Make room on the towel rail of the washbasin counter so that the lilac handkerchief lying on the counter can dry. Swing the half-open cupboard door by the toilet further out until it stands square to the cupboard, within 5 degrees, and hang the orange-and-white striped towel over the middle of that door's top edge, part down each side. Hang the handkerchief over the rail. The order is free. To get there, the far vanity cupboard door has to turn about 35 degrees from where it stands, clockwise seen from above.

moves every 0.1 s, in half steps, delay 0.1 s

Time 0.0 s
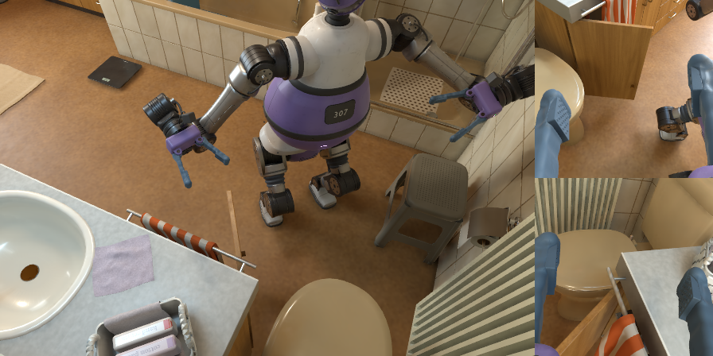C555 R465680382562529427424498435100e441733461 L613664416412542479465470588100e678698481

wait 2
R504498498
R512496494502498500500
R518494492504498500500
R526494488504498498500e500494480
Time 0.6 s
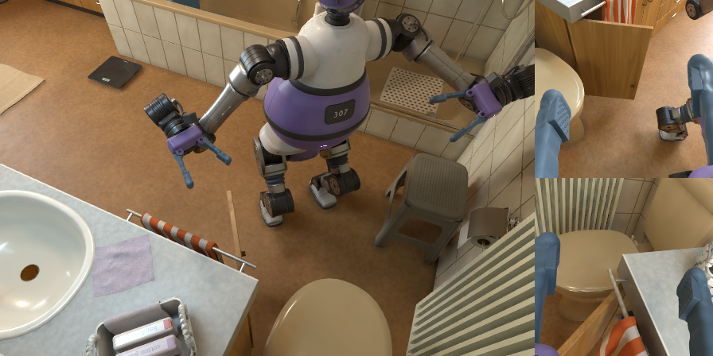C555 R467679381563530428425499434100e440732460 L613664416412542479465470588100e678698481

R532492486506498498500e502492474
R538490484508498500500e498486472
R546486484508498500500e494482470
R552486484508498500500e494480466
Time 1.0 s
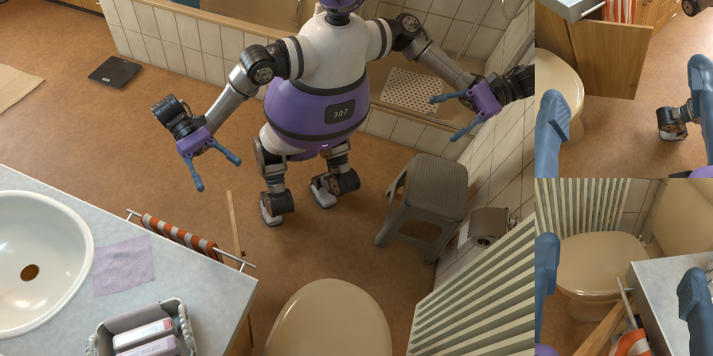C555 R476677377564534431426503433100e440729454 L613664416412542479465470588100e678698481

R556486484510498500500e494476464
R558486484510498500500e492472462
R560488487512500500500e492470462
R560488487512502502500e492464460
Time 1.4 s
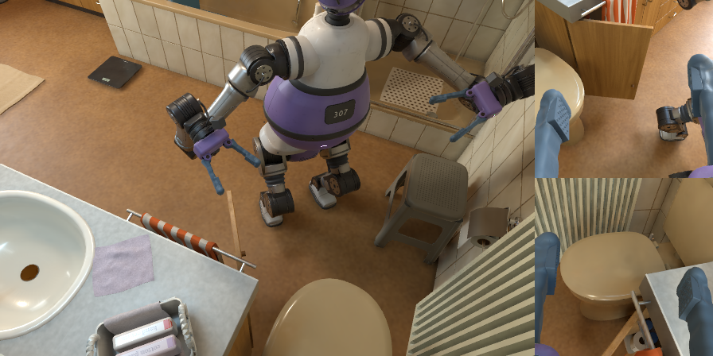C555 R489674374564540435426509433100e438722445 L613664416412542479465470588100e678699481

R560490489512504504500e490460462
R560494493512506504500e490456464
R558496492512510504500e488454466
R552500494512512504500
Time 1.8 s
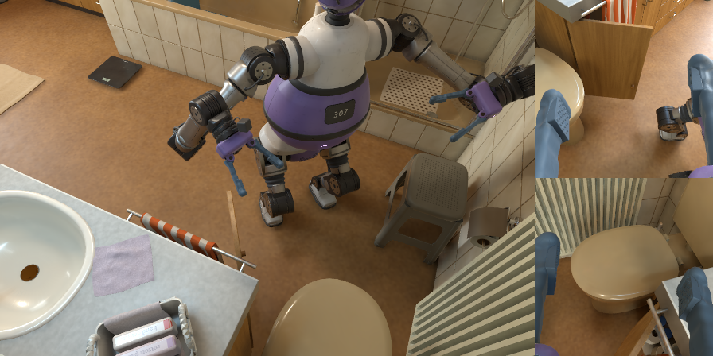C555 R502672372559548436423512438100e436712437 L613664416412542479465470588100e678698481

R544504494510514504500
R538508494510518506500e484446478
R530514494510520506500e480440484
R518516494508524504500e482442490
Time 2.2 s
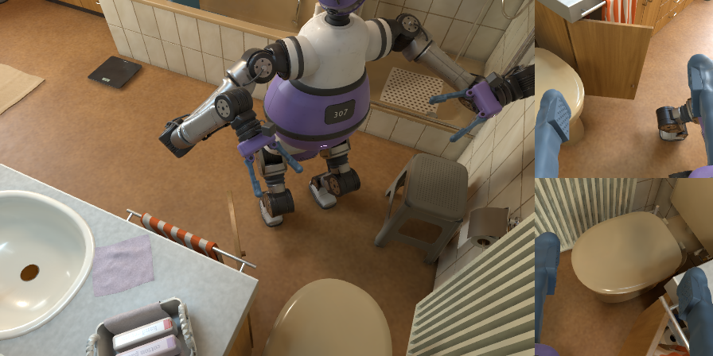C555 R511674370548556433414513450100e432700432 L613664416412542479465470588100e678698481

R508520494508526502500e482444496
R498524492506528502500e480444502
R488528492506530502500e476444508
R480530492504528500500e478448514
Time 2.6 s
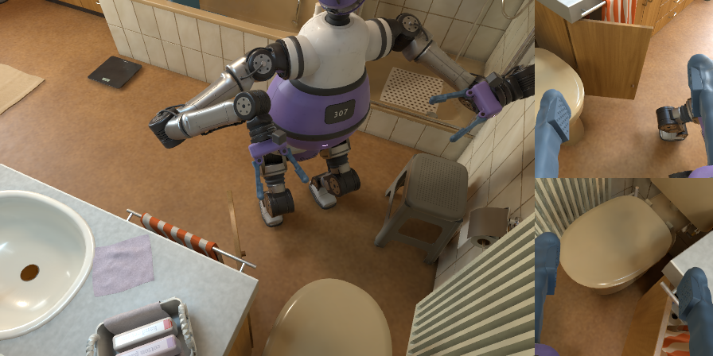C555 R510680369531561427405513471100e428687432 L613664416412542479465470588100e678698481

R474536494504524502500e478450520
R468546496506520506500e480454522
R464554500508514508500e476460530
R464564504510508510500e476466532
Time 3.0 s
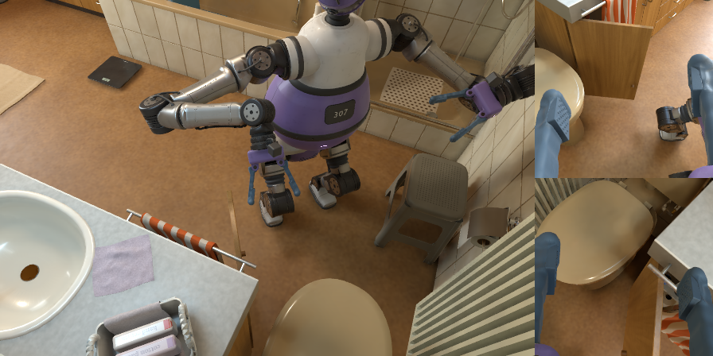C555 R504690368517565426401511486100e423678437 L613664416412542479465470588100e678699481

R462570508512504514500e478470530
R460574512516498514500
R458578518518494514500
R458580524520494512500
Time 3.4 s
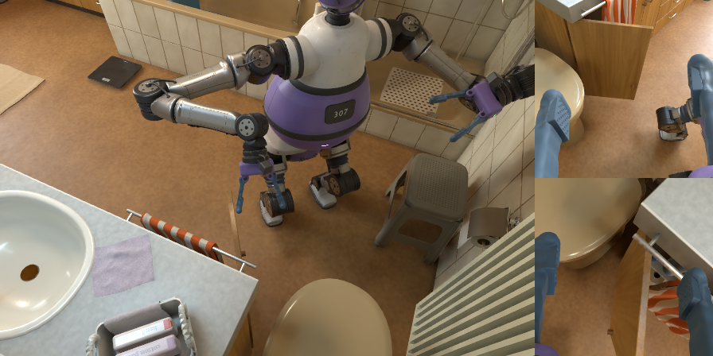C555 R495706370510574433401501487100e419672444 L613664416412542479465470588100e678698481

R458574528518494510500e484484532
R458570530518494508500e486488532
R460564530518496506500e488494532 Le498500498
R462560532516498504500e490494528
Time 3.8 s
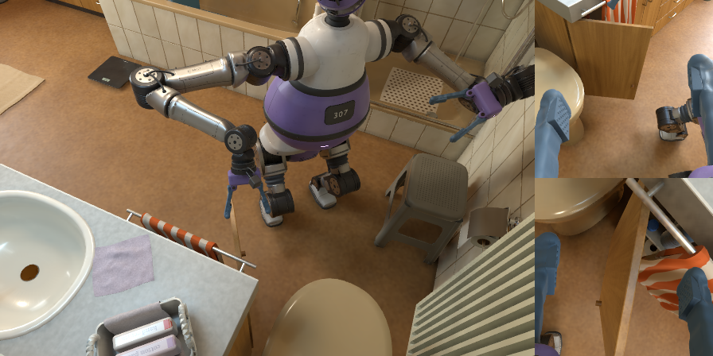C555 R485722376507583445402497483100e416669452 L613664416412542479465470588100e678699481

R466556532514498502500e488496530
R468554534514498502500e492496528
R472546532514498500500e494498524
R476538530512500500500e494500522
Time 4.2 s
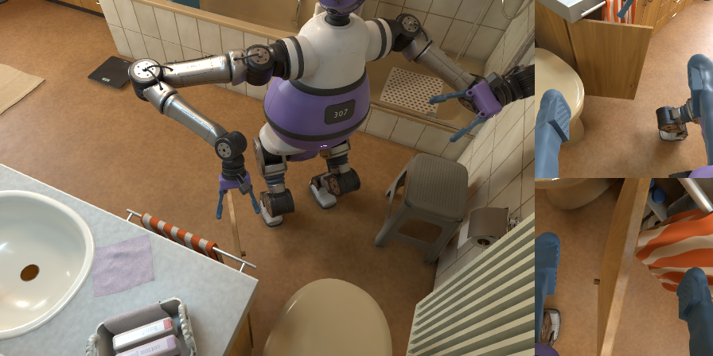C555 R478734384507588454402498481100e414668458 L613664416412542479465470588100e678699481

R482530524508500500500e496504516
R486528522508500500500
R488522518506500498500
R490516514504500498500
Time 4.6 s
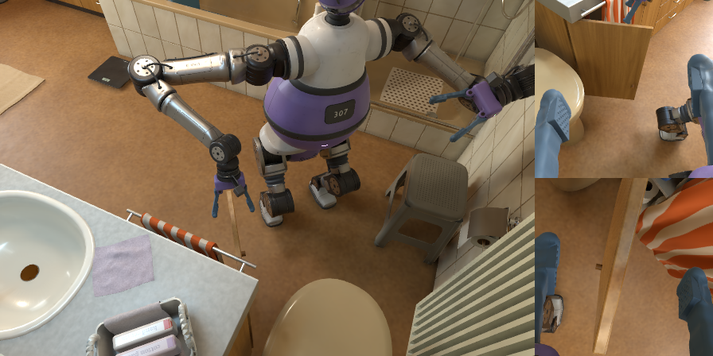C555 R475740388508591459402500481100e413668462 L613664416412542479465470588100e678699481

R494510508
R498504504502500500500
hold
R500500500
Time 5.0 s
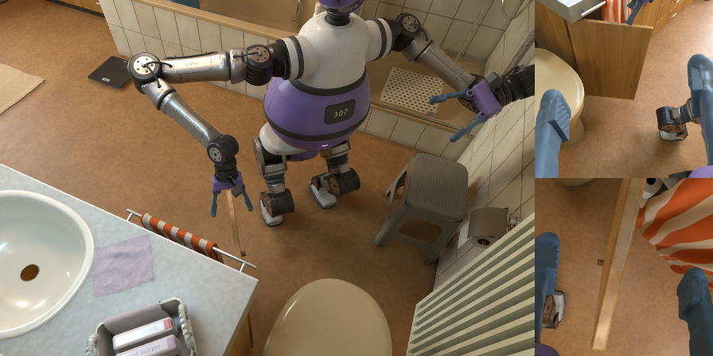C555 R474741390508591460402500481100e412667463 L613664416412542479465470588100e678699481

hold
hold
R498522506500500500478
R498546512500500500460
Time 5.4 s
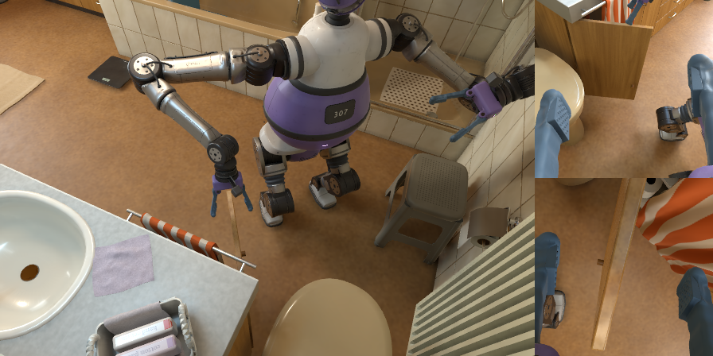C555 R474743390508591460402500481098e413667462 L613664416412542479465470588100e678699481

R496558516500500500460
R496562516500500500460
R496556516500500500460
R498546514500500500473
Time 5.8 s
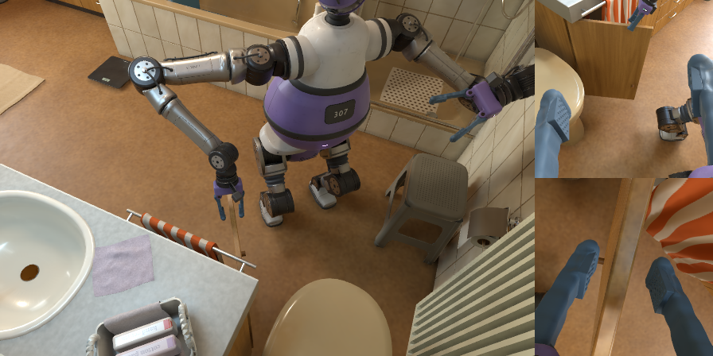C555 R473756393508591460402500481020e413668459 L613664416412542479465470588100e678699481

R498526508
R502516506
R516510504502508502500
R540504506500516500500
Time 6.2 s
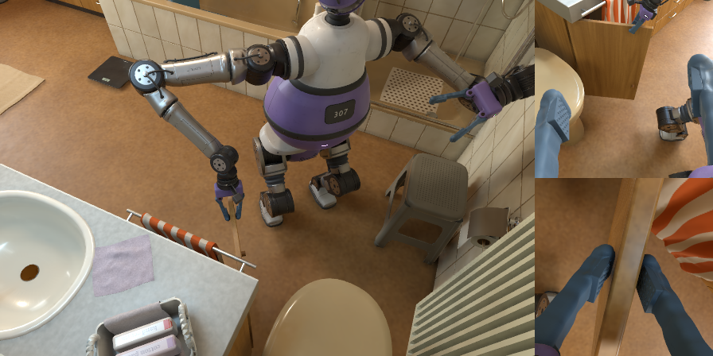C555 R475759395507591460401500483018e414669457 L613664416412542479465470588100e678699481

R562502507500524500500
R576502507502530500500
R584500503500532500500
R584500497500532500500
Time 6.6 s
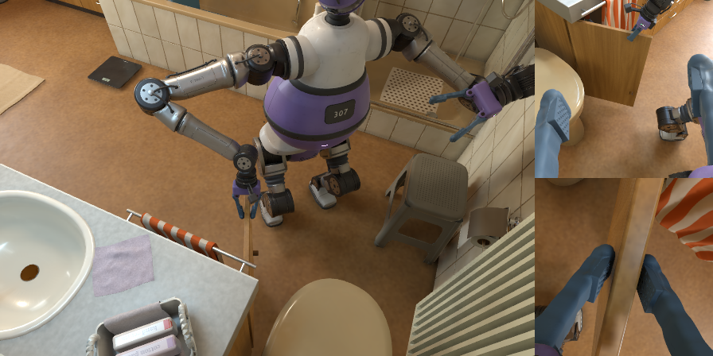C555 R490759396498591459400499504018e421677440 L613664416412542479465470588100e678699481

R584500493500532498500e571536401
R582500487500532498500
R578500483500532500500
R572500479500530500500
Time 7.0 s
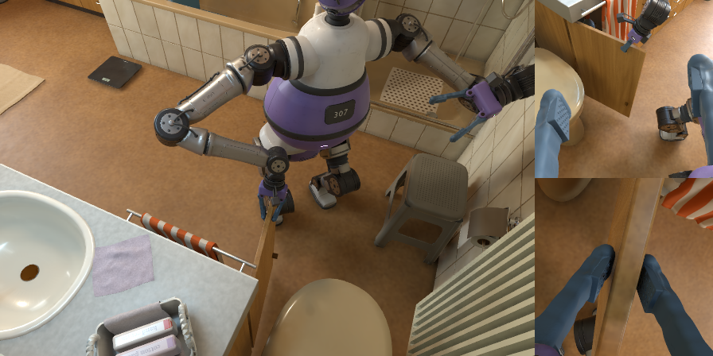C555 R508759394488591461404499528018e438685420 L613664416412542479465470588100e678699481

R558500480500524500500
R540500486500516498527
R520500494500508498500
hold
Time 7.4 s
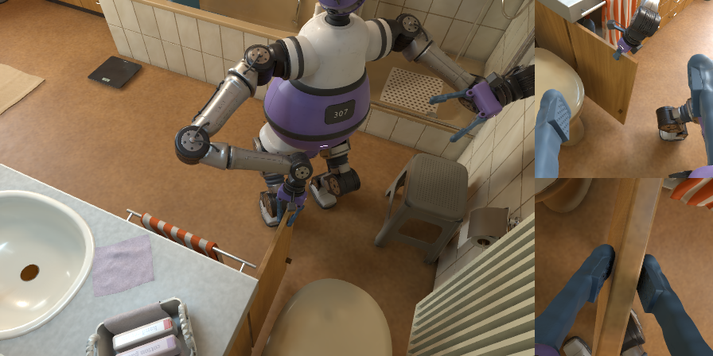C555 R517759390483591463409500541018e449689412 L613664416412542479465470588100e678699481

hold
hold
hold
R500500500
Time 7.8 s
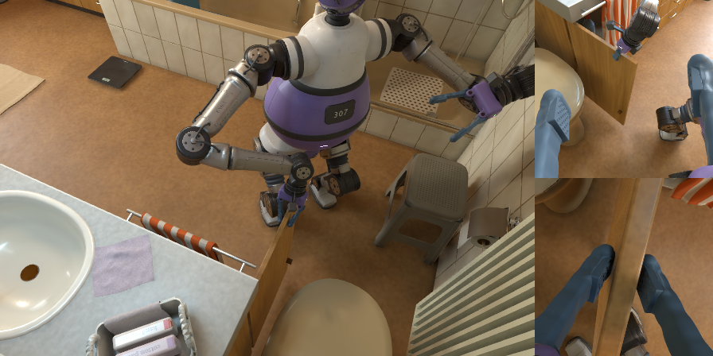C555 R517759391483591463409500541034e449689412 L613664416412542479465470588100e678699481

hold
hold
R500500500
hold
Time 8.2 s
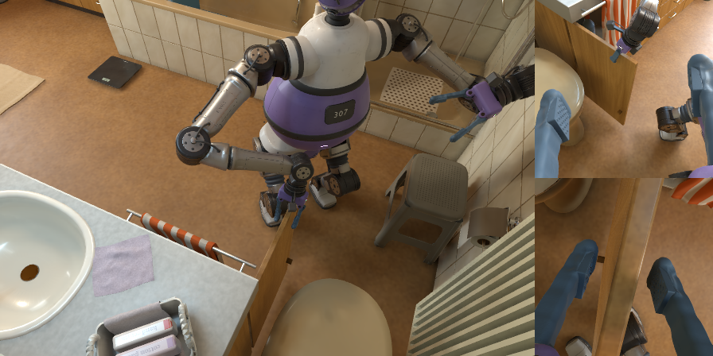C555 R517759391483591463409500541045e449689412 L613664416412542479465470588100e678699481

hold
R498476496500492504500
R494450490502482508500
R486432484504474510500
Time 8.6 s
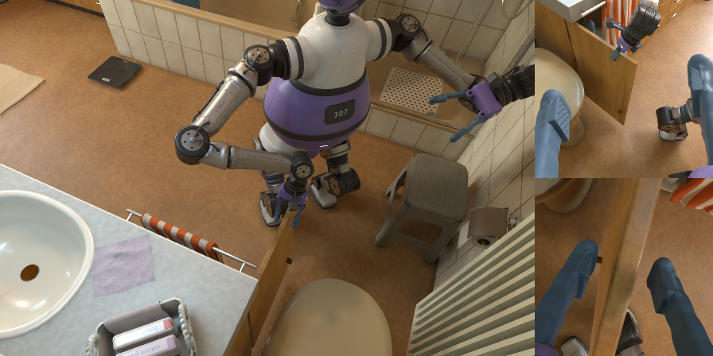C555 R517754390483591462406497535045e448686413 L613664416412542479465470588100e678699481

R472426482504470514500e468456514
R456438484504468514500e458456526
R440456485506466514500
R428468487508466514500
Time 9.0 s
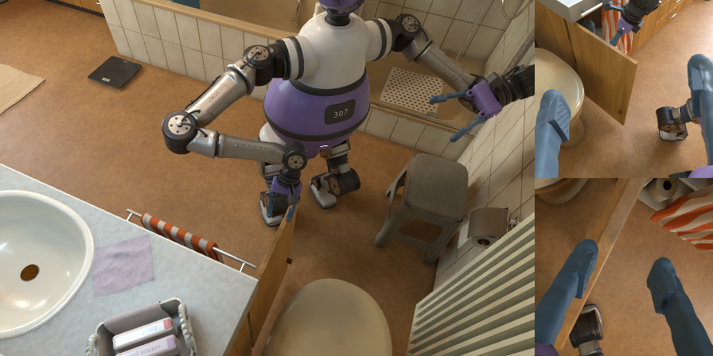C555 R507741386483591461401486510045e438677419 L613664416412542479465470588100e678699481

R424474485508466514500
R424476487506466514500
R422478487506466514500
R424478487508466514500
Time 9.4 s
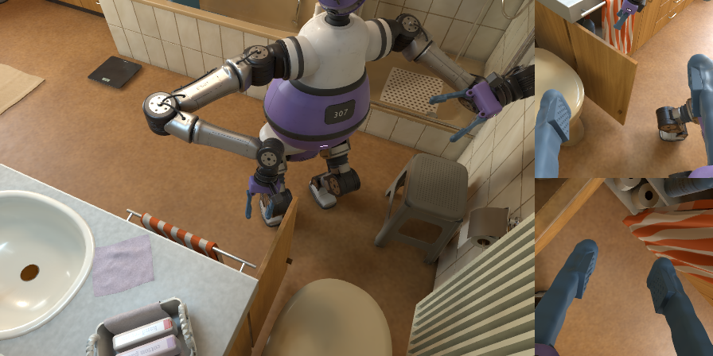C555 R490735383484591462404476484045e425674433 L613664416412542479465470588100e678699481

R424478487508466514500
R424476487506466514500
R424476487506466514500
R422478487508466514500
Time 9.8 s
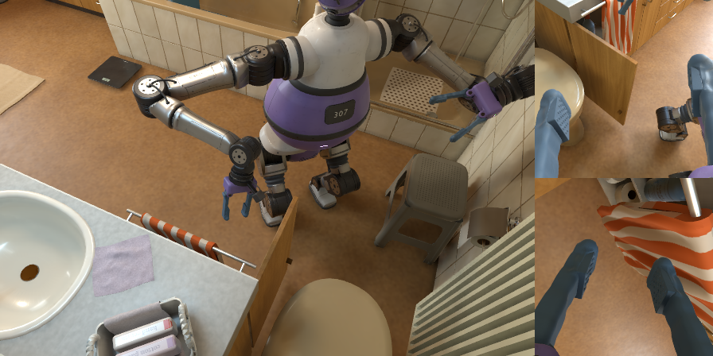C555 R473730380484591463415468458045e417672448 L613664416412542479465470588100e678699481

R422478487508466514500
R422478489508466514500
R422480489506466514500
R424490489506466514500e488502540
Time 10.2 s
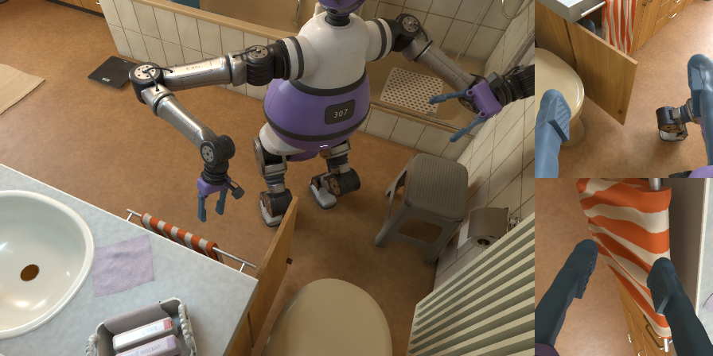C555 R454725377484592464435463434045e413671459 L613664416412542479465470588100e678699481

R424500489508466514497e490504536
R428514491508466512500e494500528
R436524495508468512500e494498526
R448522498506474510500e496500516
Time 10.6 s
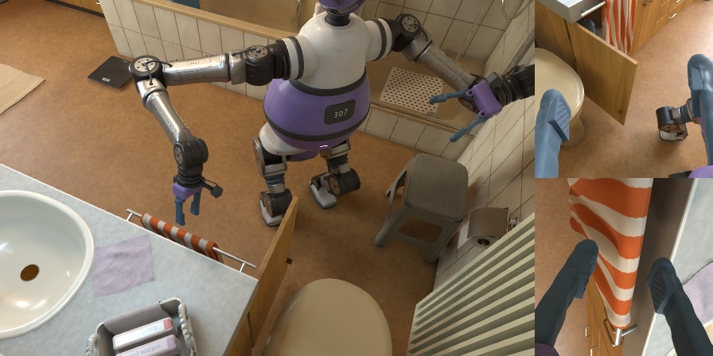C555 R440727376485593465454462419042e412671466 L613664416412542479465470588100e678699481

R464516498504482506500
R482508500
R494504502500498502500
R500500500
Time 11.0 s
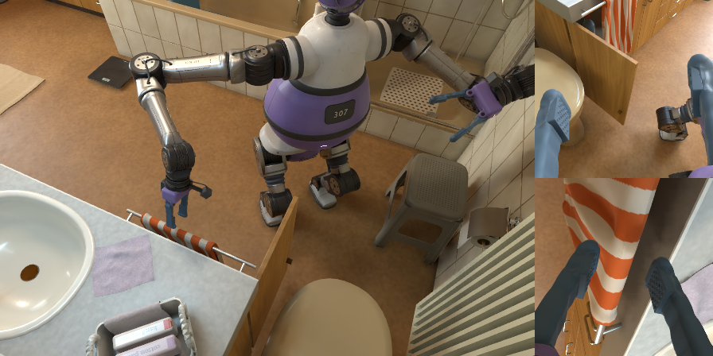C555 R435730376485593466462463415042e411671468 L613664416412542479465470588100e678699481

hold
hold
hold
R500516492
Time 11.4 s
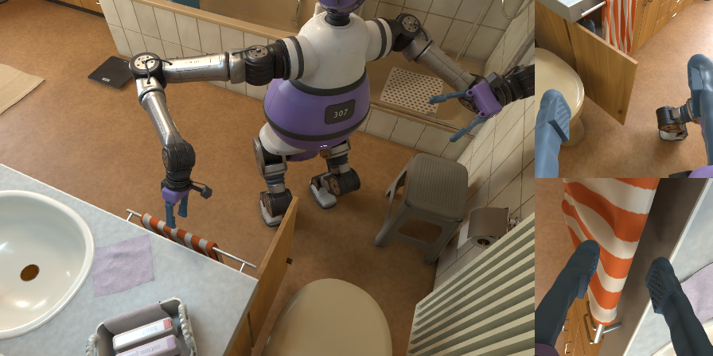C555 R435730376485593466462463415042e411671468 L613664416412542479465470588100e678699481

R496534486
R494544484
R492546482500500500497
R494540484
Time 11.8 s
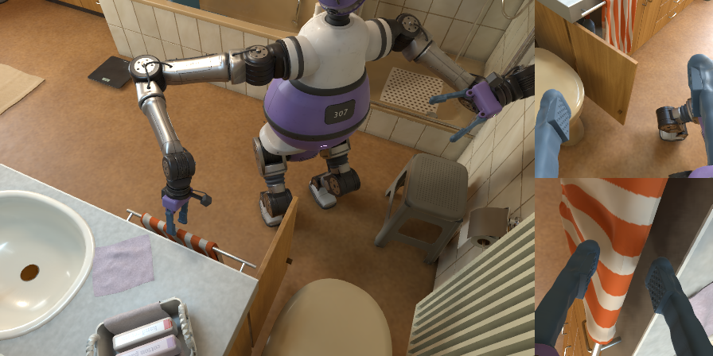C555 R434739372485593466462463415042e412671463 L613664416412542479465470588100e678699481

R496532486
R498518494
R498506498
hold
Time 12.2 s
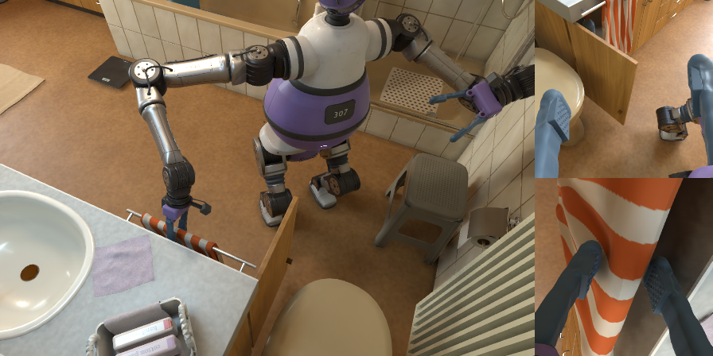C555 R433743370485593466462463415039e413671461 L613664416412542479465470588100e678699481

R500500500500500500475
hold
hold
R500500502500500500497
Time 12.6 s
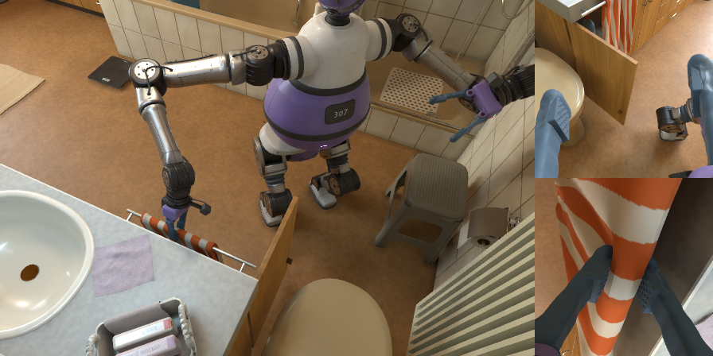C555 R433743370485593466462463415015e413671461 L613664416412542479465470588100e678699481

hold
hold
R502498502
R502494504
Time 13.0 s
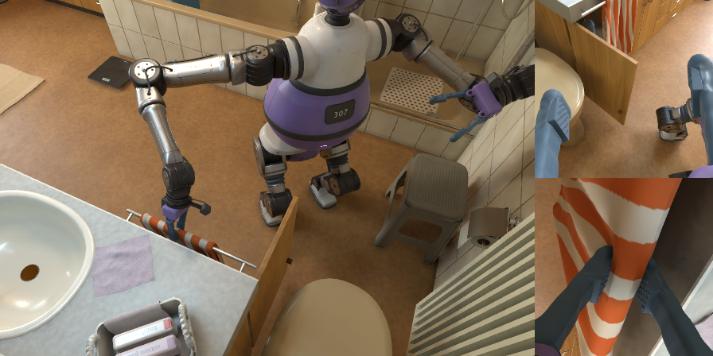C555 R433743370485593466462463415013e413671461 L613664416412542479465470588100e678699481

R502490504500500500493
R502488506500500500493
R504482508500500500494
R504480508500500500494
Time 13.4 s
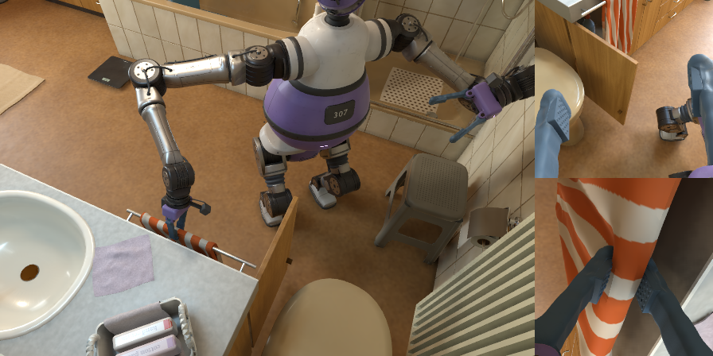C555 R433743370485593466462463415012e413671461 L613664416412542479465469588100e678699481

R506476510498500500494 L500502504500500500493
R506472512 L484524502498500498500
R506468514 L468550500496498494486
R508462514500500500493 L454568498496498492500
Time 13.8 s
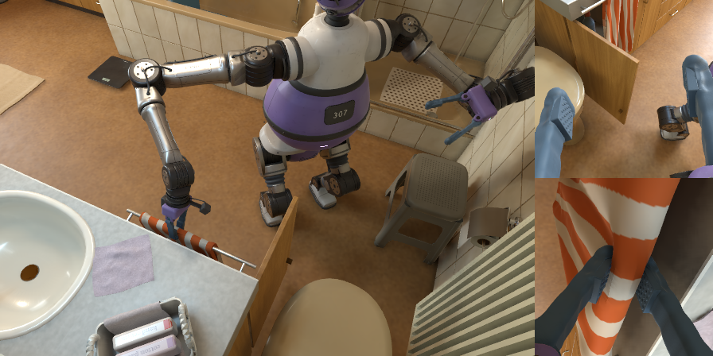C555 R433742371485593466462463415015e412671462 L609670415413544478463471588085e677701481

R510458516500500500492 L448578496496498492490
R508460516500500500495 L442584492496496492500
R508454516e494506522 L440584487496496490489
R514428522498504498500e496510526 L442582492496496490500
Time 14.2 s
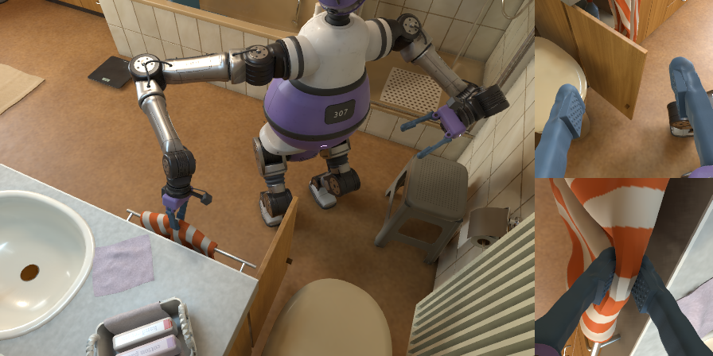C555 R435732374485593466462463415005e412671467 L596688413417549475460476588065e673709482

R518410524496510494500 L442582492496496490490
R522404518492516488490 L442582492496498490500
R524404514488522482500 L442582490496498492490
R526406510488526480500 L442582492496496492500
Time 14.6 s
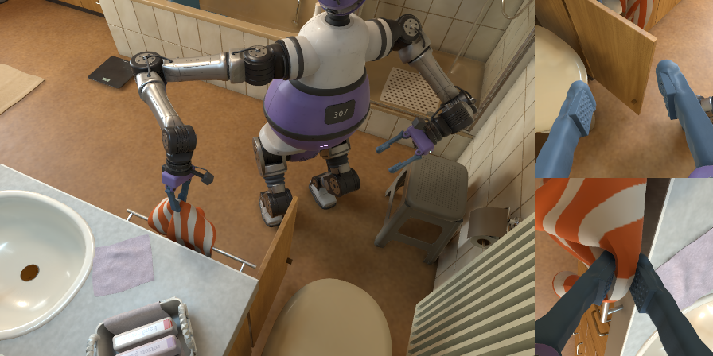C555 R440711379489591461450461423004e411672472 L583706411421554472457482588046e668717482

R526408508488526480500e502512494 L442582492496496490490
R528410506486526480500 L442582490496496490500
R528412508488526478500 L442584490496496490490
R532414508490526478500 L442584492496496490500
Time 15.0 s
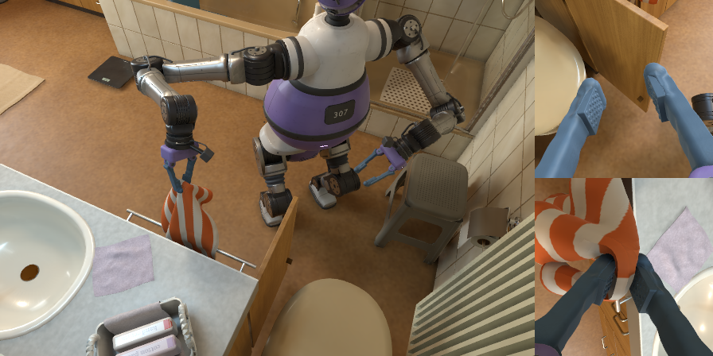C555 R446691381495589454430464439004e411673470 L570725409426559468453488588026e660724481

R534416506490528478500 L442582492496496490490
R534422506492528478500 L442582492496496490500
R536424508494526476500 L442582490496496490492
R538426508494526476500 L444582490496498490500
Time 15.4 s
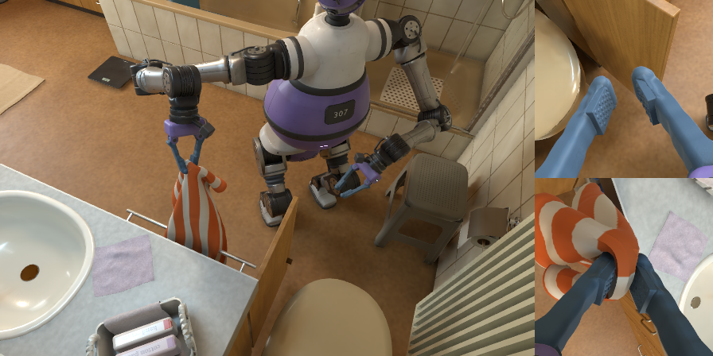C555 R454673383500586449413475457004e413672462 L557743407431563465450494587008e650730480

R540430506494526476500 L444580490496498492492
R542434506496526476500 L446578492496496492500
R542434506496526476500 L450574492498496494500
R542436506496526474500 L452570494498498496500
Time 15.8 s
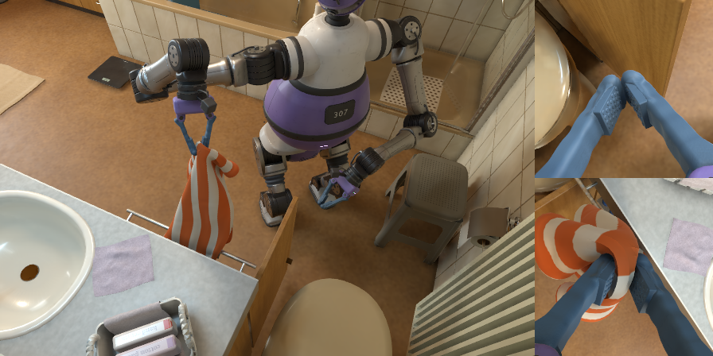C555 R463658384505584446403490476004e416668450 L544761405435566462449499586000e639735479

R542438506496526474500 L456566494
R542438508496524476500e526472452 L458560494
R542440506498524476500e524466460 L462552496
R534450506498520480500e518464476 L468532504
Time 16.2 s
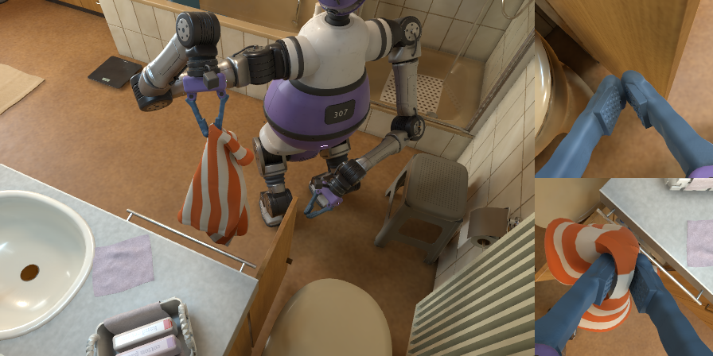C555 R472644386510581442401509495004e422662439 L535774404436567462449500586000e629738479

R524464504498514486500e512470488 L476512508
R512480502498508492500 L486502506
hold
L500500500
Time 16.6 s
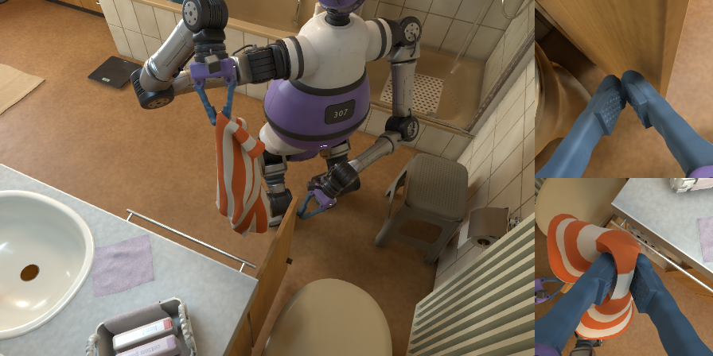C555 R475639386511580441401515502004e423658438 L531776405436567462449500586000e626738479

hold
hold
hold
hold
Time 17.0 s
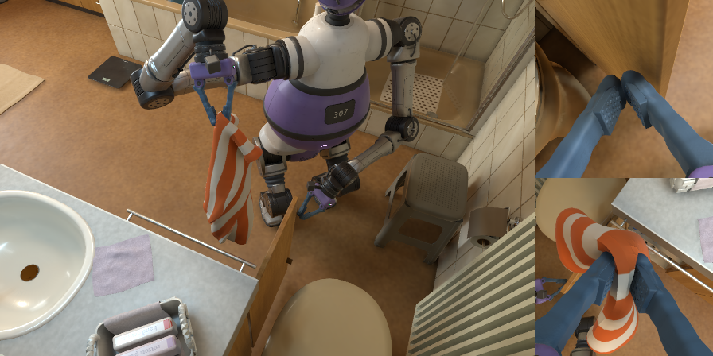C555 R475639386511580441401515502004e423658438 L531775405436567462449500586000e626738479

hold
hold
hold
hold
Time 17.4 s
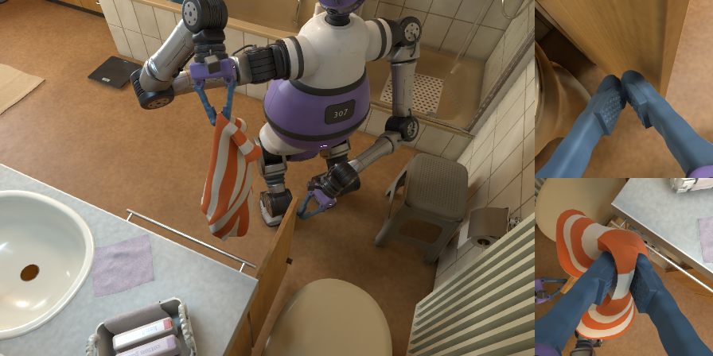C555 R475639386511580441401515502004e423658438 L531775405436567462449500586000e626738479

hold
hold
hold
hold
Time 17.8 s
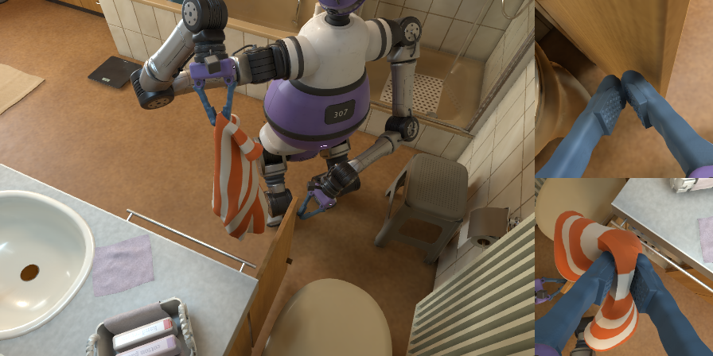C555 R475639386511580441401515502004e423658438 L531775405436567462449500586000e626738479

hold
hold
hold
hold
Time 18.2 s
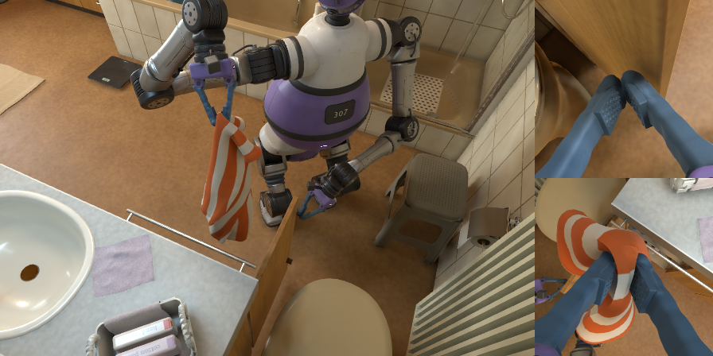C555 R475639386511580441401515502004e423658438 L531775405436567462449500586000e626738479

hold
hold
hold
hold
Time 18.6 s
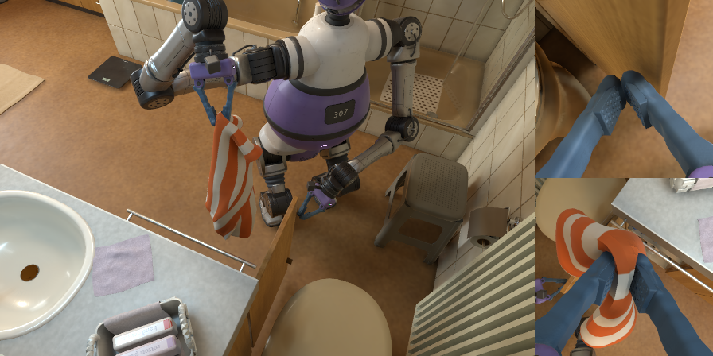C555 R475639386511580441401515502004e423658438 L531775405436567462449500586000e626738479

hold
hold
hold
hold
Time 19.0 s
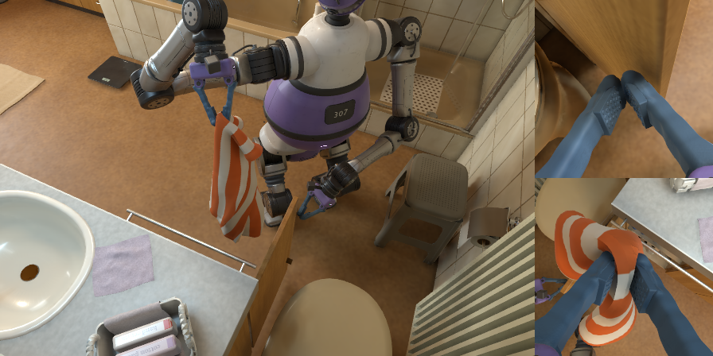C555 R475639386511580441401515502004e423658438 L531775405436567462449500586000e626738479

hold
hold
hold
hold
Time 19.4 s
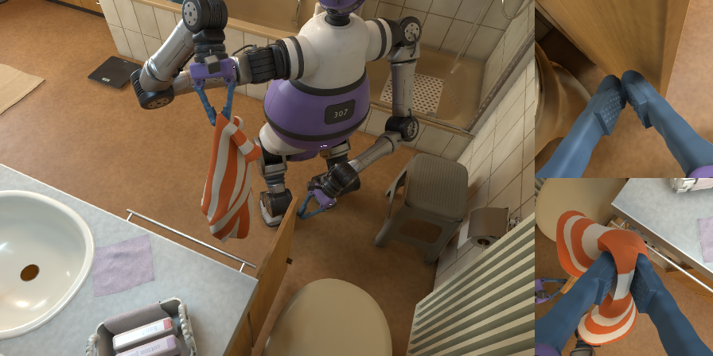C555 R475639386511580441401515502004e423658438 L531775405436567462449500586000e626738479

hold
hold
hold
hold
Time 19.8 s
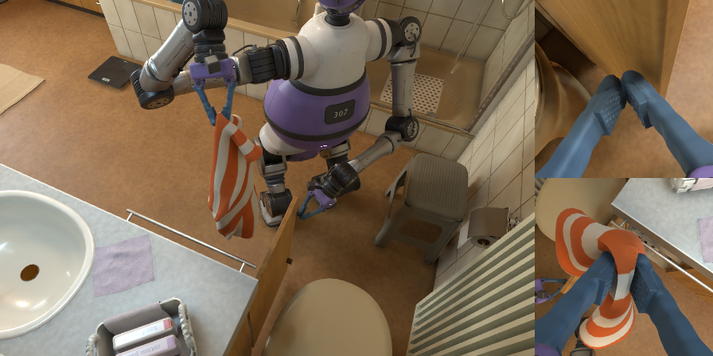C555 R475639386511580441401515502004e423658438 L531775405436567462449500586000e626738479

hold
hold
hold
hold
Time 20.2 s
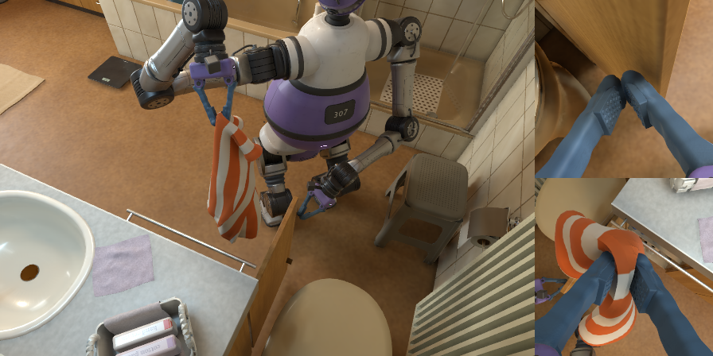C555 R475639386511580441401515502004e423658438 L531775405436567462449500586000e626738479

hold
hold
hold
hold
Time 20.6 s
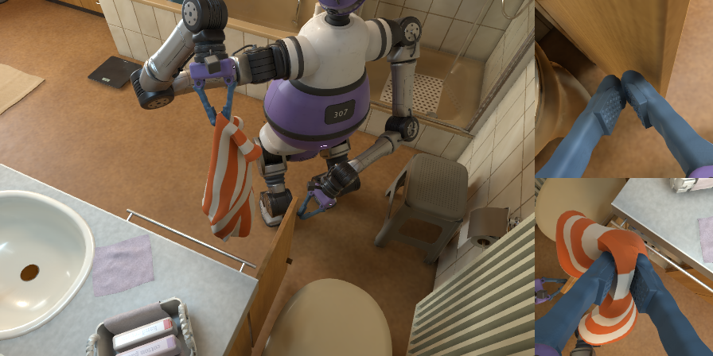C555 R475639386511580441401515502004e423658438 L531775405436567462449500586000e626738479

hold
hold
hold
hold
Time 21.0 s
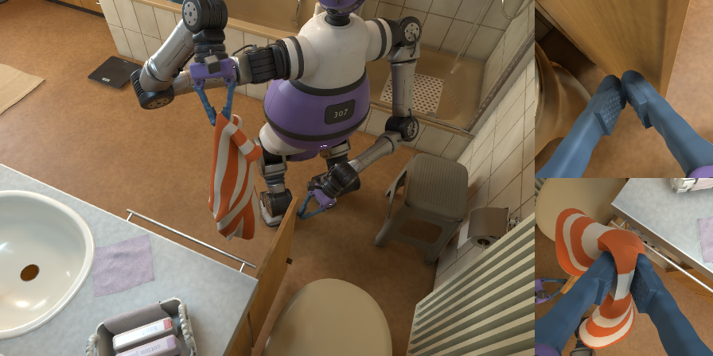C555 R475639386511580441401515502004e423658438 L531775405436567462449500586000e626738479

hold
hold
hold
hold
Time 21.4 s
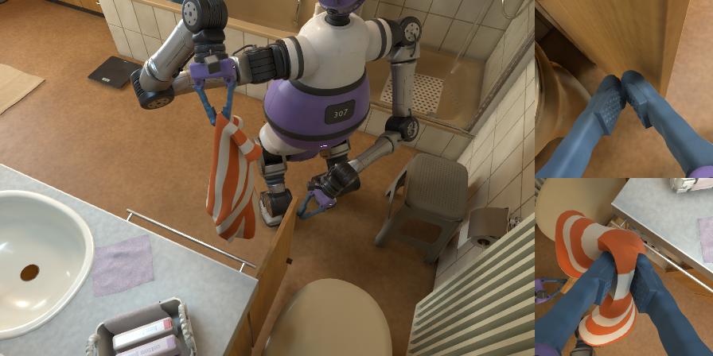C555 R475639386511580441401515502004e423658438 L531775405436567462449500586000e626738479

hold
hold
hold
R510526494502504500500
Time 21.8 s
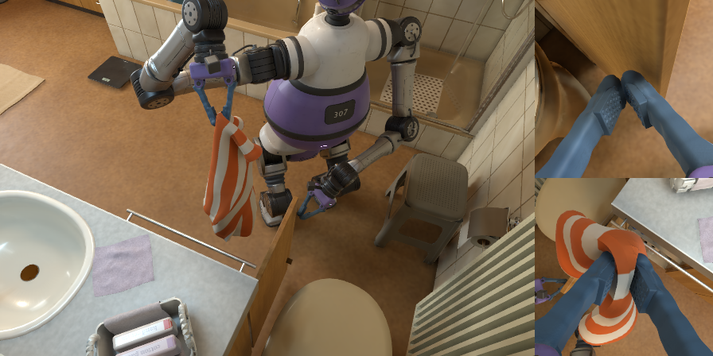C555 R475639386511580441401515502004e423658438 L531775405436567462449500586000e626738479

R520554488504508498500
R526576482506512498500
R532588480508514498500
R534596478508514498500
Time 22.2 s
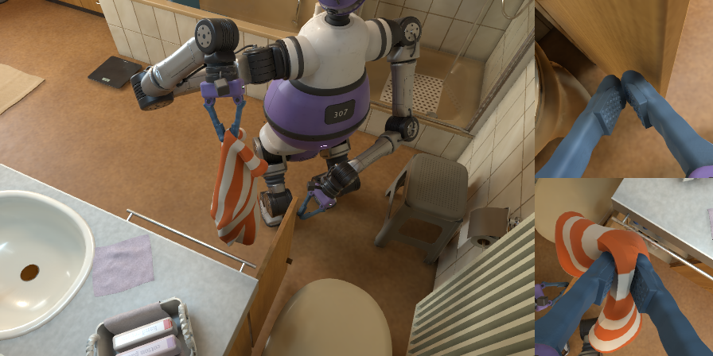C555 R481655383507582444402516511004e422662439 L531775405436567462449500586000e626738479

R534596478508514498500
R534596478508516498500
R536596478508516498500
R540592478508514498500
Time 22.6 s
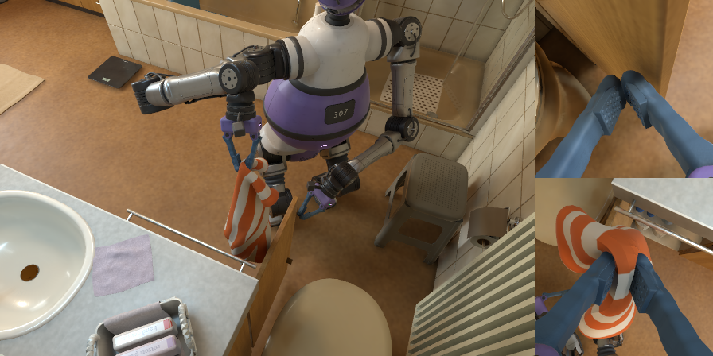C555 R489677378502586449404516523004e423665437 L531775405436567462449500586000e626738479

R544586476508512498500e520498470
R554576472506512498500
R564564469506512498500
R572552467506508500500
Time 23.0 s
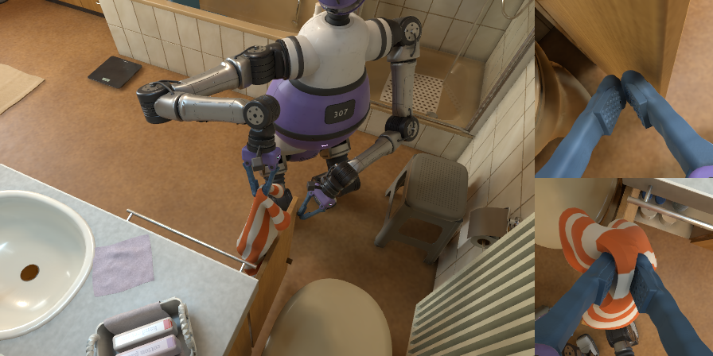C555 R501694372498589454407515533004e430665427 L531775405436567462449500586000e626738479

R576540465502506500500
R576540467502504500500
R574546469502504500500
R568556471e558504457
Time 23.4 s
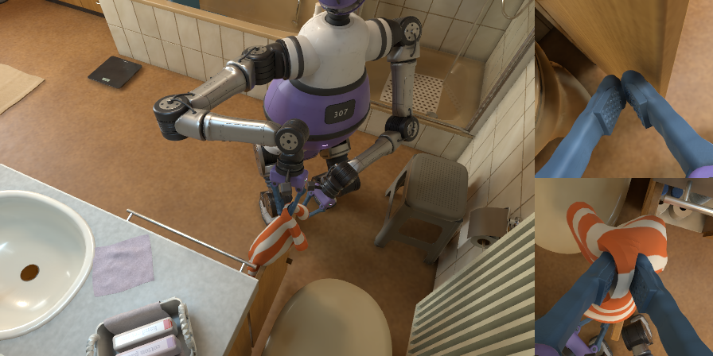C555 R517704364496590457408514537004e444665413 L531775405436567462449500586000e626738479

R562564473
R554570476
R548576478
R538582482
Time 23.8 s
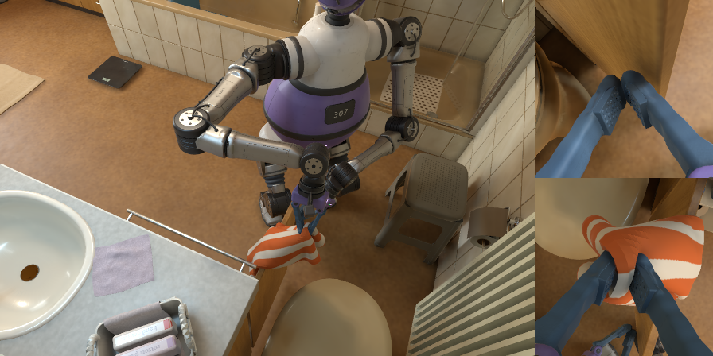C555 R530720359496590457408514538004e456669406 L531775405436567462449500586000e626738479

R528588488
R518590492
R510592494e518532494
R504592498500500500500
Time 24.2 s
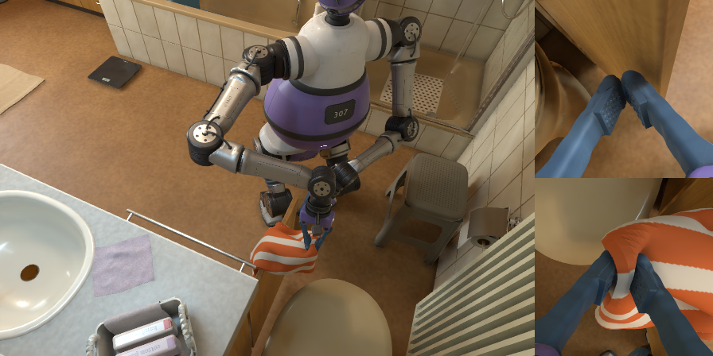C555 R535740356496590456408514537004e461677404 L531775405436567462449500586000e626738479

R498590502500500502500
R492588506502502502500
R486586506502502504500
R482584508502500504500
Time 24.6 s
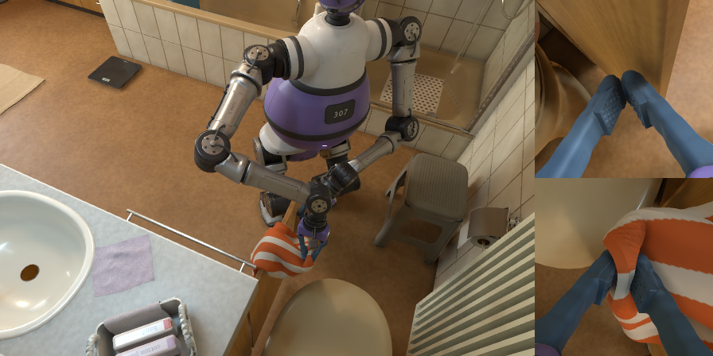C555 R532762357493590458408511538004e464686404 L531775405436567462449500586000e626738479

R482580510502500504500e510528502
R484568508502502504500
R488550504502502504536
R494528504
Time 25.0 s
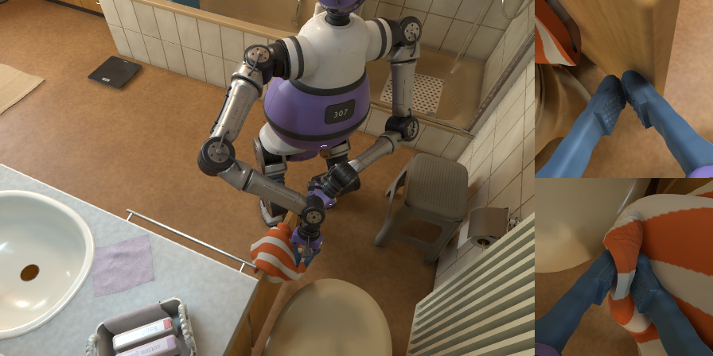C555 R530775359490591459408508539004e466692405 L531775405436567462449500586000e626738479

hold
hold
hold
hold
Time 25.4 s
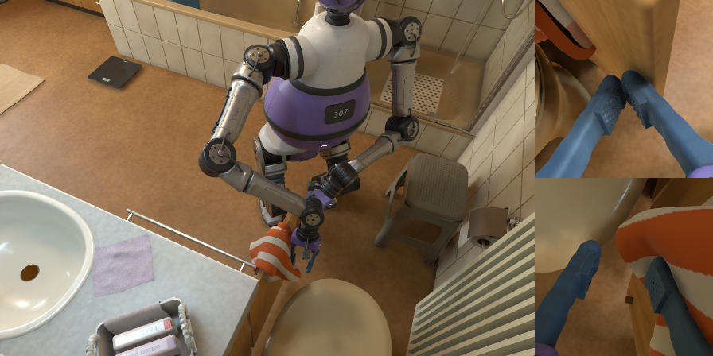C555 R529776359490591459408508539040e466692405 L531775405436567462449500586000e626738479

hold
hold
hold
hold
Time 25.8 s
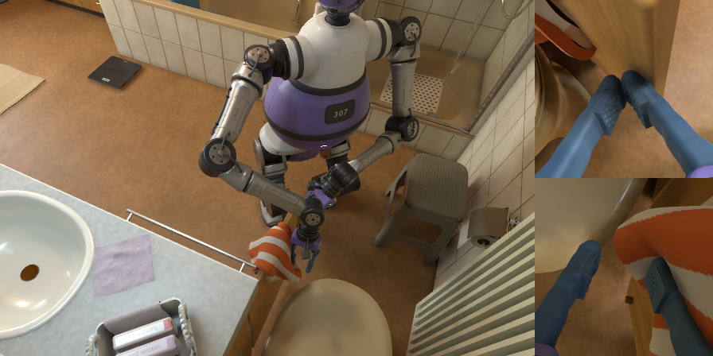C555 R529776359490591459408508539040e466692405 L531775405436567462449500586000e626738479

hold
hold
hold
hold
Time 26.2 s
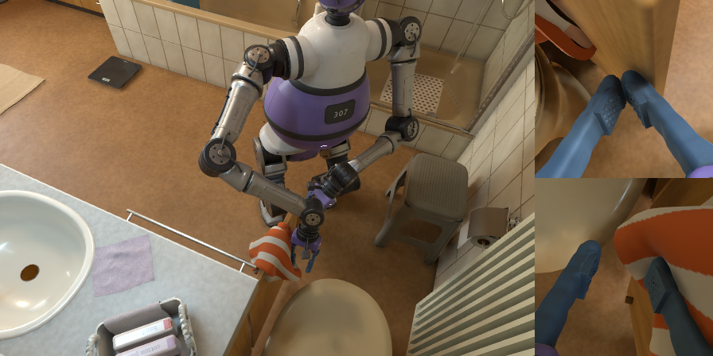C555 R529776359490591459408508539040e466692405 L531775405436567462449500586000e626738479

hold
hold
hold
hold
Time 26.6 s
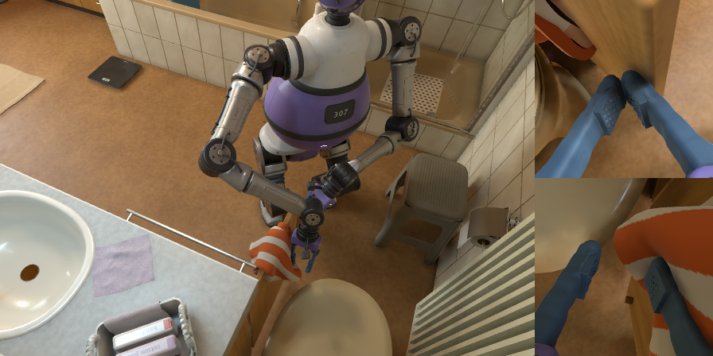C555 R529776359490591459408508539040e466692405 L531775405436567462449500586000e626738479

R508478496500500500503
R518450492500500500509
R524424488
R522408488500500502503 L504498500
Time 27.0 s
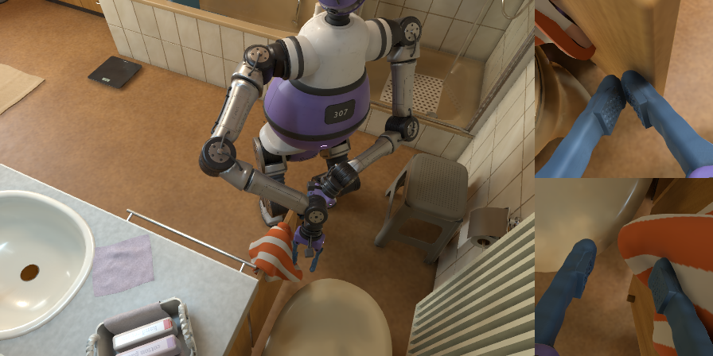C555 R533766357490591459408508539049e466688404 L531775405436567462449500586000e626738479

R508398496500500504500e498454492 L520490504
R494394502498502506500e488446496 L538476510500500500510
R484396506498502506500 L556458514500500500508
R474400508500504506500 L566444515500500500526
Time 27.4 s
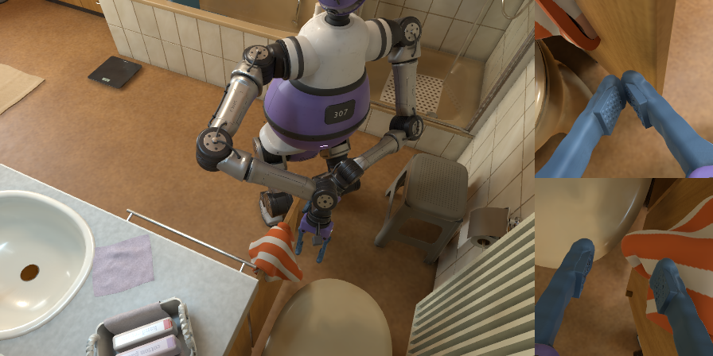C555 R532743357487590458408505540050e464678403 L539770407436567461448500586002e634738481

R456406508502508506500 L564430513498500504500
R436416507502510506496 L558420508498500506537e556486512
R418434505500514504500 L554414506498500506500e550482508
R406452505500518504494 L552412506496500506540
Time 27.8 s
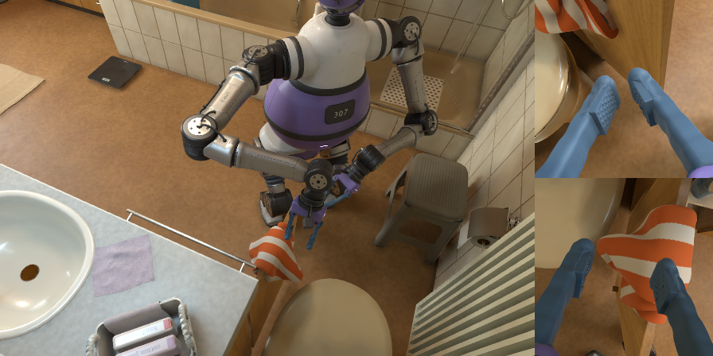C555 R519725359481589459411502546047e454670407 L553753409434564460448500585010e647735484

R400466505502520502500 L552412506496502506540
R396474505502522500497 L552414506498502506540
R394478505500522500500 L550414506498500506540
R394478505500522500500e444490552 L548418506498500506540
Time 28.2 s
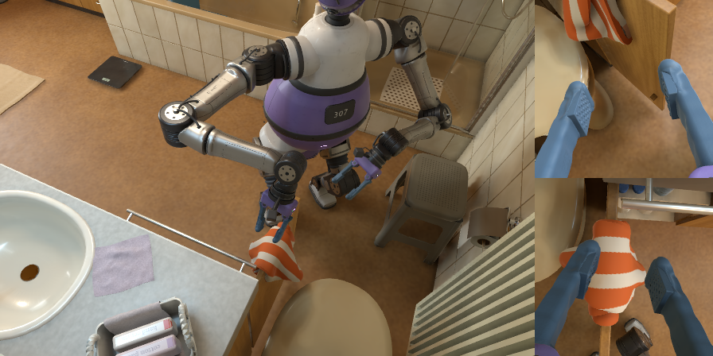C555 R496718360474589463420502560041e439669418 L564734411431560458448500585073e657729485

R394478505502522500500 L540432506498500504527
R394478503502522500496 L530450504498500502500
R394482503500522500500 L516474502
R394486501500520500497
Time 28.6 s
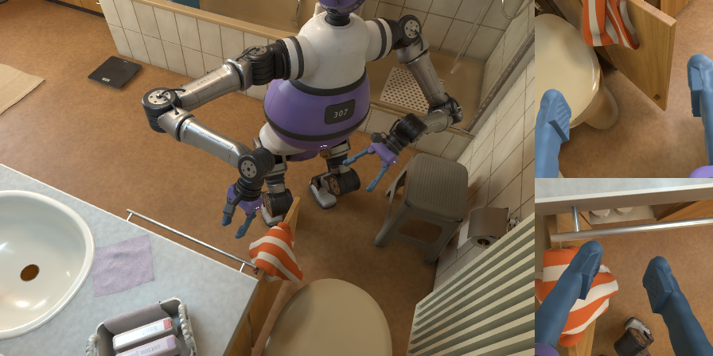C555 R472713361469590469431502572037e428669430 L571723412430558458448500585100e663724485

R392490499502520500500
R392494495502520500500
R394500493500520500500
R394502491500520500496
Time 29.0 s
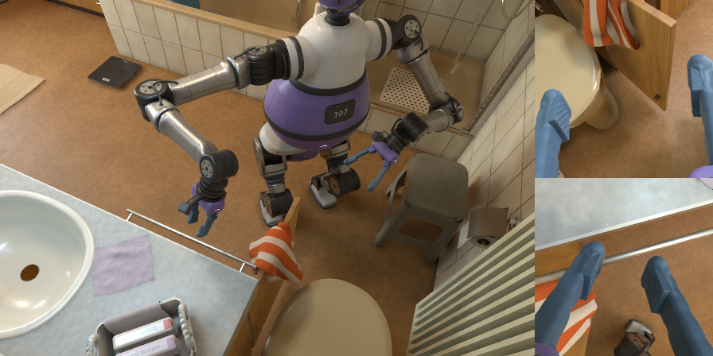C555 R449712360466590475443501582034e421670440 L571723412430558458448500585100e663724485

R394508489500520500500
R394512487500518500500
R394514485502518500500
R396514485500518500496
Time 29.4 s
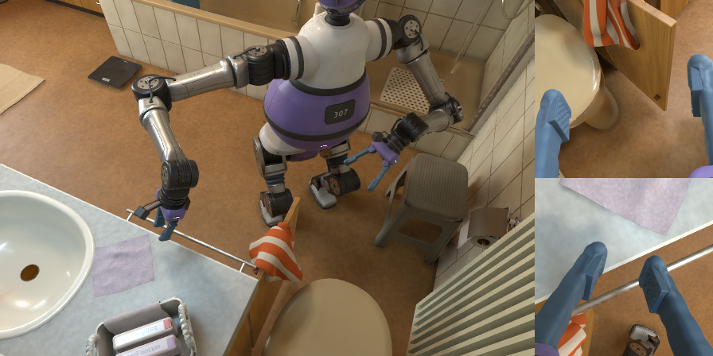C555 R425714358463591481455501589030e419671444 L571723412430558458448500585100e663724485

R396514485500518500500
R398516485500518500500
R416530485500514500500
R436542485500508502500
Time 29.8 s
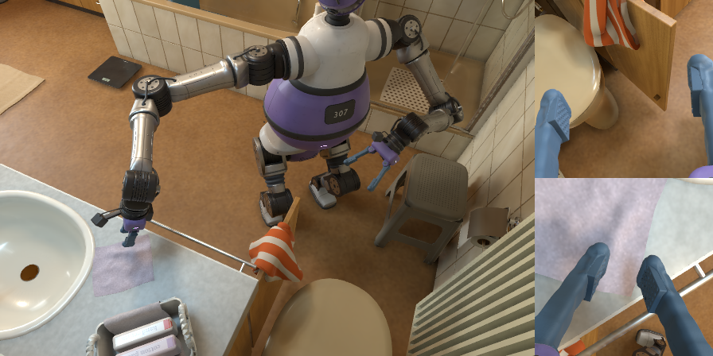C555 R403719355462592487467500595026e420671442 L571723412430558458448500585100e663724485

R458544490
R478540492
R492522496
R500506498
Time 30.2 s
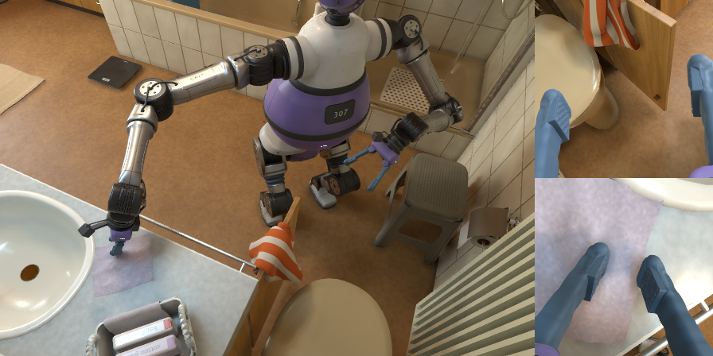C555 R397727353461591487469500595026e421672440 L571723412430558458448500585100e663724485

hold
hold
R500504500
R500508500
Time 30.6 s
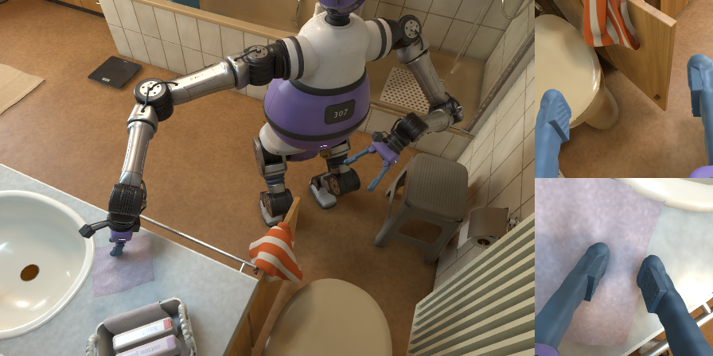C555 R397727353461591487468500595026e421672440 L571723412430558458448500585100e663724485

R500510498
R500512498
R502512500
R502510500
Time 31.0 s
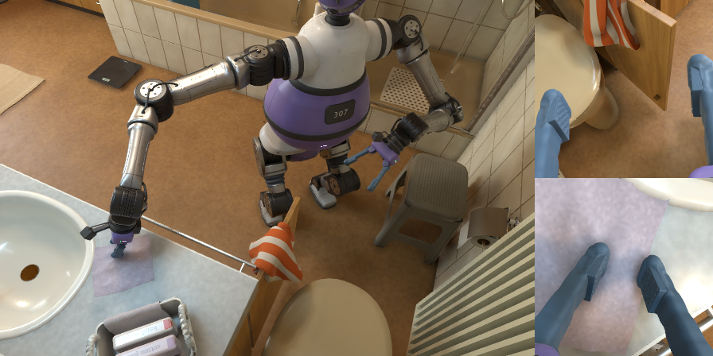C555 R397730353461591487468500595026e421672440 L571723412430558458448500585100e663724485

R500510498
R500512498500500500497
R500516498500500498508
R500502498500500500500
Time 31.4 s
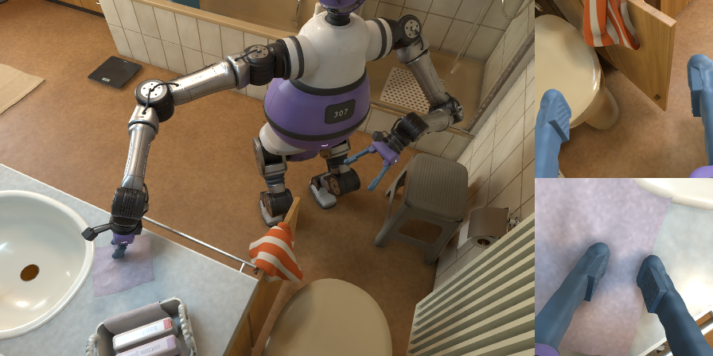C555 R397730353461591487469500595025e421672439 L571723412430558458448500585100e663724485

R500502500500500500510
R498502500
hold
hold
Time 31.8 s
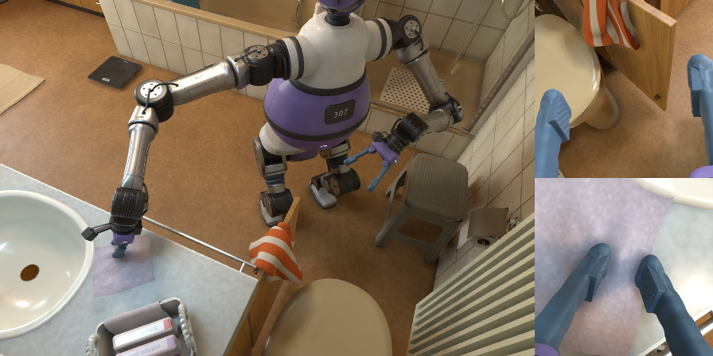C555 R397730353461591487469500595023e421672440 L571723412430558458448500585100e663724485

hold
R500504500500500500490
R500506500500500500490
R500506500500500500490
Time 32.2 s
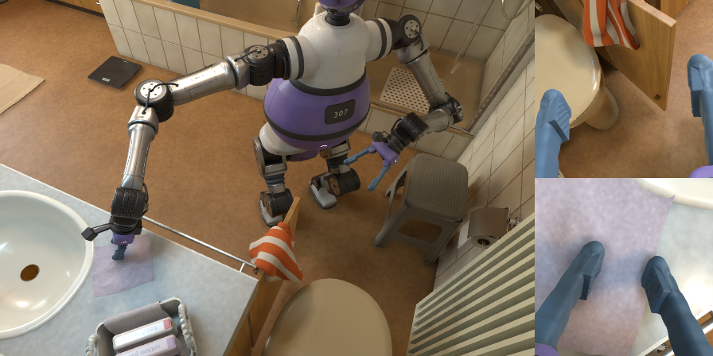C555 R397730353461591487469500595034e421672440 L571723412430558458448500585100e663724485

R498508500500500498490
R498506498500500498490
R500506498500500500490
R500506500500500500490
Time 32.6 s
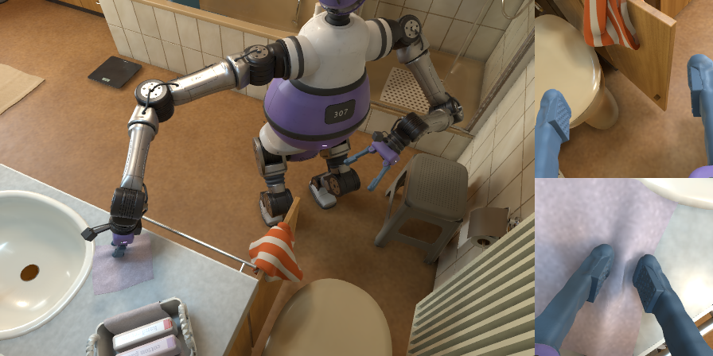C555 R397731353461591487469500595019e421672439 L571723412430558458448500585100e663724485

hold
R498504500500500500495
hold
R500502498
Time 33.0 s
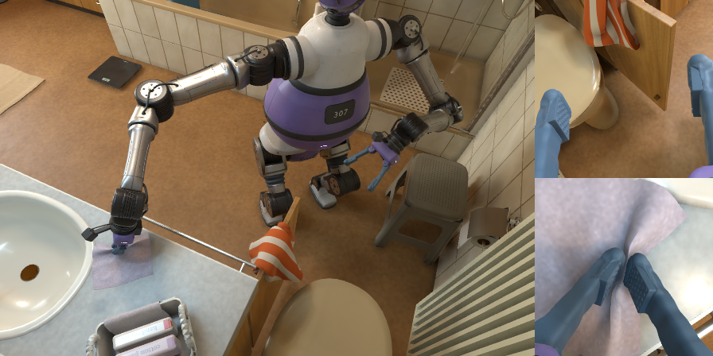C555 R397731353461591487469500595002e421673440 L571723412430558458448500585100e663724485

hold
hold
hold
hold
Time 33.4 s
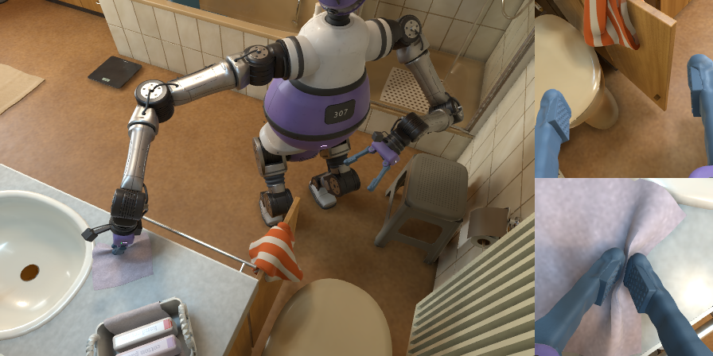C555 R397731353461591487469500595002e421673439 L571723412430558458448500585100e663724485

hold
hold
hold
hold
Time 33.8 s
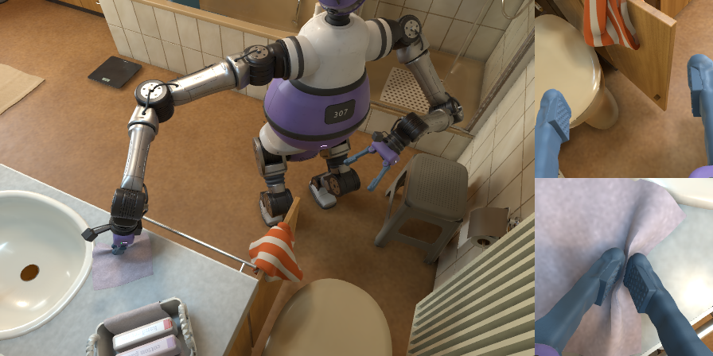C555 R397731353461591487469500595002e421673439 L571723412430558458448500585100e663724485

hold
hold
hold
hold
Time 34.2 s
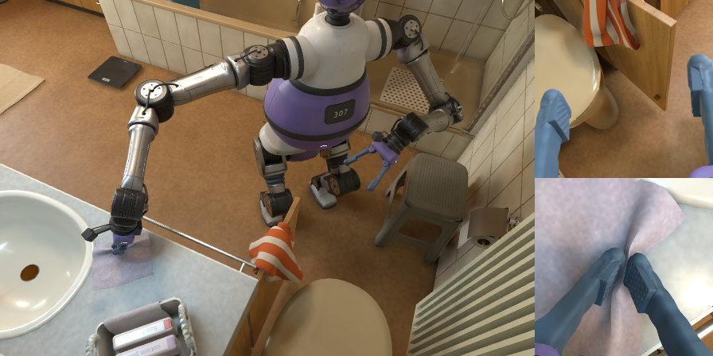C555 R397731353461591487469500595002e421673439 L571723412430558458448500585100e663724485

hold
hold
hold
hold
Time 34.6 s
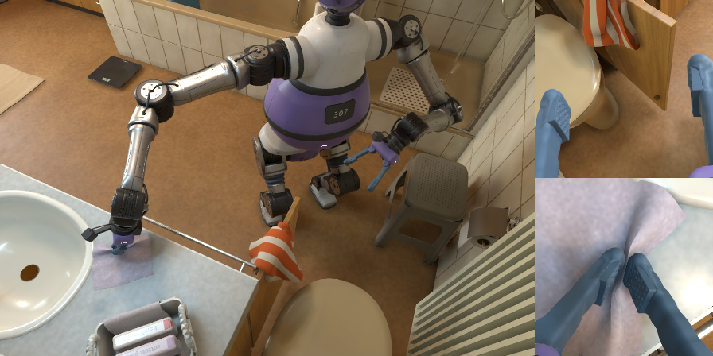C555 R397731353461591487469500595002e421673439 L571723412430558458448500585100e663724485

hold
hold
hold
hold
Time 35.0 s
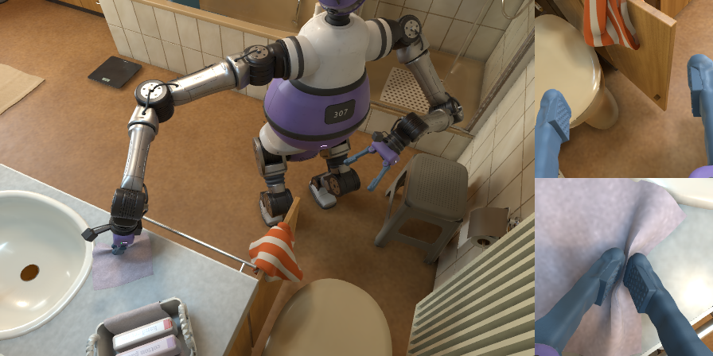C555 R397731353461591487469500595002e421673439 L571723412430558458448500585100e663724485

hold
hold
hold
hold
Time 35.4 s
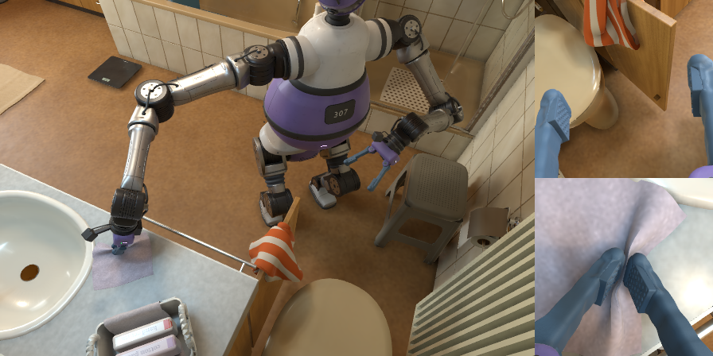C555 R397731353461591487469500595002e421673439 L571723412430558458448500585100e663724485

hold
hold
hold
hold
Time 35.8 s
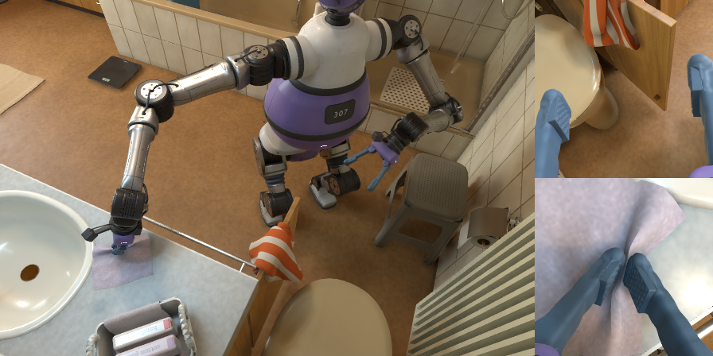C555 R397731353461591487469500595002e421673439 L571723412430558458448500585100e663724485

hold
hold
hold
hold
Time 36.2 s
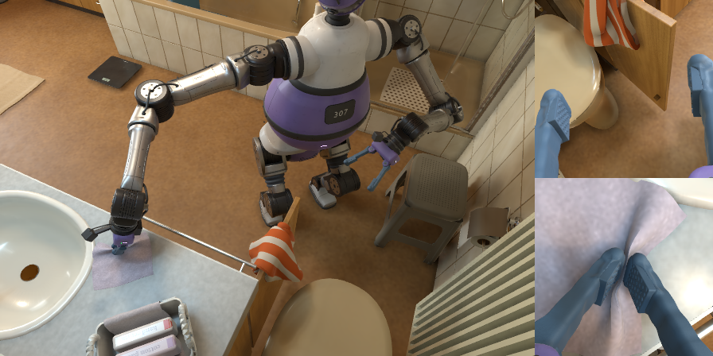C555 R397731353461591487469500595002e421673439 L571723412430558458448500585100e663724485

hold
hold
hold
hold
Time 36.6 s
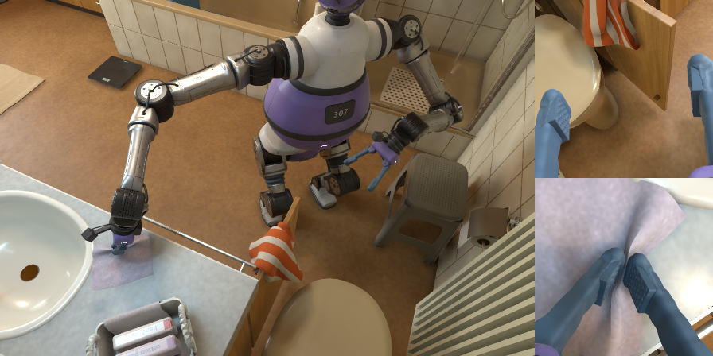C555 R397731353461591487469500595002e421673439 L571723412430558458448500585100e663724485

hold
hold
hold
hold
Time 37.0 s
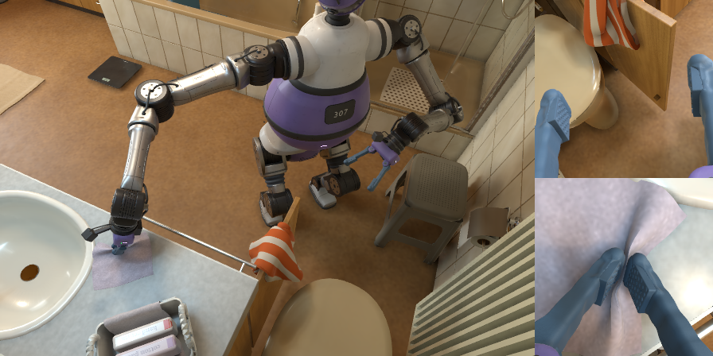C555 R397731353461591487469500595002e421673439 L571723412430558458448500585100e663724485

hold
hold
hold
hold
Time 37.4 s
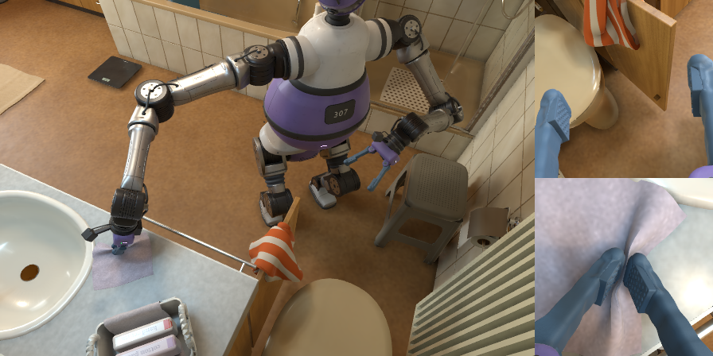C555 R397731353461591487469500595002e421673439 L571723412430558458448500585100e663724485

R508496504496506496500
R518488510490514492500
R526480514486520488500
R532474516484524486500
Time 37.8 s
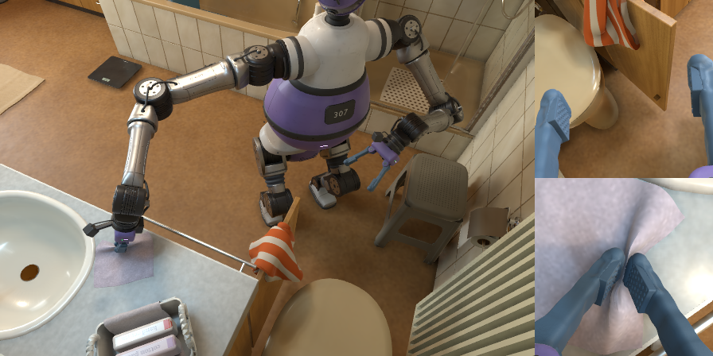C555 R400729354465592484478508597002e419672443 L571723412430558458448500585100e663724485

R536476520484526484500
R538482522484526482500
R540488526482526482500
R542492528482526482500
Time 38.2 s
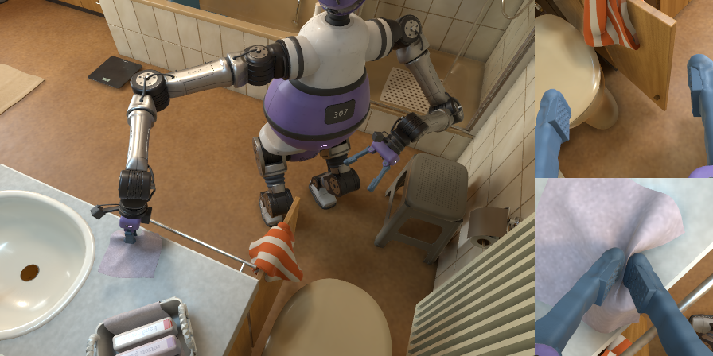C555 R409724359473594478500523597002e416671451 L571723412430558458448500585100e663724485

R544498532484526482500
R544504534484526484500
R544506536482526484500
R544508538482524482500
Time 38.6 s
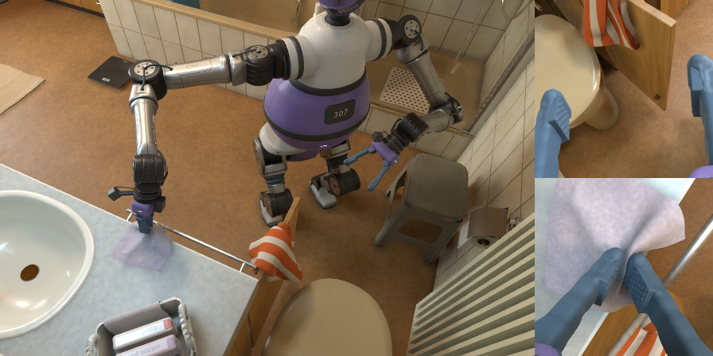C555 R419725367479593470522534591002e413670462 L571723412430558458448500585100e663724485

R542512544486520484500e490504550
R538516548490516488500e492508548
R532520548494510492500
R528524548498506496500
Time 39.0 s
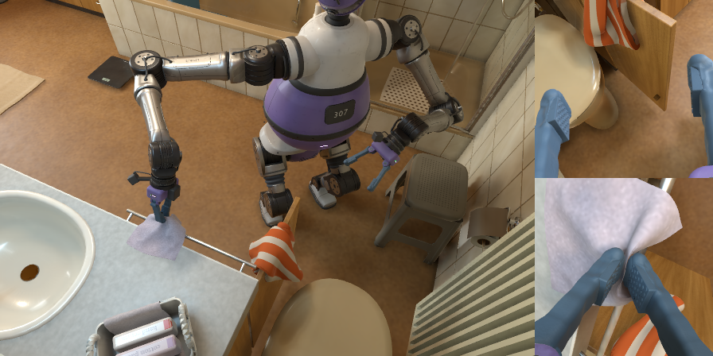C555 R427728377484592464537539584002e411671473 L571723412430558458448500585100e663724485

R524528548
R522526546500500500500
R518524542
R516520536
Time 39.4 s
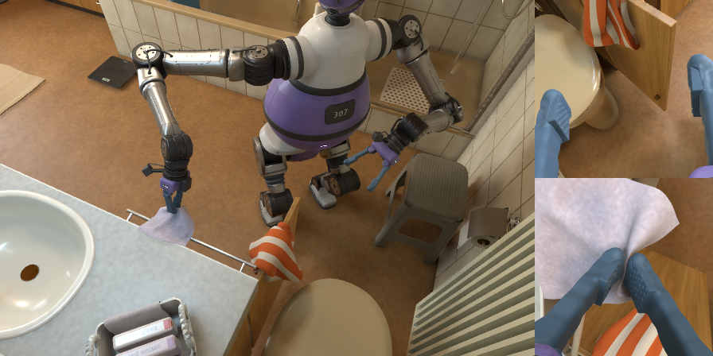C555 R432733388484592464538540584002e411670481 L571723412430558458448500585100e663724485

R510512520
R504504506
hold
hold
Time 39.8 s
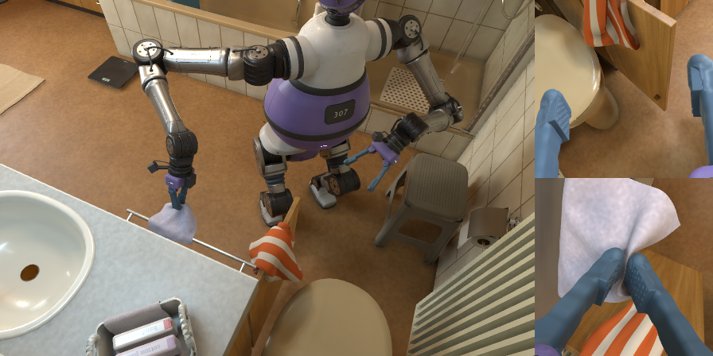C555 R433735390484592464538539584002e411669482 L571723412430558458448500585100e663724485

hold
hold
hold
hold
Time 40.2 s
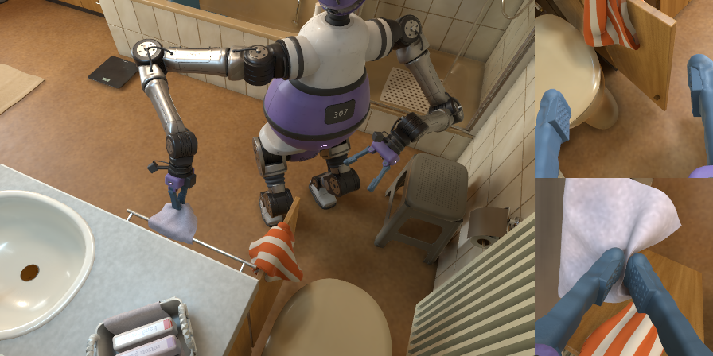C555 R433735390484592464538539584002e411669482 L571723412430558458448500585100e663724485

hold
hold
hold
hold
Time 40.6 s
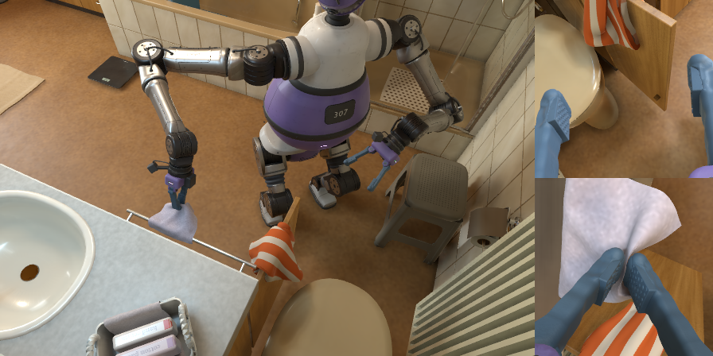C555 R433735390484592464538539584002e411669482 L571723412430558458448500585100e663724485

hold
hold
hold
hold
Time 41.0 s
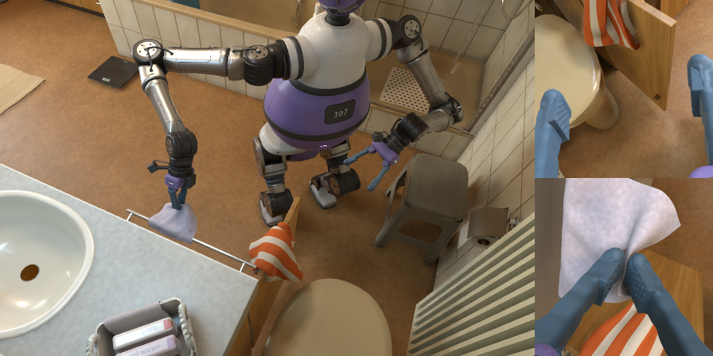C555 R433735390484592464538539584002e411669482 L571723412430558458448500585100e663724485

hold
hold
hold
hold
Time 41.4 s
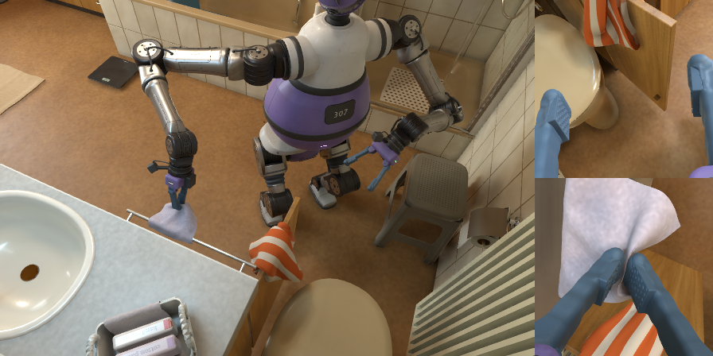C555 R433735390484592464538539584002e411669482 L571723412430558458448500585100e663724485

hold
hold
hold
hold
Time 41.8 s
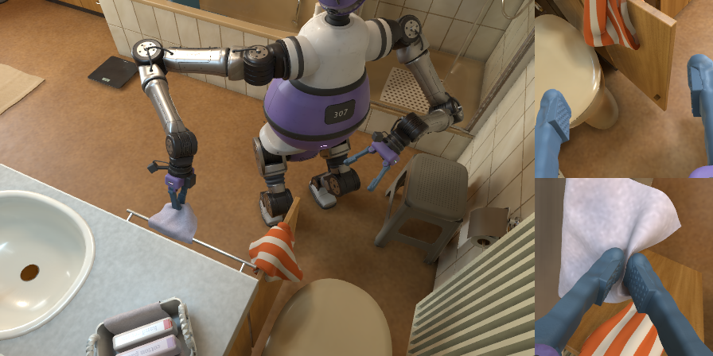C555 R433735390484592464538539584002e411669482 L571723412430558458448500585100e663724485

hold
R494484490
R488468478
R486464470
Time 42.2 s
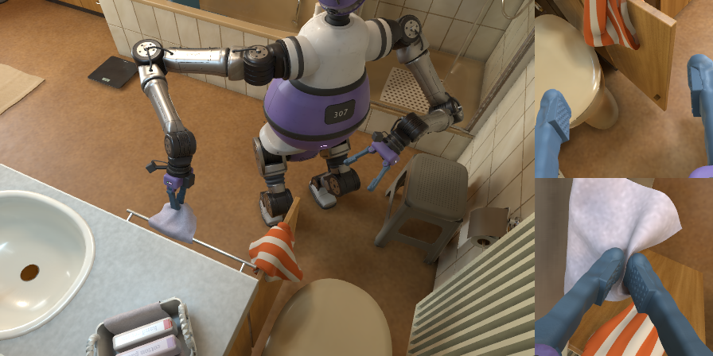C555 R432732388484592464538539584002e411669481 L571723412430558458448500585100e663724485

R486470466500498500500
R486488466
R484508468
R488522476498500500500
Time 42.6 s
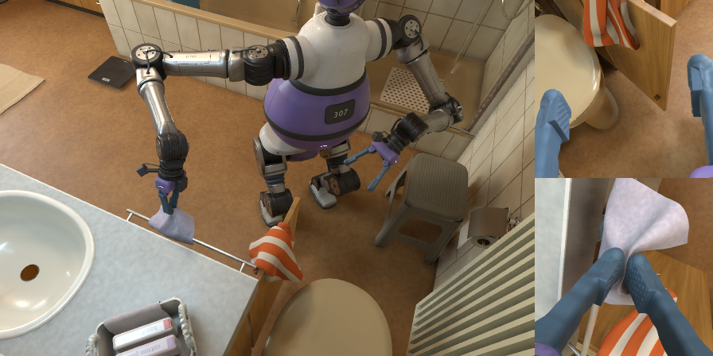C555 R428729381484592464537539584002e411670475 L571723412430558458448500585100e663724485

R494528486496500502500
R500528502494500504500e498506506
R506528510492500502500
R504528508492500502500
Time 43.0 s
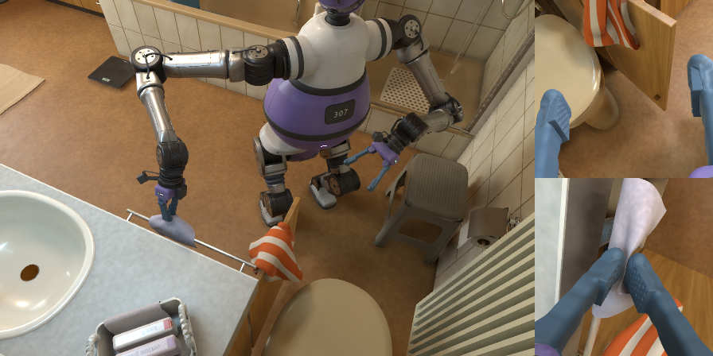C555 R428735380483590460536543583002e411670476 L571723412430558458448500585100e663724485

R502530504494500502500
R500528500496500502500
R500524500496500502500
R500514500
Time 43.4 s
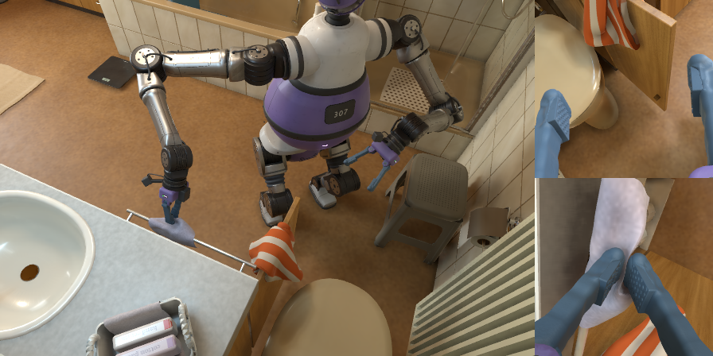C555 R428741380481588457536547581002e411670476 L571723412430558458448500585100e663724485

hold
hold
hold
hold
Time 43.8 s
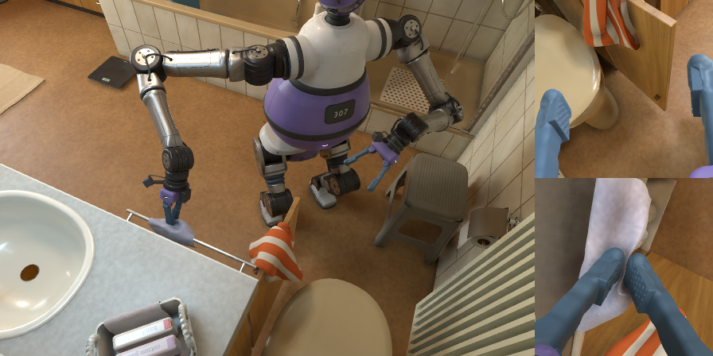C555 R428742380481588457536547581002e411670476 L571723412430558458448500585100e663724485

hold
hold
hold
hold
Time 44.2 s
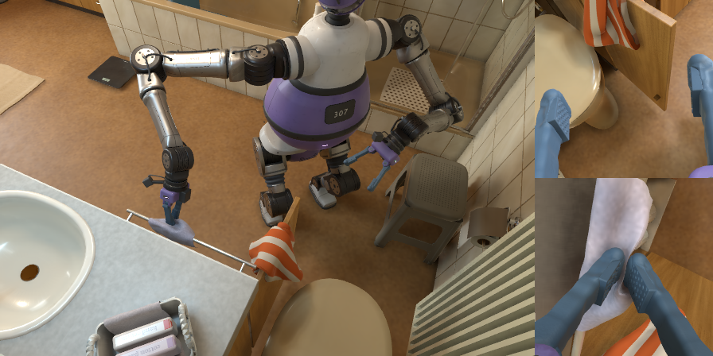C555 R428742380481588457536547581002e411670476 L571723412430558458448500585100e663724485

hold
hold
hold
hold
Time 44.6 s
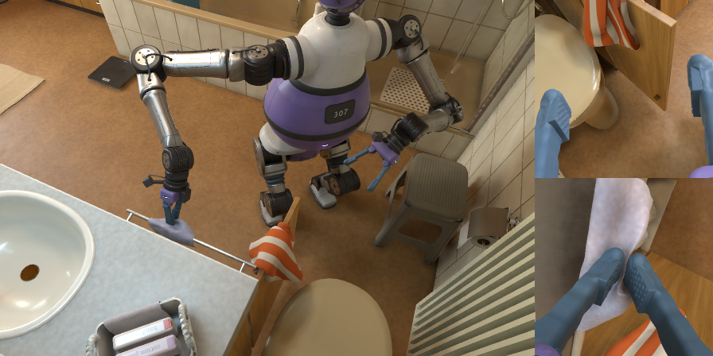C555 R428742380481588457536547581002e411670476 L571723412430558458448500585100e663724485

hold
hold
hold
hold
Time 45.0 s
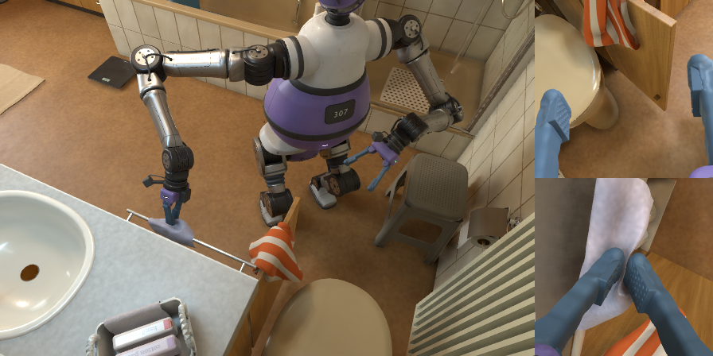C555 R428742380481588457536547581002e411670476 L571723412430558458448500585100e663724485

hold
hold
hold
hold
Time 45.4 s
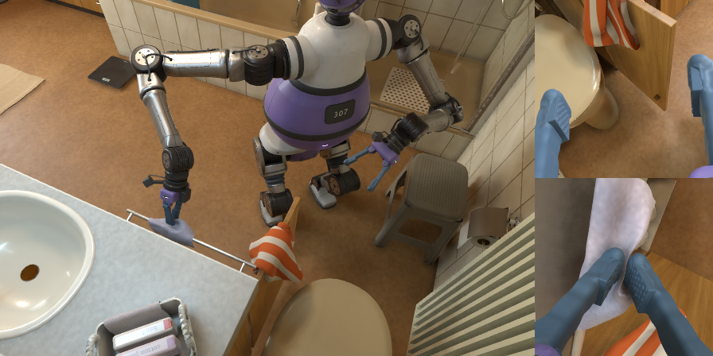C555 R428742380481588457536547581002e411670476 L571723412430558458448500585100e663724485

hold
hold
hold
hold
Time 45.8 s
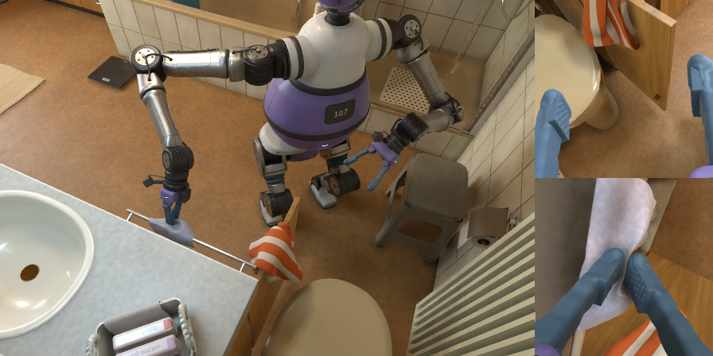C555 R428742380481588457536547581002e411670476 L571723412430558458448500585100e663724485

hold
hold
hold
hold
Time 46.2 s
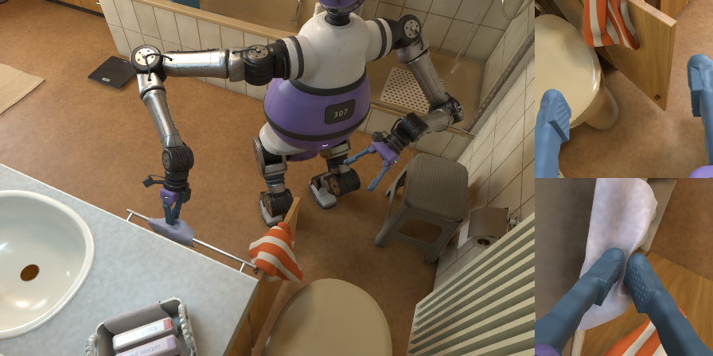C555 R428742380481588457536547581002e411670476 L571723412430558458448500585100e663724485

hold
hold
hold
hold
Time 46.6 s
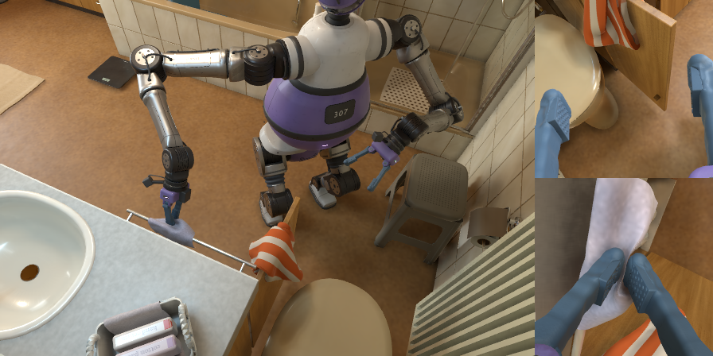C555 R428742380481588457536547581002e411670476 L571723412430558458448500585100e663724485

hold
hold
hold
hold
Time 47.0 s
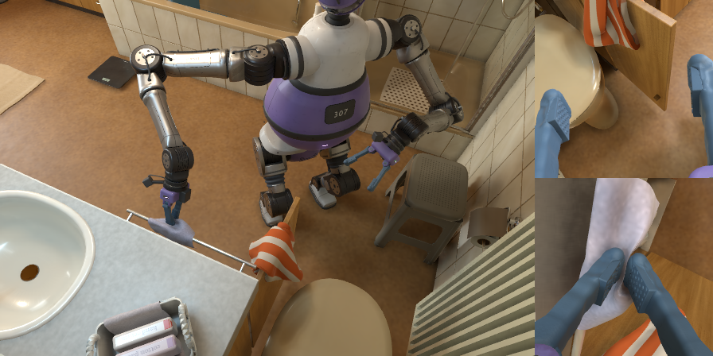C555 R428742380481588457536547581002e411670476 L571723412430558458448500585100e663724485

hold
hold
hold
hold
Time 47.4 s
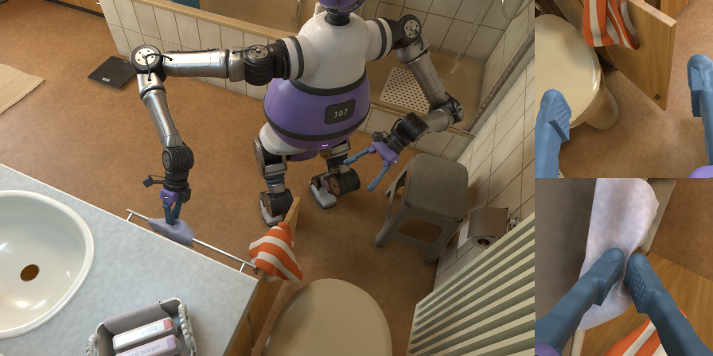C555 R428742380481588457536547581002e411670476 L571723412430558458448500585100e663724485

hold
hold
hold
hold
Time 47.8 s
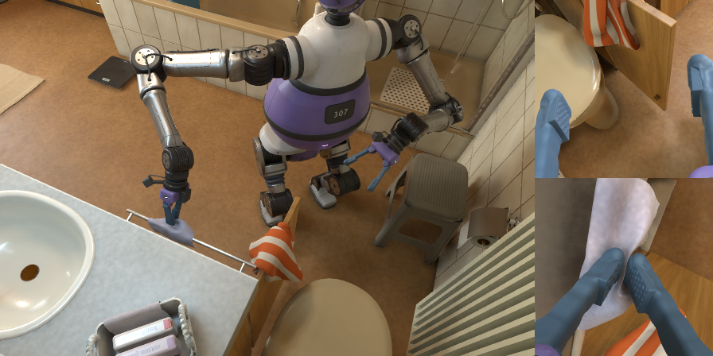C555 R428742380481588457536547581002e411670476 L571723412430558458448500585100e663724485

hold
hold
hold
hold
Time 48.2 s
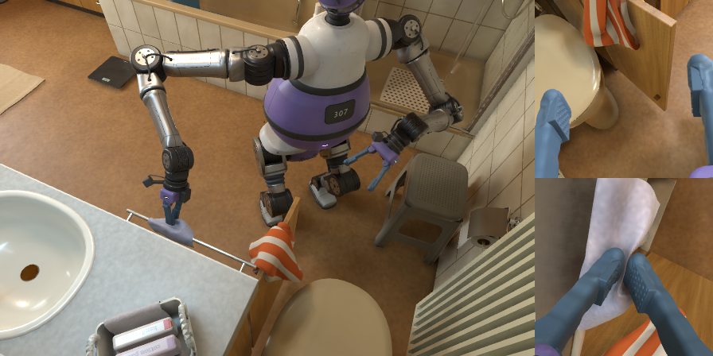C555 R428742380481588457536547581002e411670476 L571723412430558458448500585100e663724485

hold
hold
hold
hold
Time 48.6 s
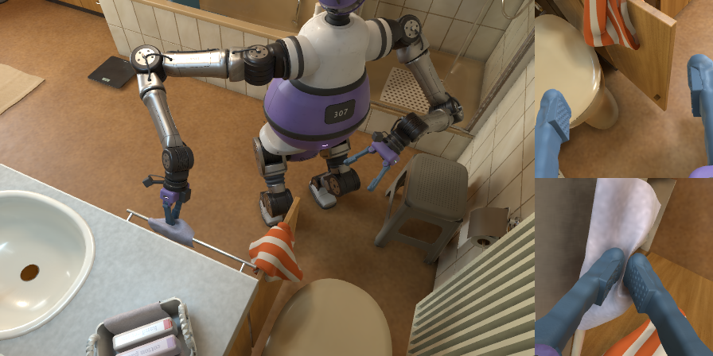C555 R428742380481588457536547581002e411670476 L571723412430558458448500585100e663724485

hold
hold
hold
hold
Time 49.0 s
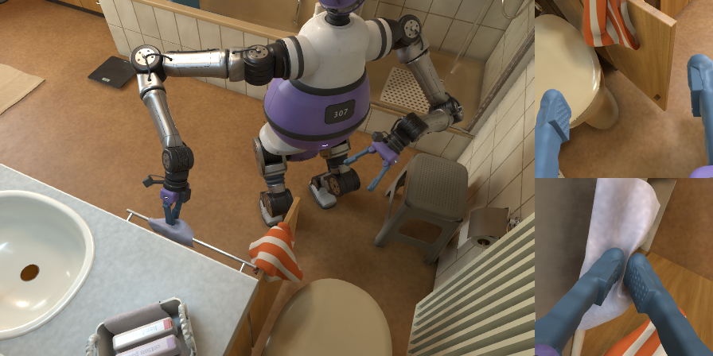C555 R428742380481588457536547581002e411670476 L571723412430558458448500585100e663724485

hold
hold
hold
hold
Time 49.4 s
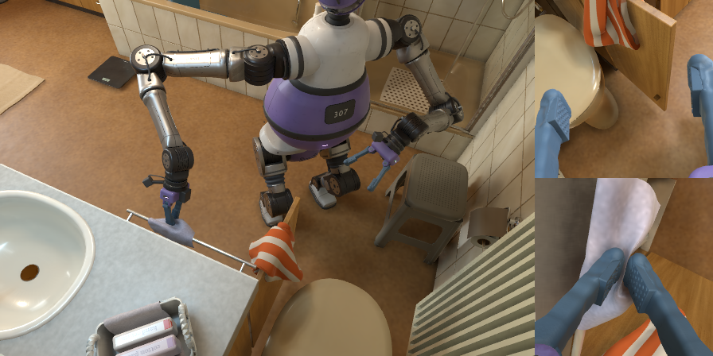C555 R428742380481588457536547581002e411670476 L571723412430558458448500585100e663724485

hold
hold
hold
hold
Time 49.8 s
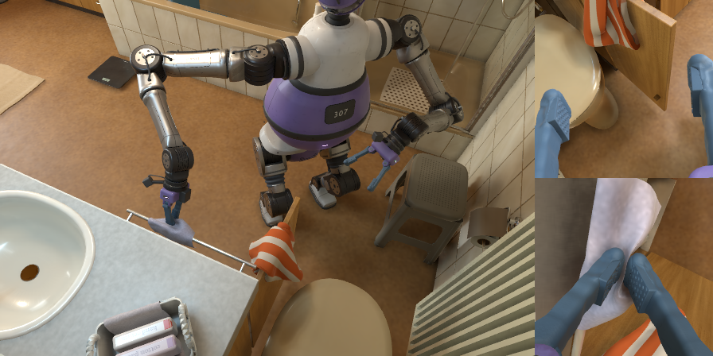C555 R428742380481588457536547581002e411670476 L571723412430558458448500585100e663724485

hold
hold
hold
hold
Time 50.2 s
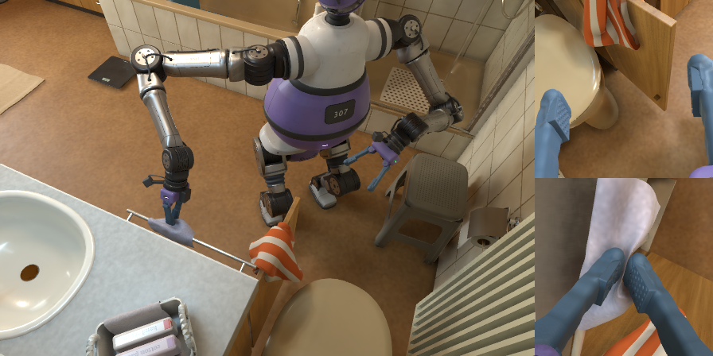C555 R428742380481588457536547581002e411670476 L571723412430558458448500585100e663724485

hold
hold
hold
hold
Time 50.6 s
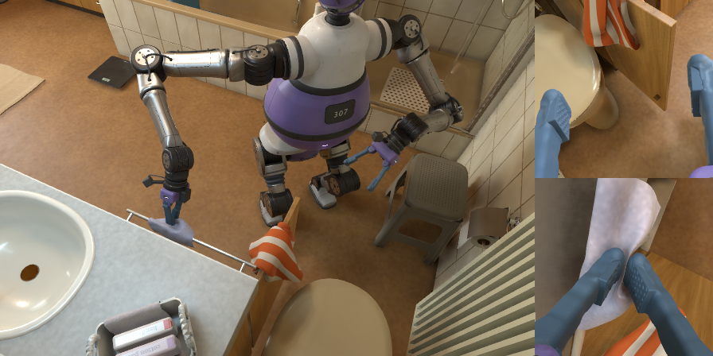C555 R428742380481588457536547581002e411670476 L571723412430558458448500585100e663724485

hold
hold
hold
hold
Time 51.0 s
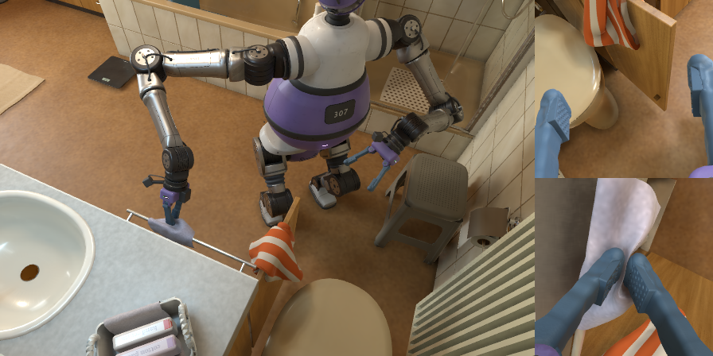C555 R428742380481588457536547581002e411670476 L571723412430558458448500585100e663724485

hold
hold
hold
hold
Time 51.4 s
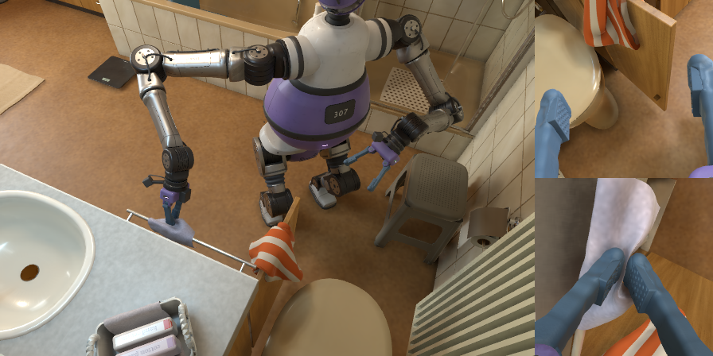C555 R428742380481588457536547581002e411670476 L571723412430558458448500585100e663724485

hold
hold
hold
hold
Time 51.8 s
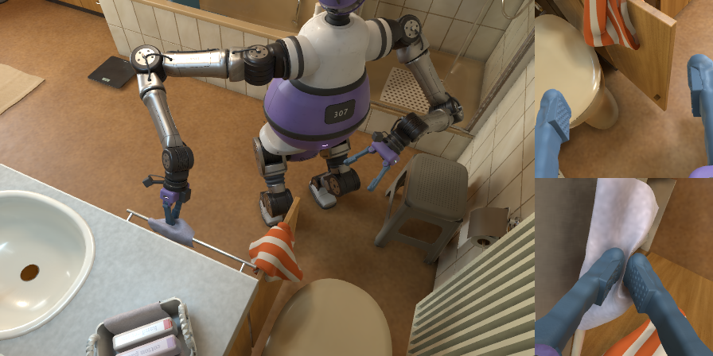C555 R428742380481588457536547581002e411670476 L571723412430558458448500585100e663724485

hold
hold
hold
hold
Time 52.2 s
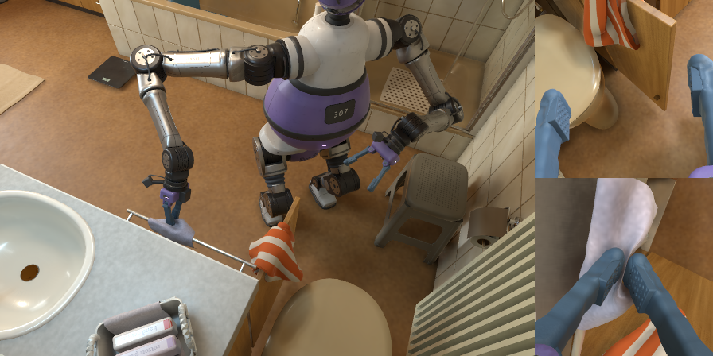C555 R428742380481588457536547581002e411670476 L571723412430558458448500585100e663724485

hold
hold
hold
hold
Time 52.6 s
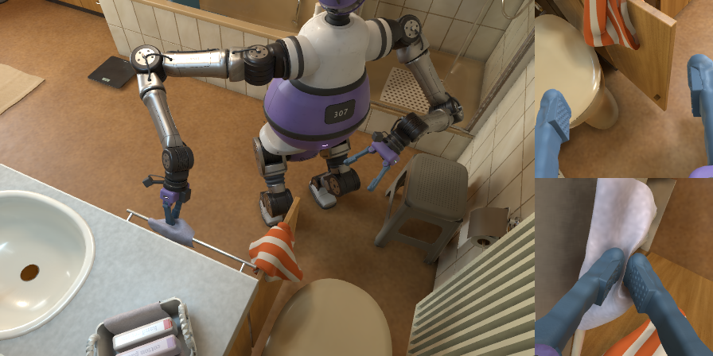C555 R428742380481588457536547581002e411670476 L571723412430558458448500585100e663724485

hold
hold
hold
hold
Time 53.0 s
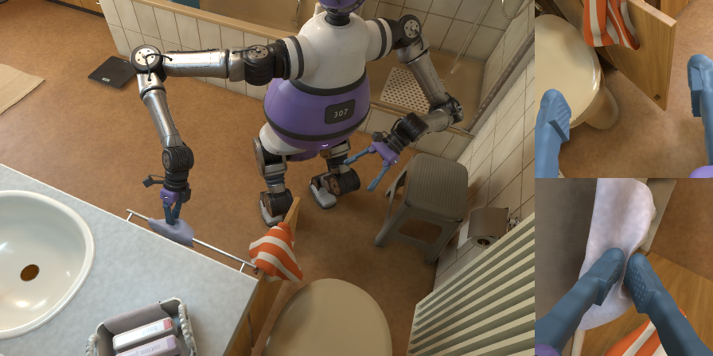C555 R428742380481588457536547581002e411670476 L571723412430558458448500585100e663724485

hold
hold
hold
hold
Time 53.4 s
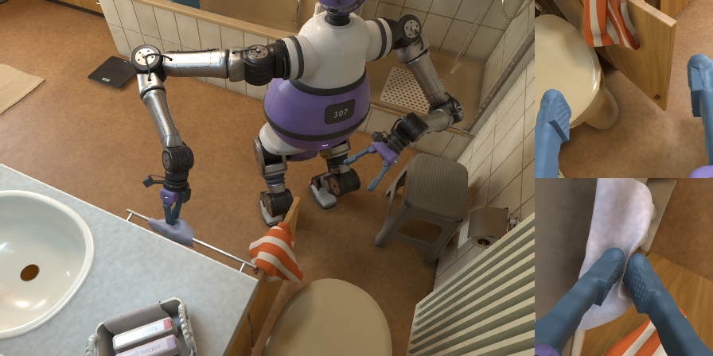C555 R428742380481588457536547581002e411670476 L571723412430558458448500585100e663724485

hold
hold
hold
hold
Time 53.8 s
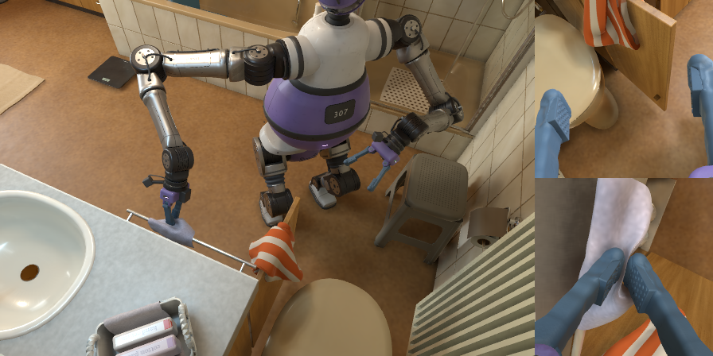C555 R428742380481588457536547581002e411670476 L571723412430558458448500585100e663724485

hold
hold
hold
hold
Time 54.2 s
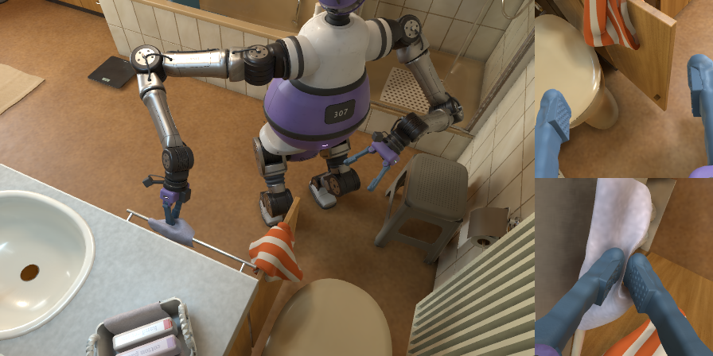C555 R428742380481588457536547581002e411670476 L571723412430558458448500585100e663724485

hold
hold
hold
hold
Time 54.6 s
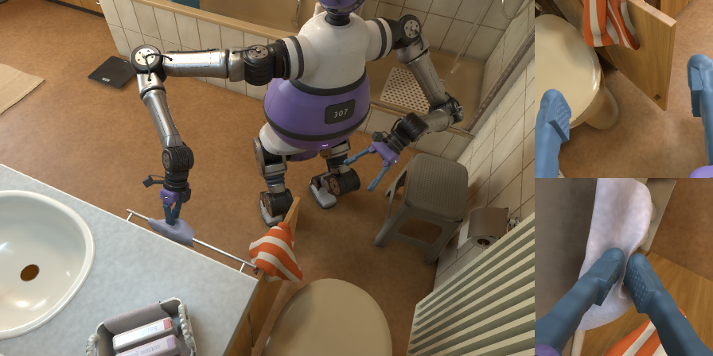C555 R428742380481588457536547581002e411670476 L571723412430558458448500585100e663724485

hold
hold
hold
hold
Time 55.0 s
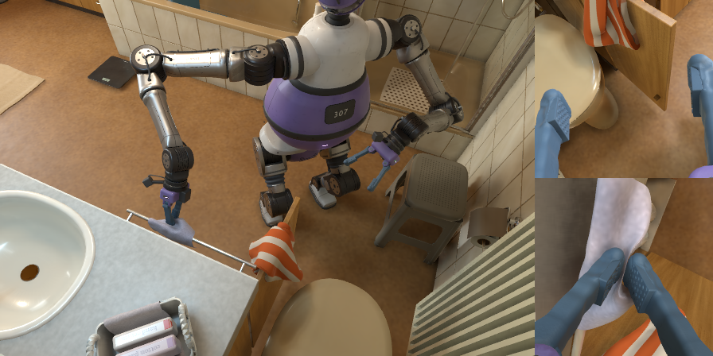C555 R428742380481588457536547581002e411670476 L571723412430558458448500585100e663724485

hold
hold
hold
hold
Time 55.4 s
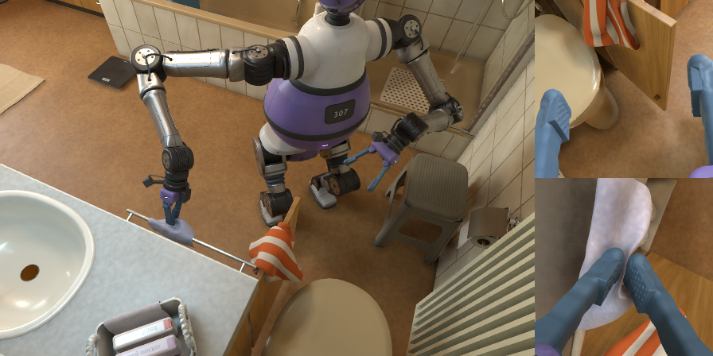C555 R428742380481588457536547581002e411670476 L571723412430558458448500585100e663724485

hold
hold
hold
R500500500500500500520
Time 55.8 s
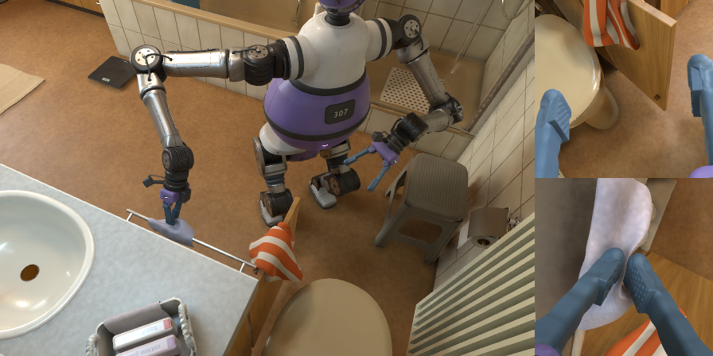C555 R428742380481588457536547581002e411670476 L571723412430558458448500585100e663724485

hold
hold
hold
R498500498
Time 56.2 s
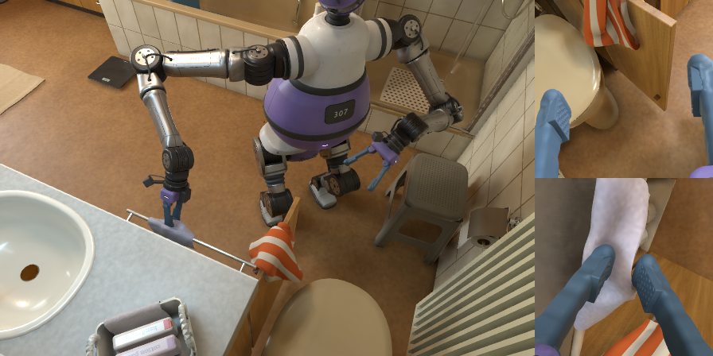C555 R429741381481588457536547581021e411670476 L571723412430558458448500585100e663724485

hold
hold
hold
hold
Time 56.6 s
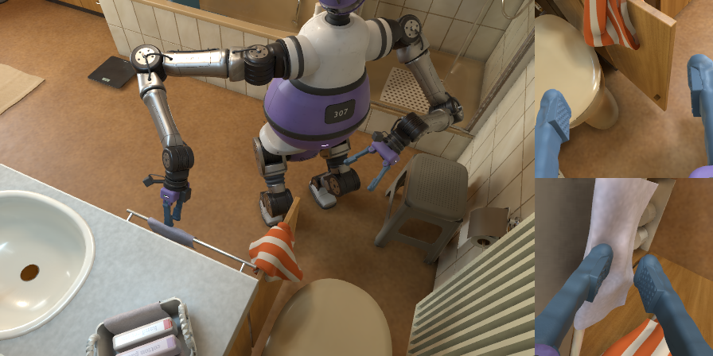C555 R429741381481588457536547581021e411670476 L571723412430558458448500585100e663724485

hold
hold
R502502504
R508500516500500500505
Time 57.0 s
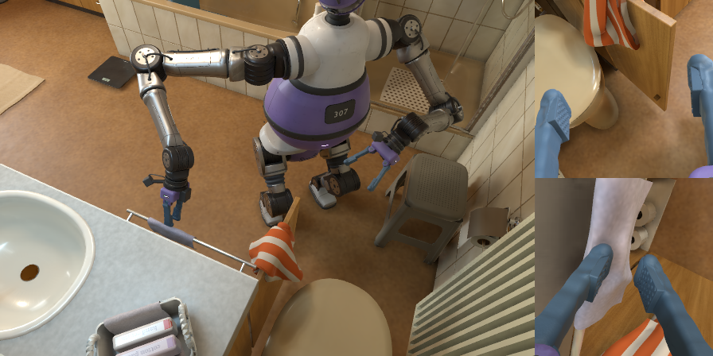C555 R429741381481588457536547581022e411670476 L571723412430558458448500585100e663724485

R512494528
R514486536500500500532
R516464536
R516436534500500500540
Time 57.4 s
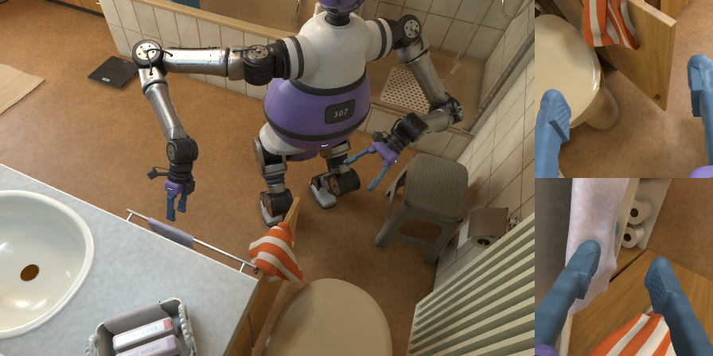C555 R432737388481588457536547581054e411669483 L571723412430558458448500585100e663724485

R514418532500500500531e504502544
R514412528502500500531e504506534
R512422524
R508440518
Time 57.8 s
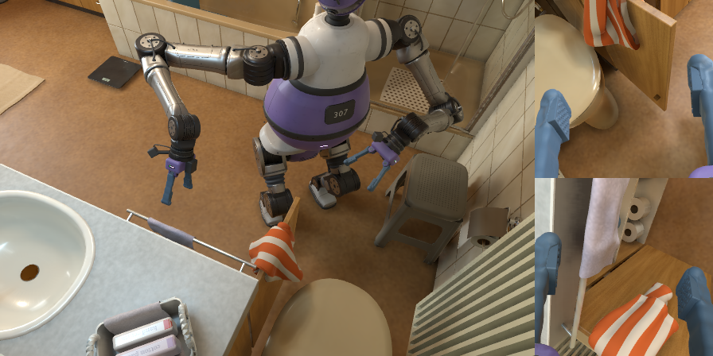C555 R435719395481588457536547581100e411669491 L571723412430558458448500585100e663724485

R504464510
hold
R500498500
hold
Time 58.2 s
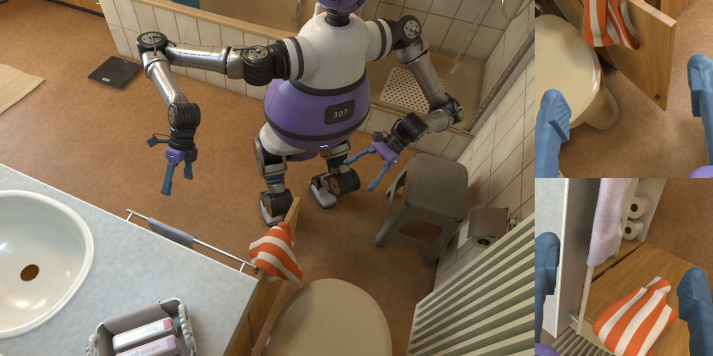C555 R435715396481588457535547581100e412669492 L571723412430558458448500585100e663724485

R500500500
hold
hold
hold
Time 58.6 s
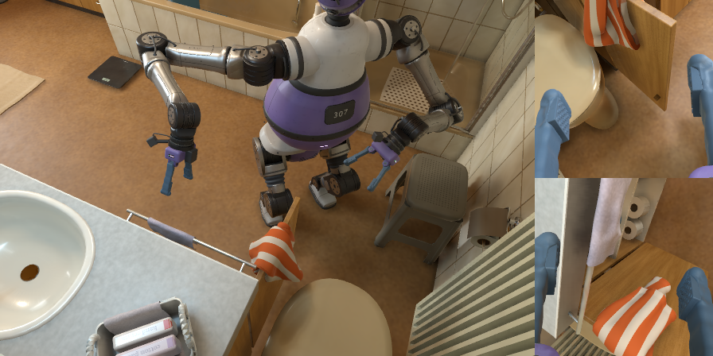C555 R435715396481588457536547581100e412669492 L571723412430558458448500585100e663724485

hold
hold
hold
hold
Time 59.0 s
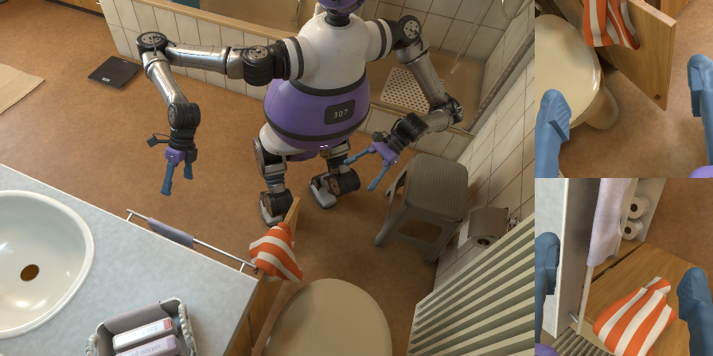C555 R435715396481588457536547581100e412669492 L571723412430558458448500585100e663724485

hold
hold
hold
hold
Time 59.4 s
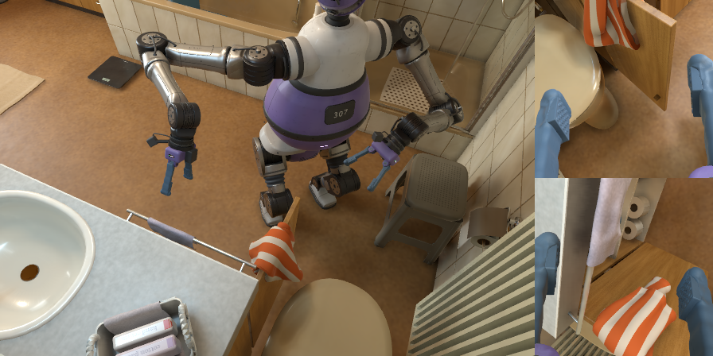C555 R435715396481588457536547581100e412669492 L571723412430558458448500585100e663724485

hold
hold
hold
hold
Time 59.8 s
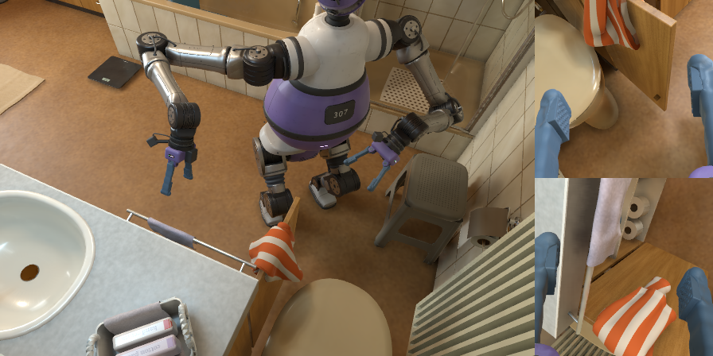C555 R435715396481588457536547581100e412669492 L571723412430558458448500585100e663724485

done
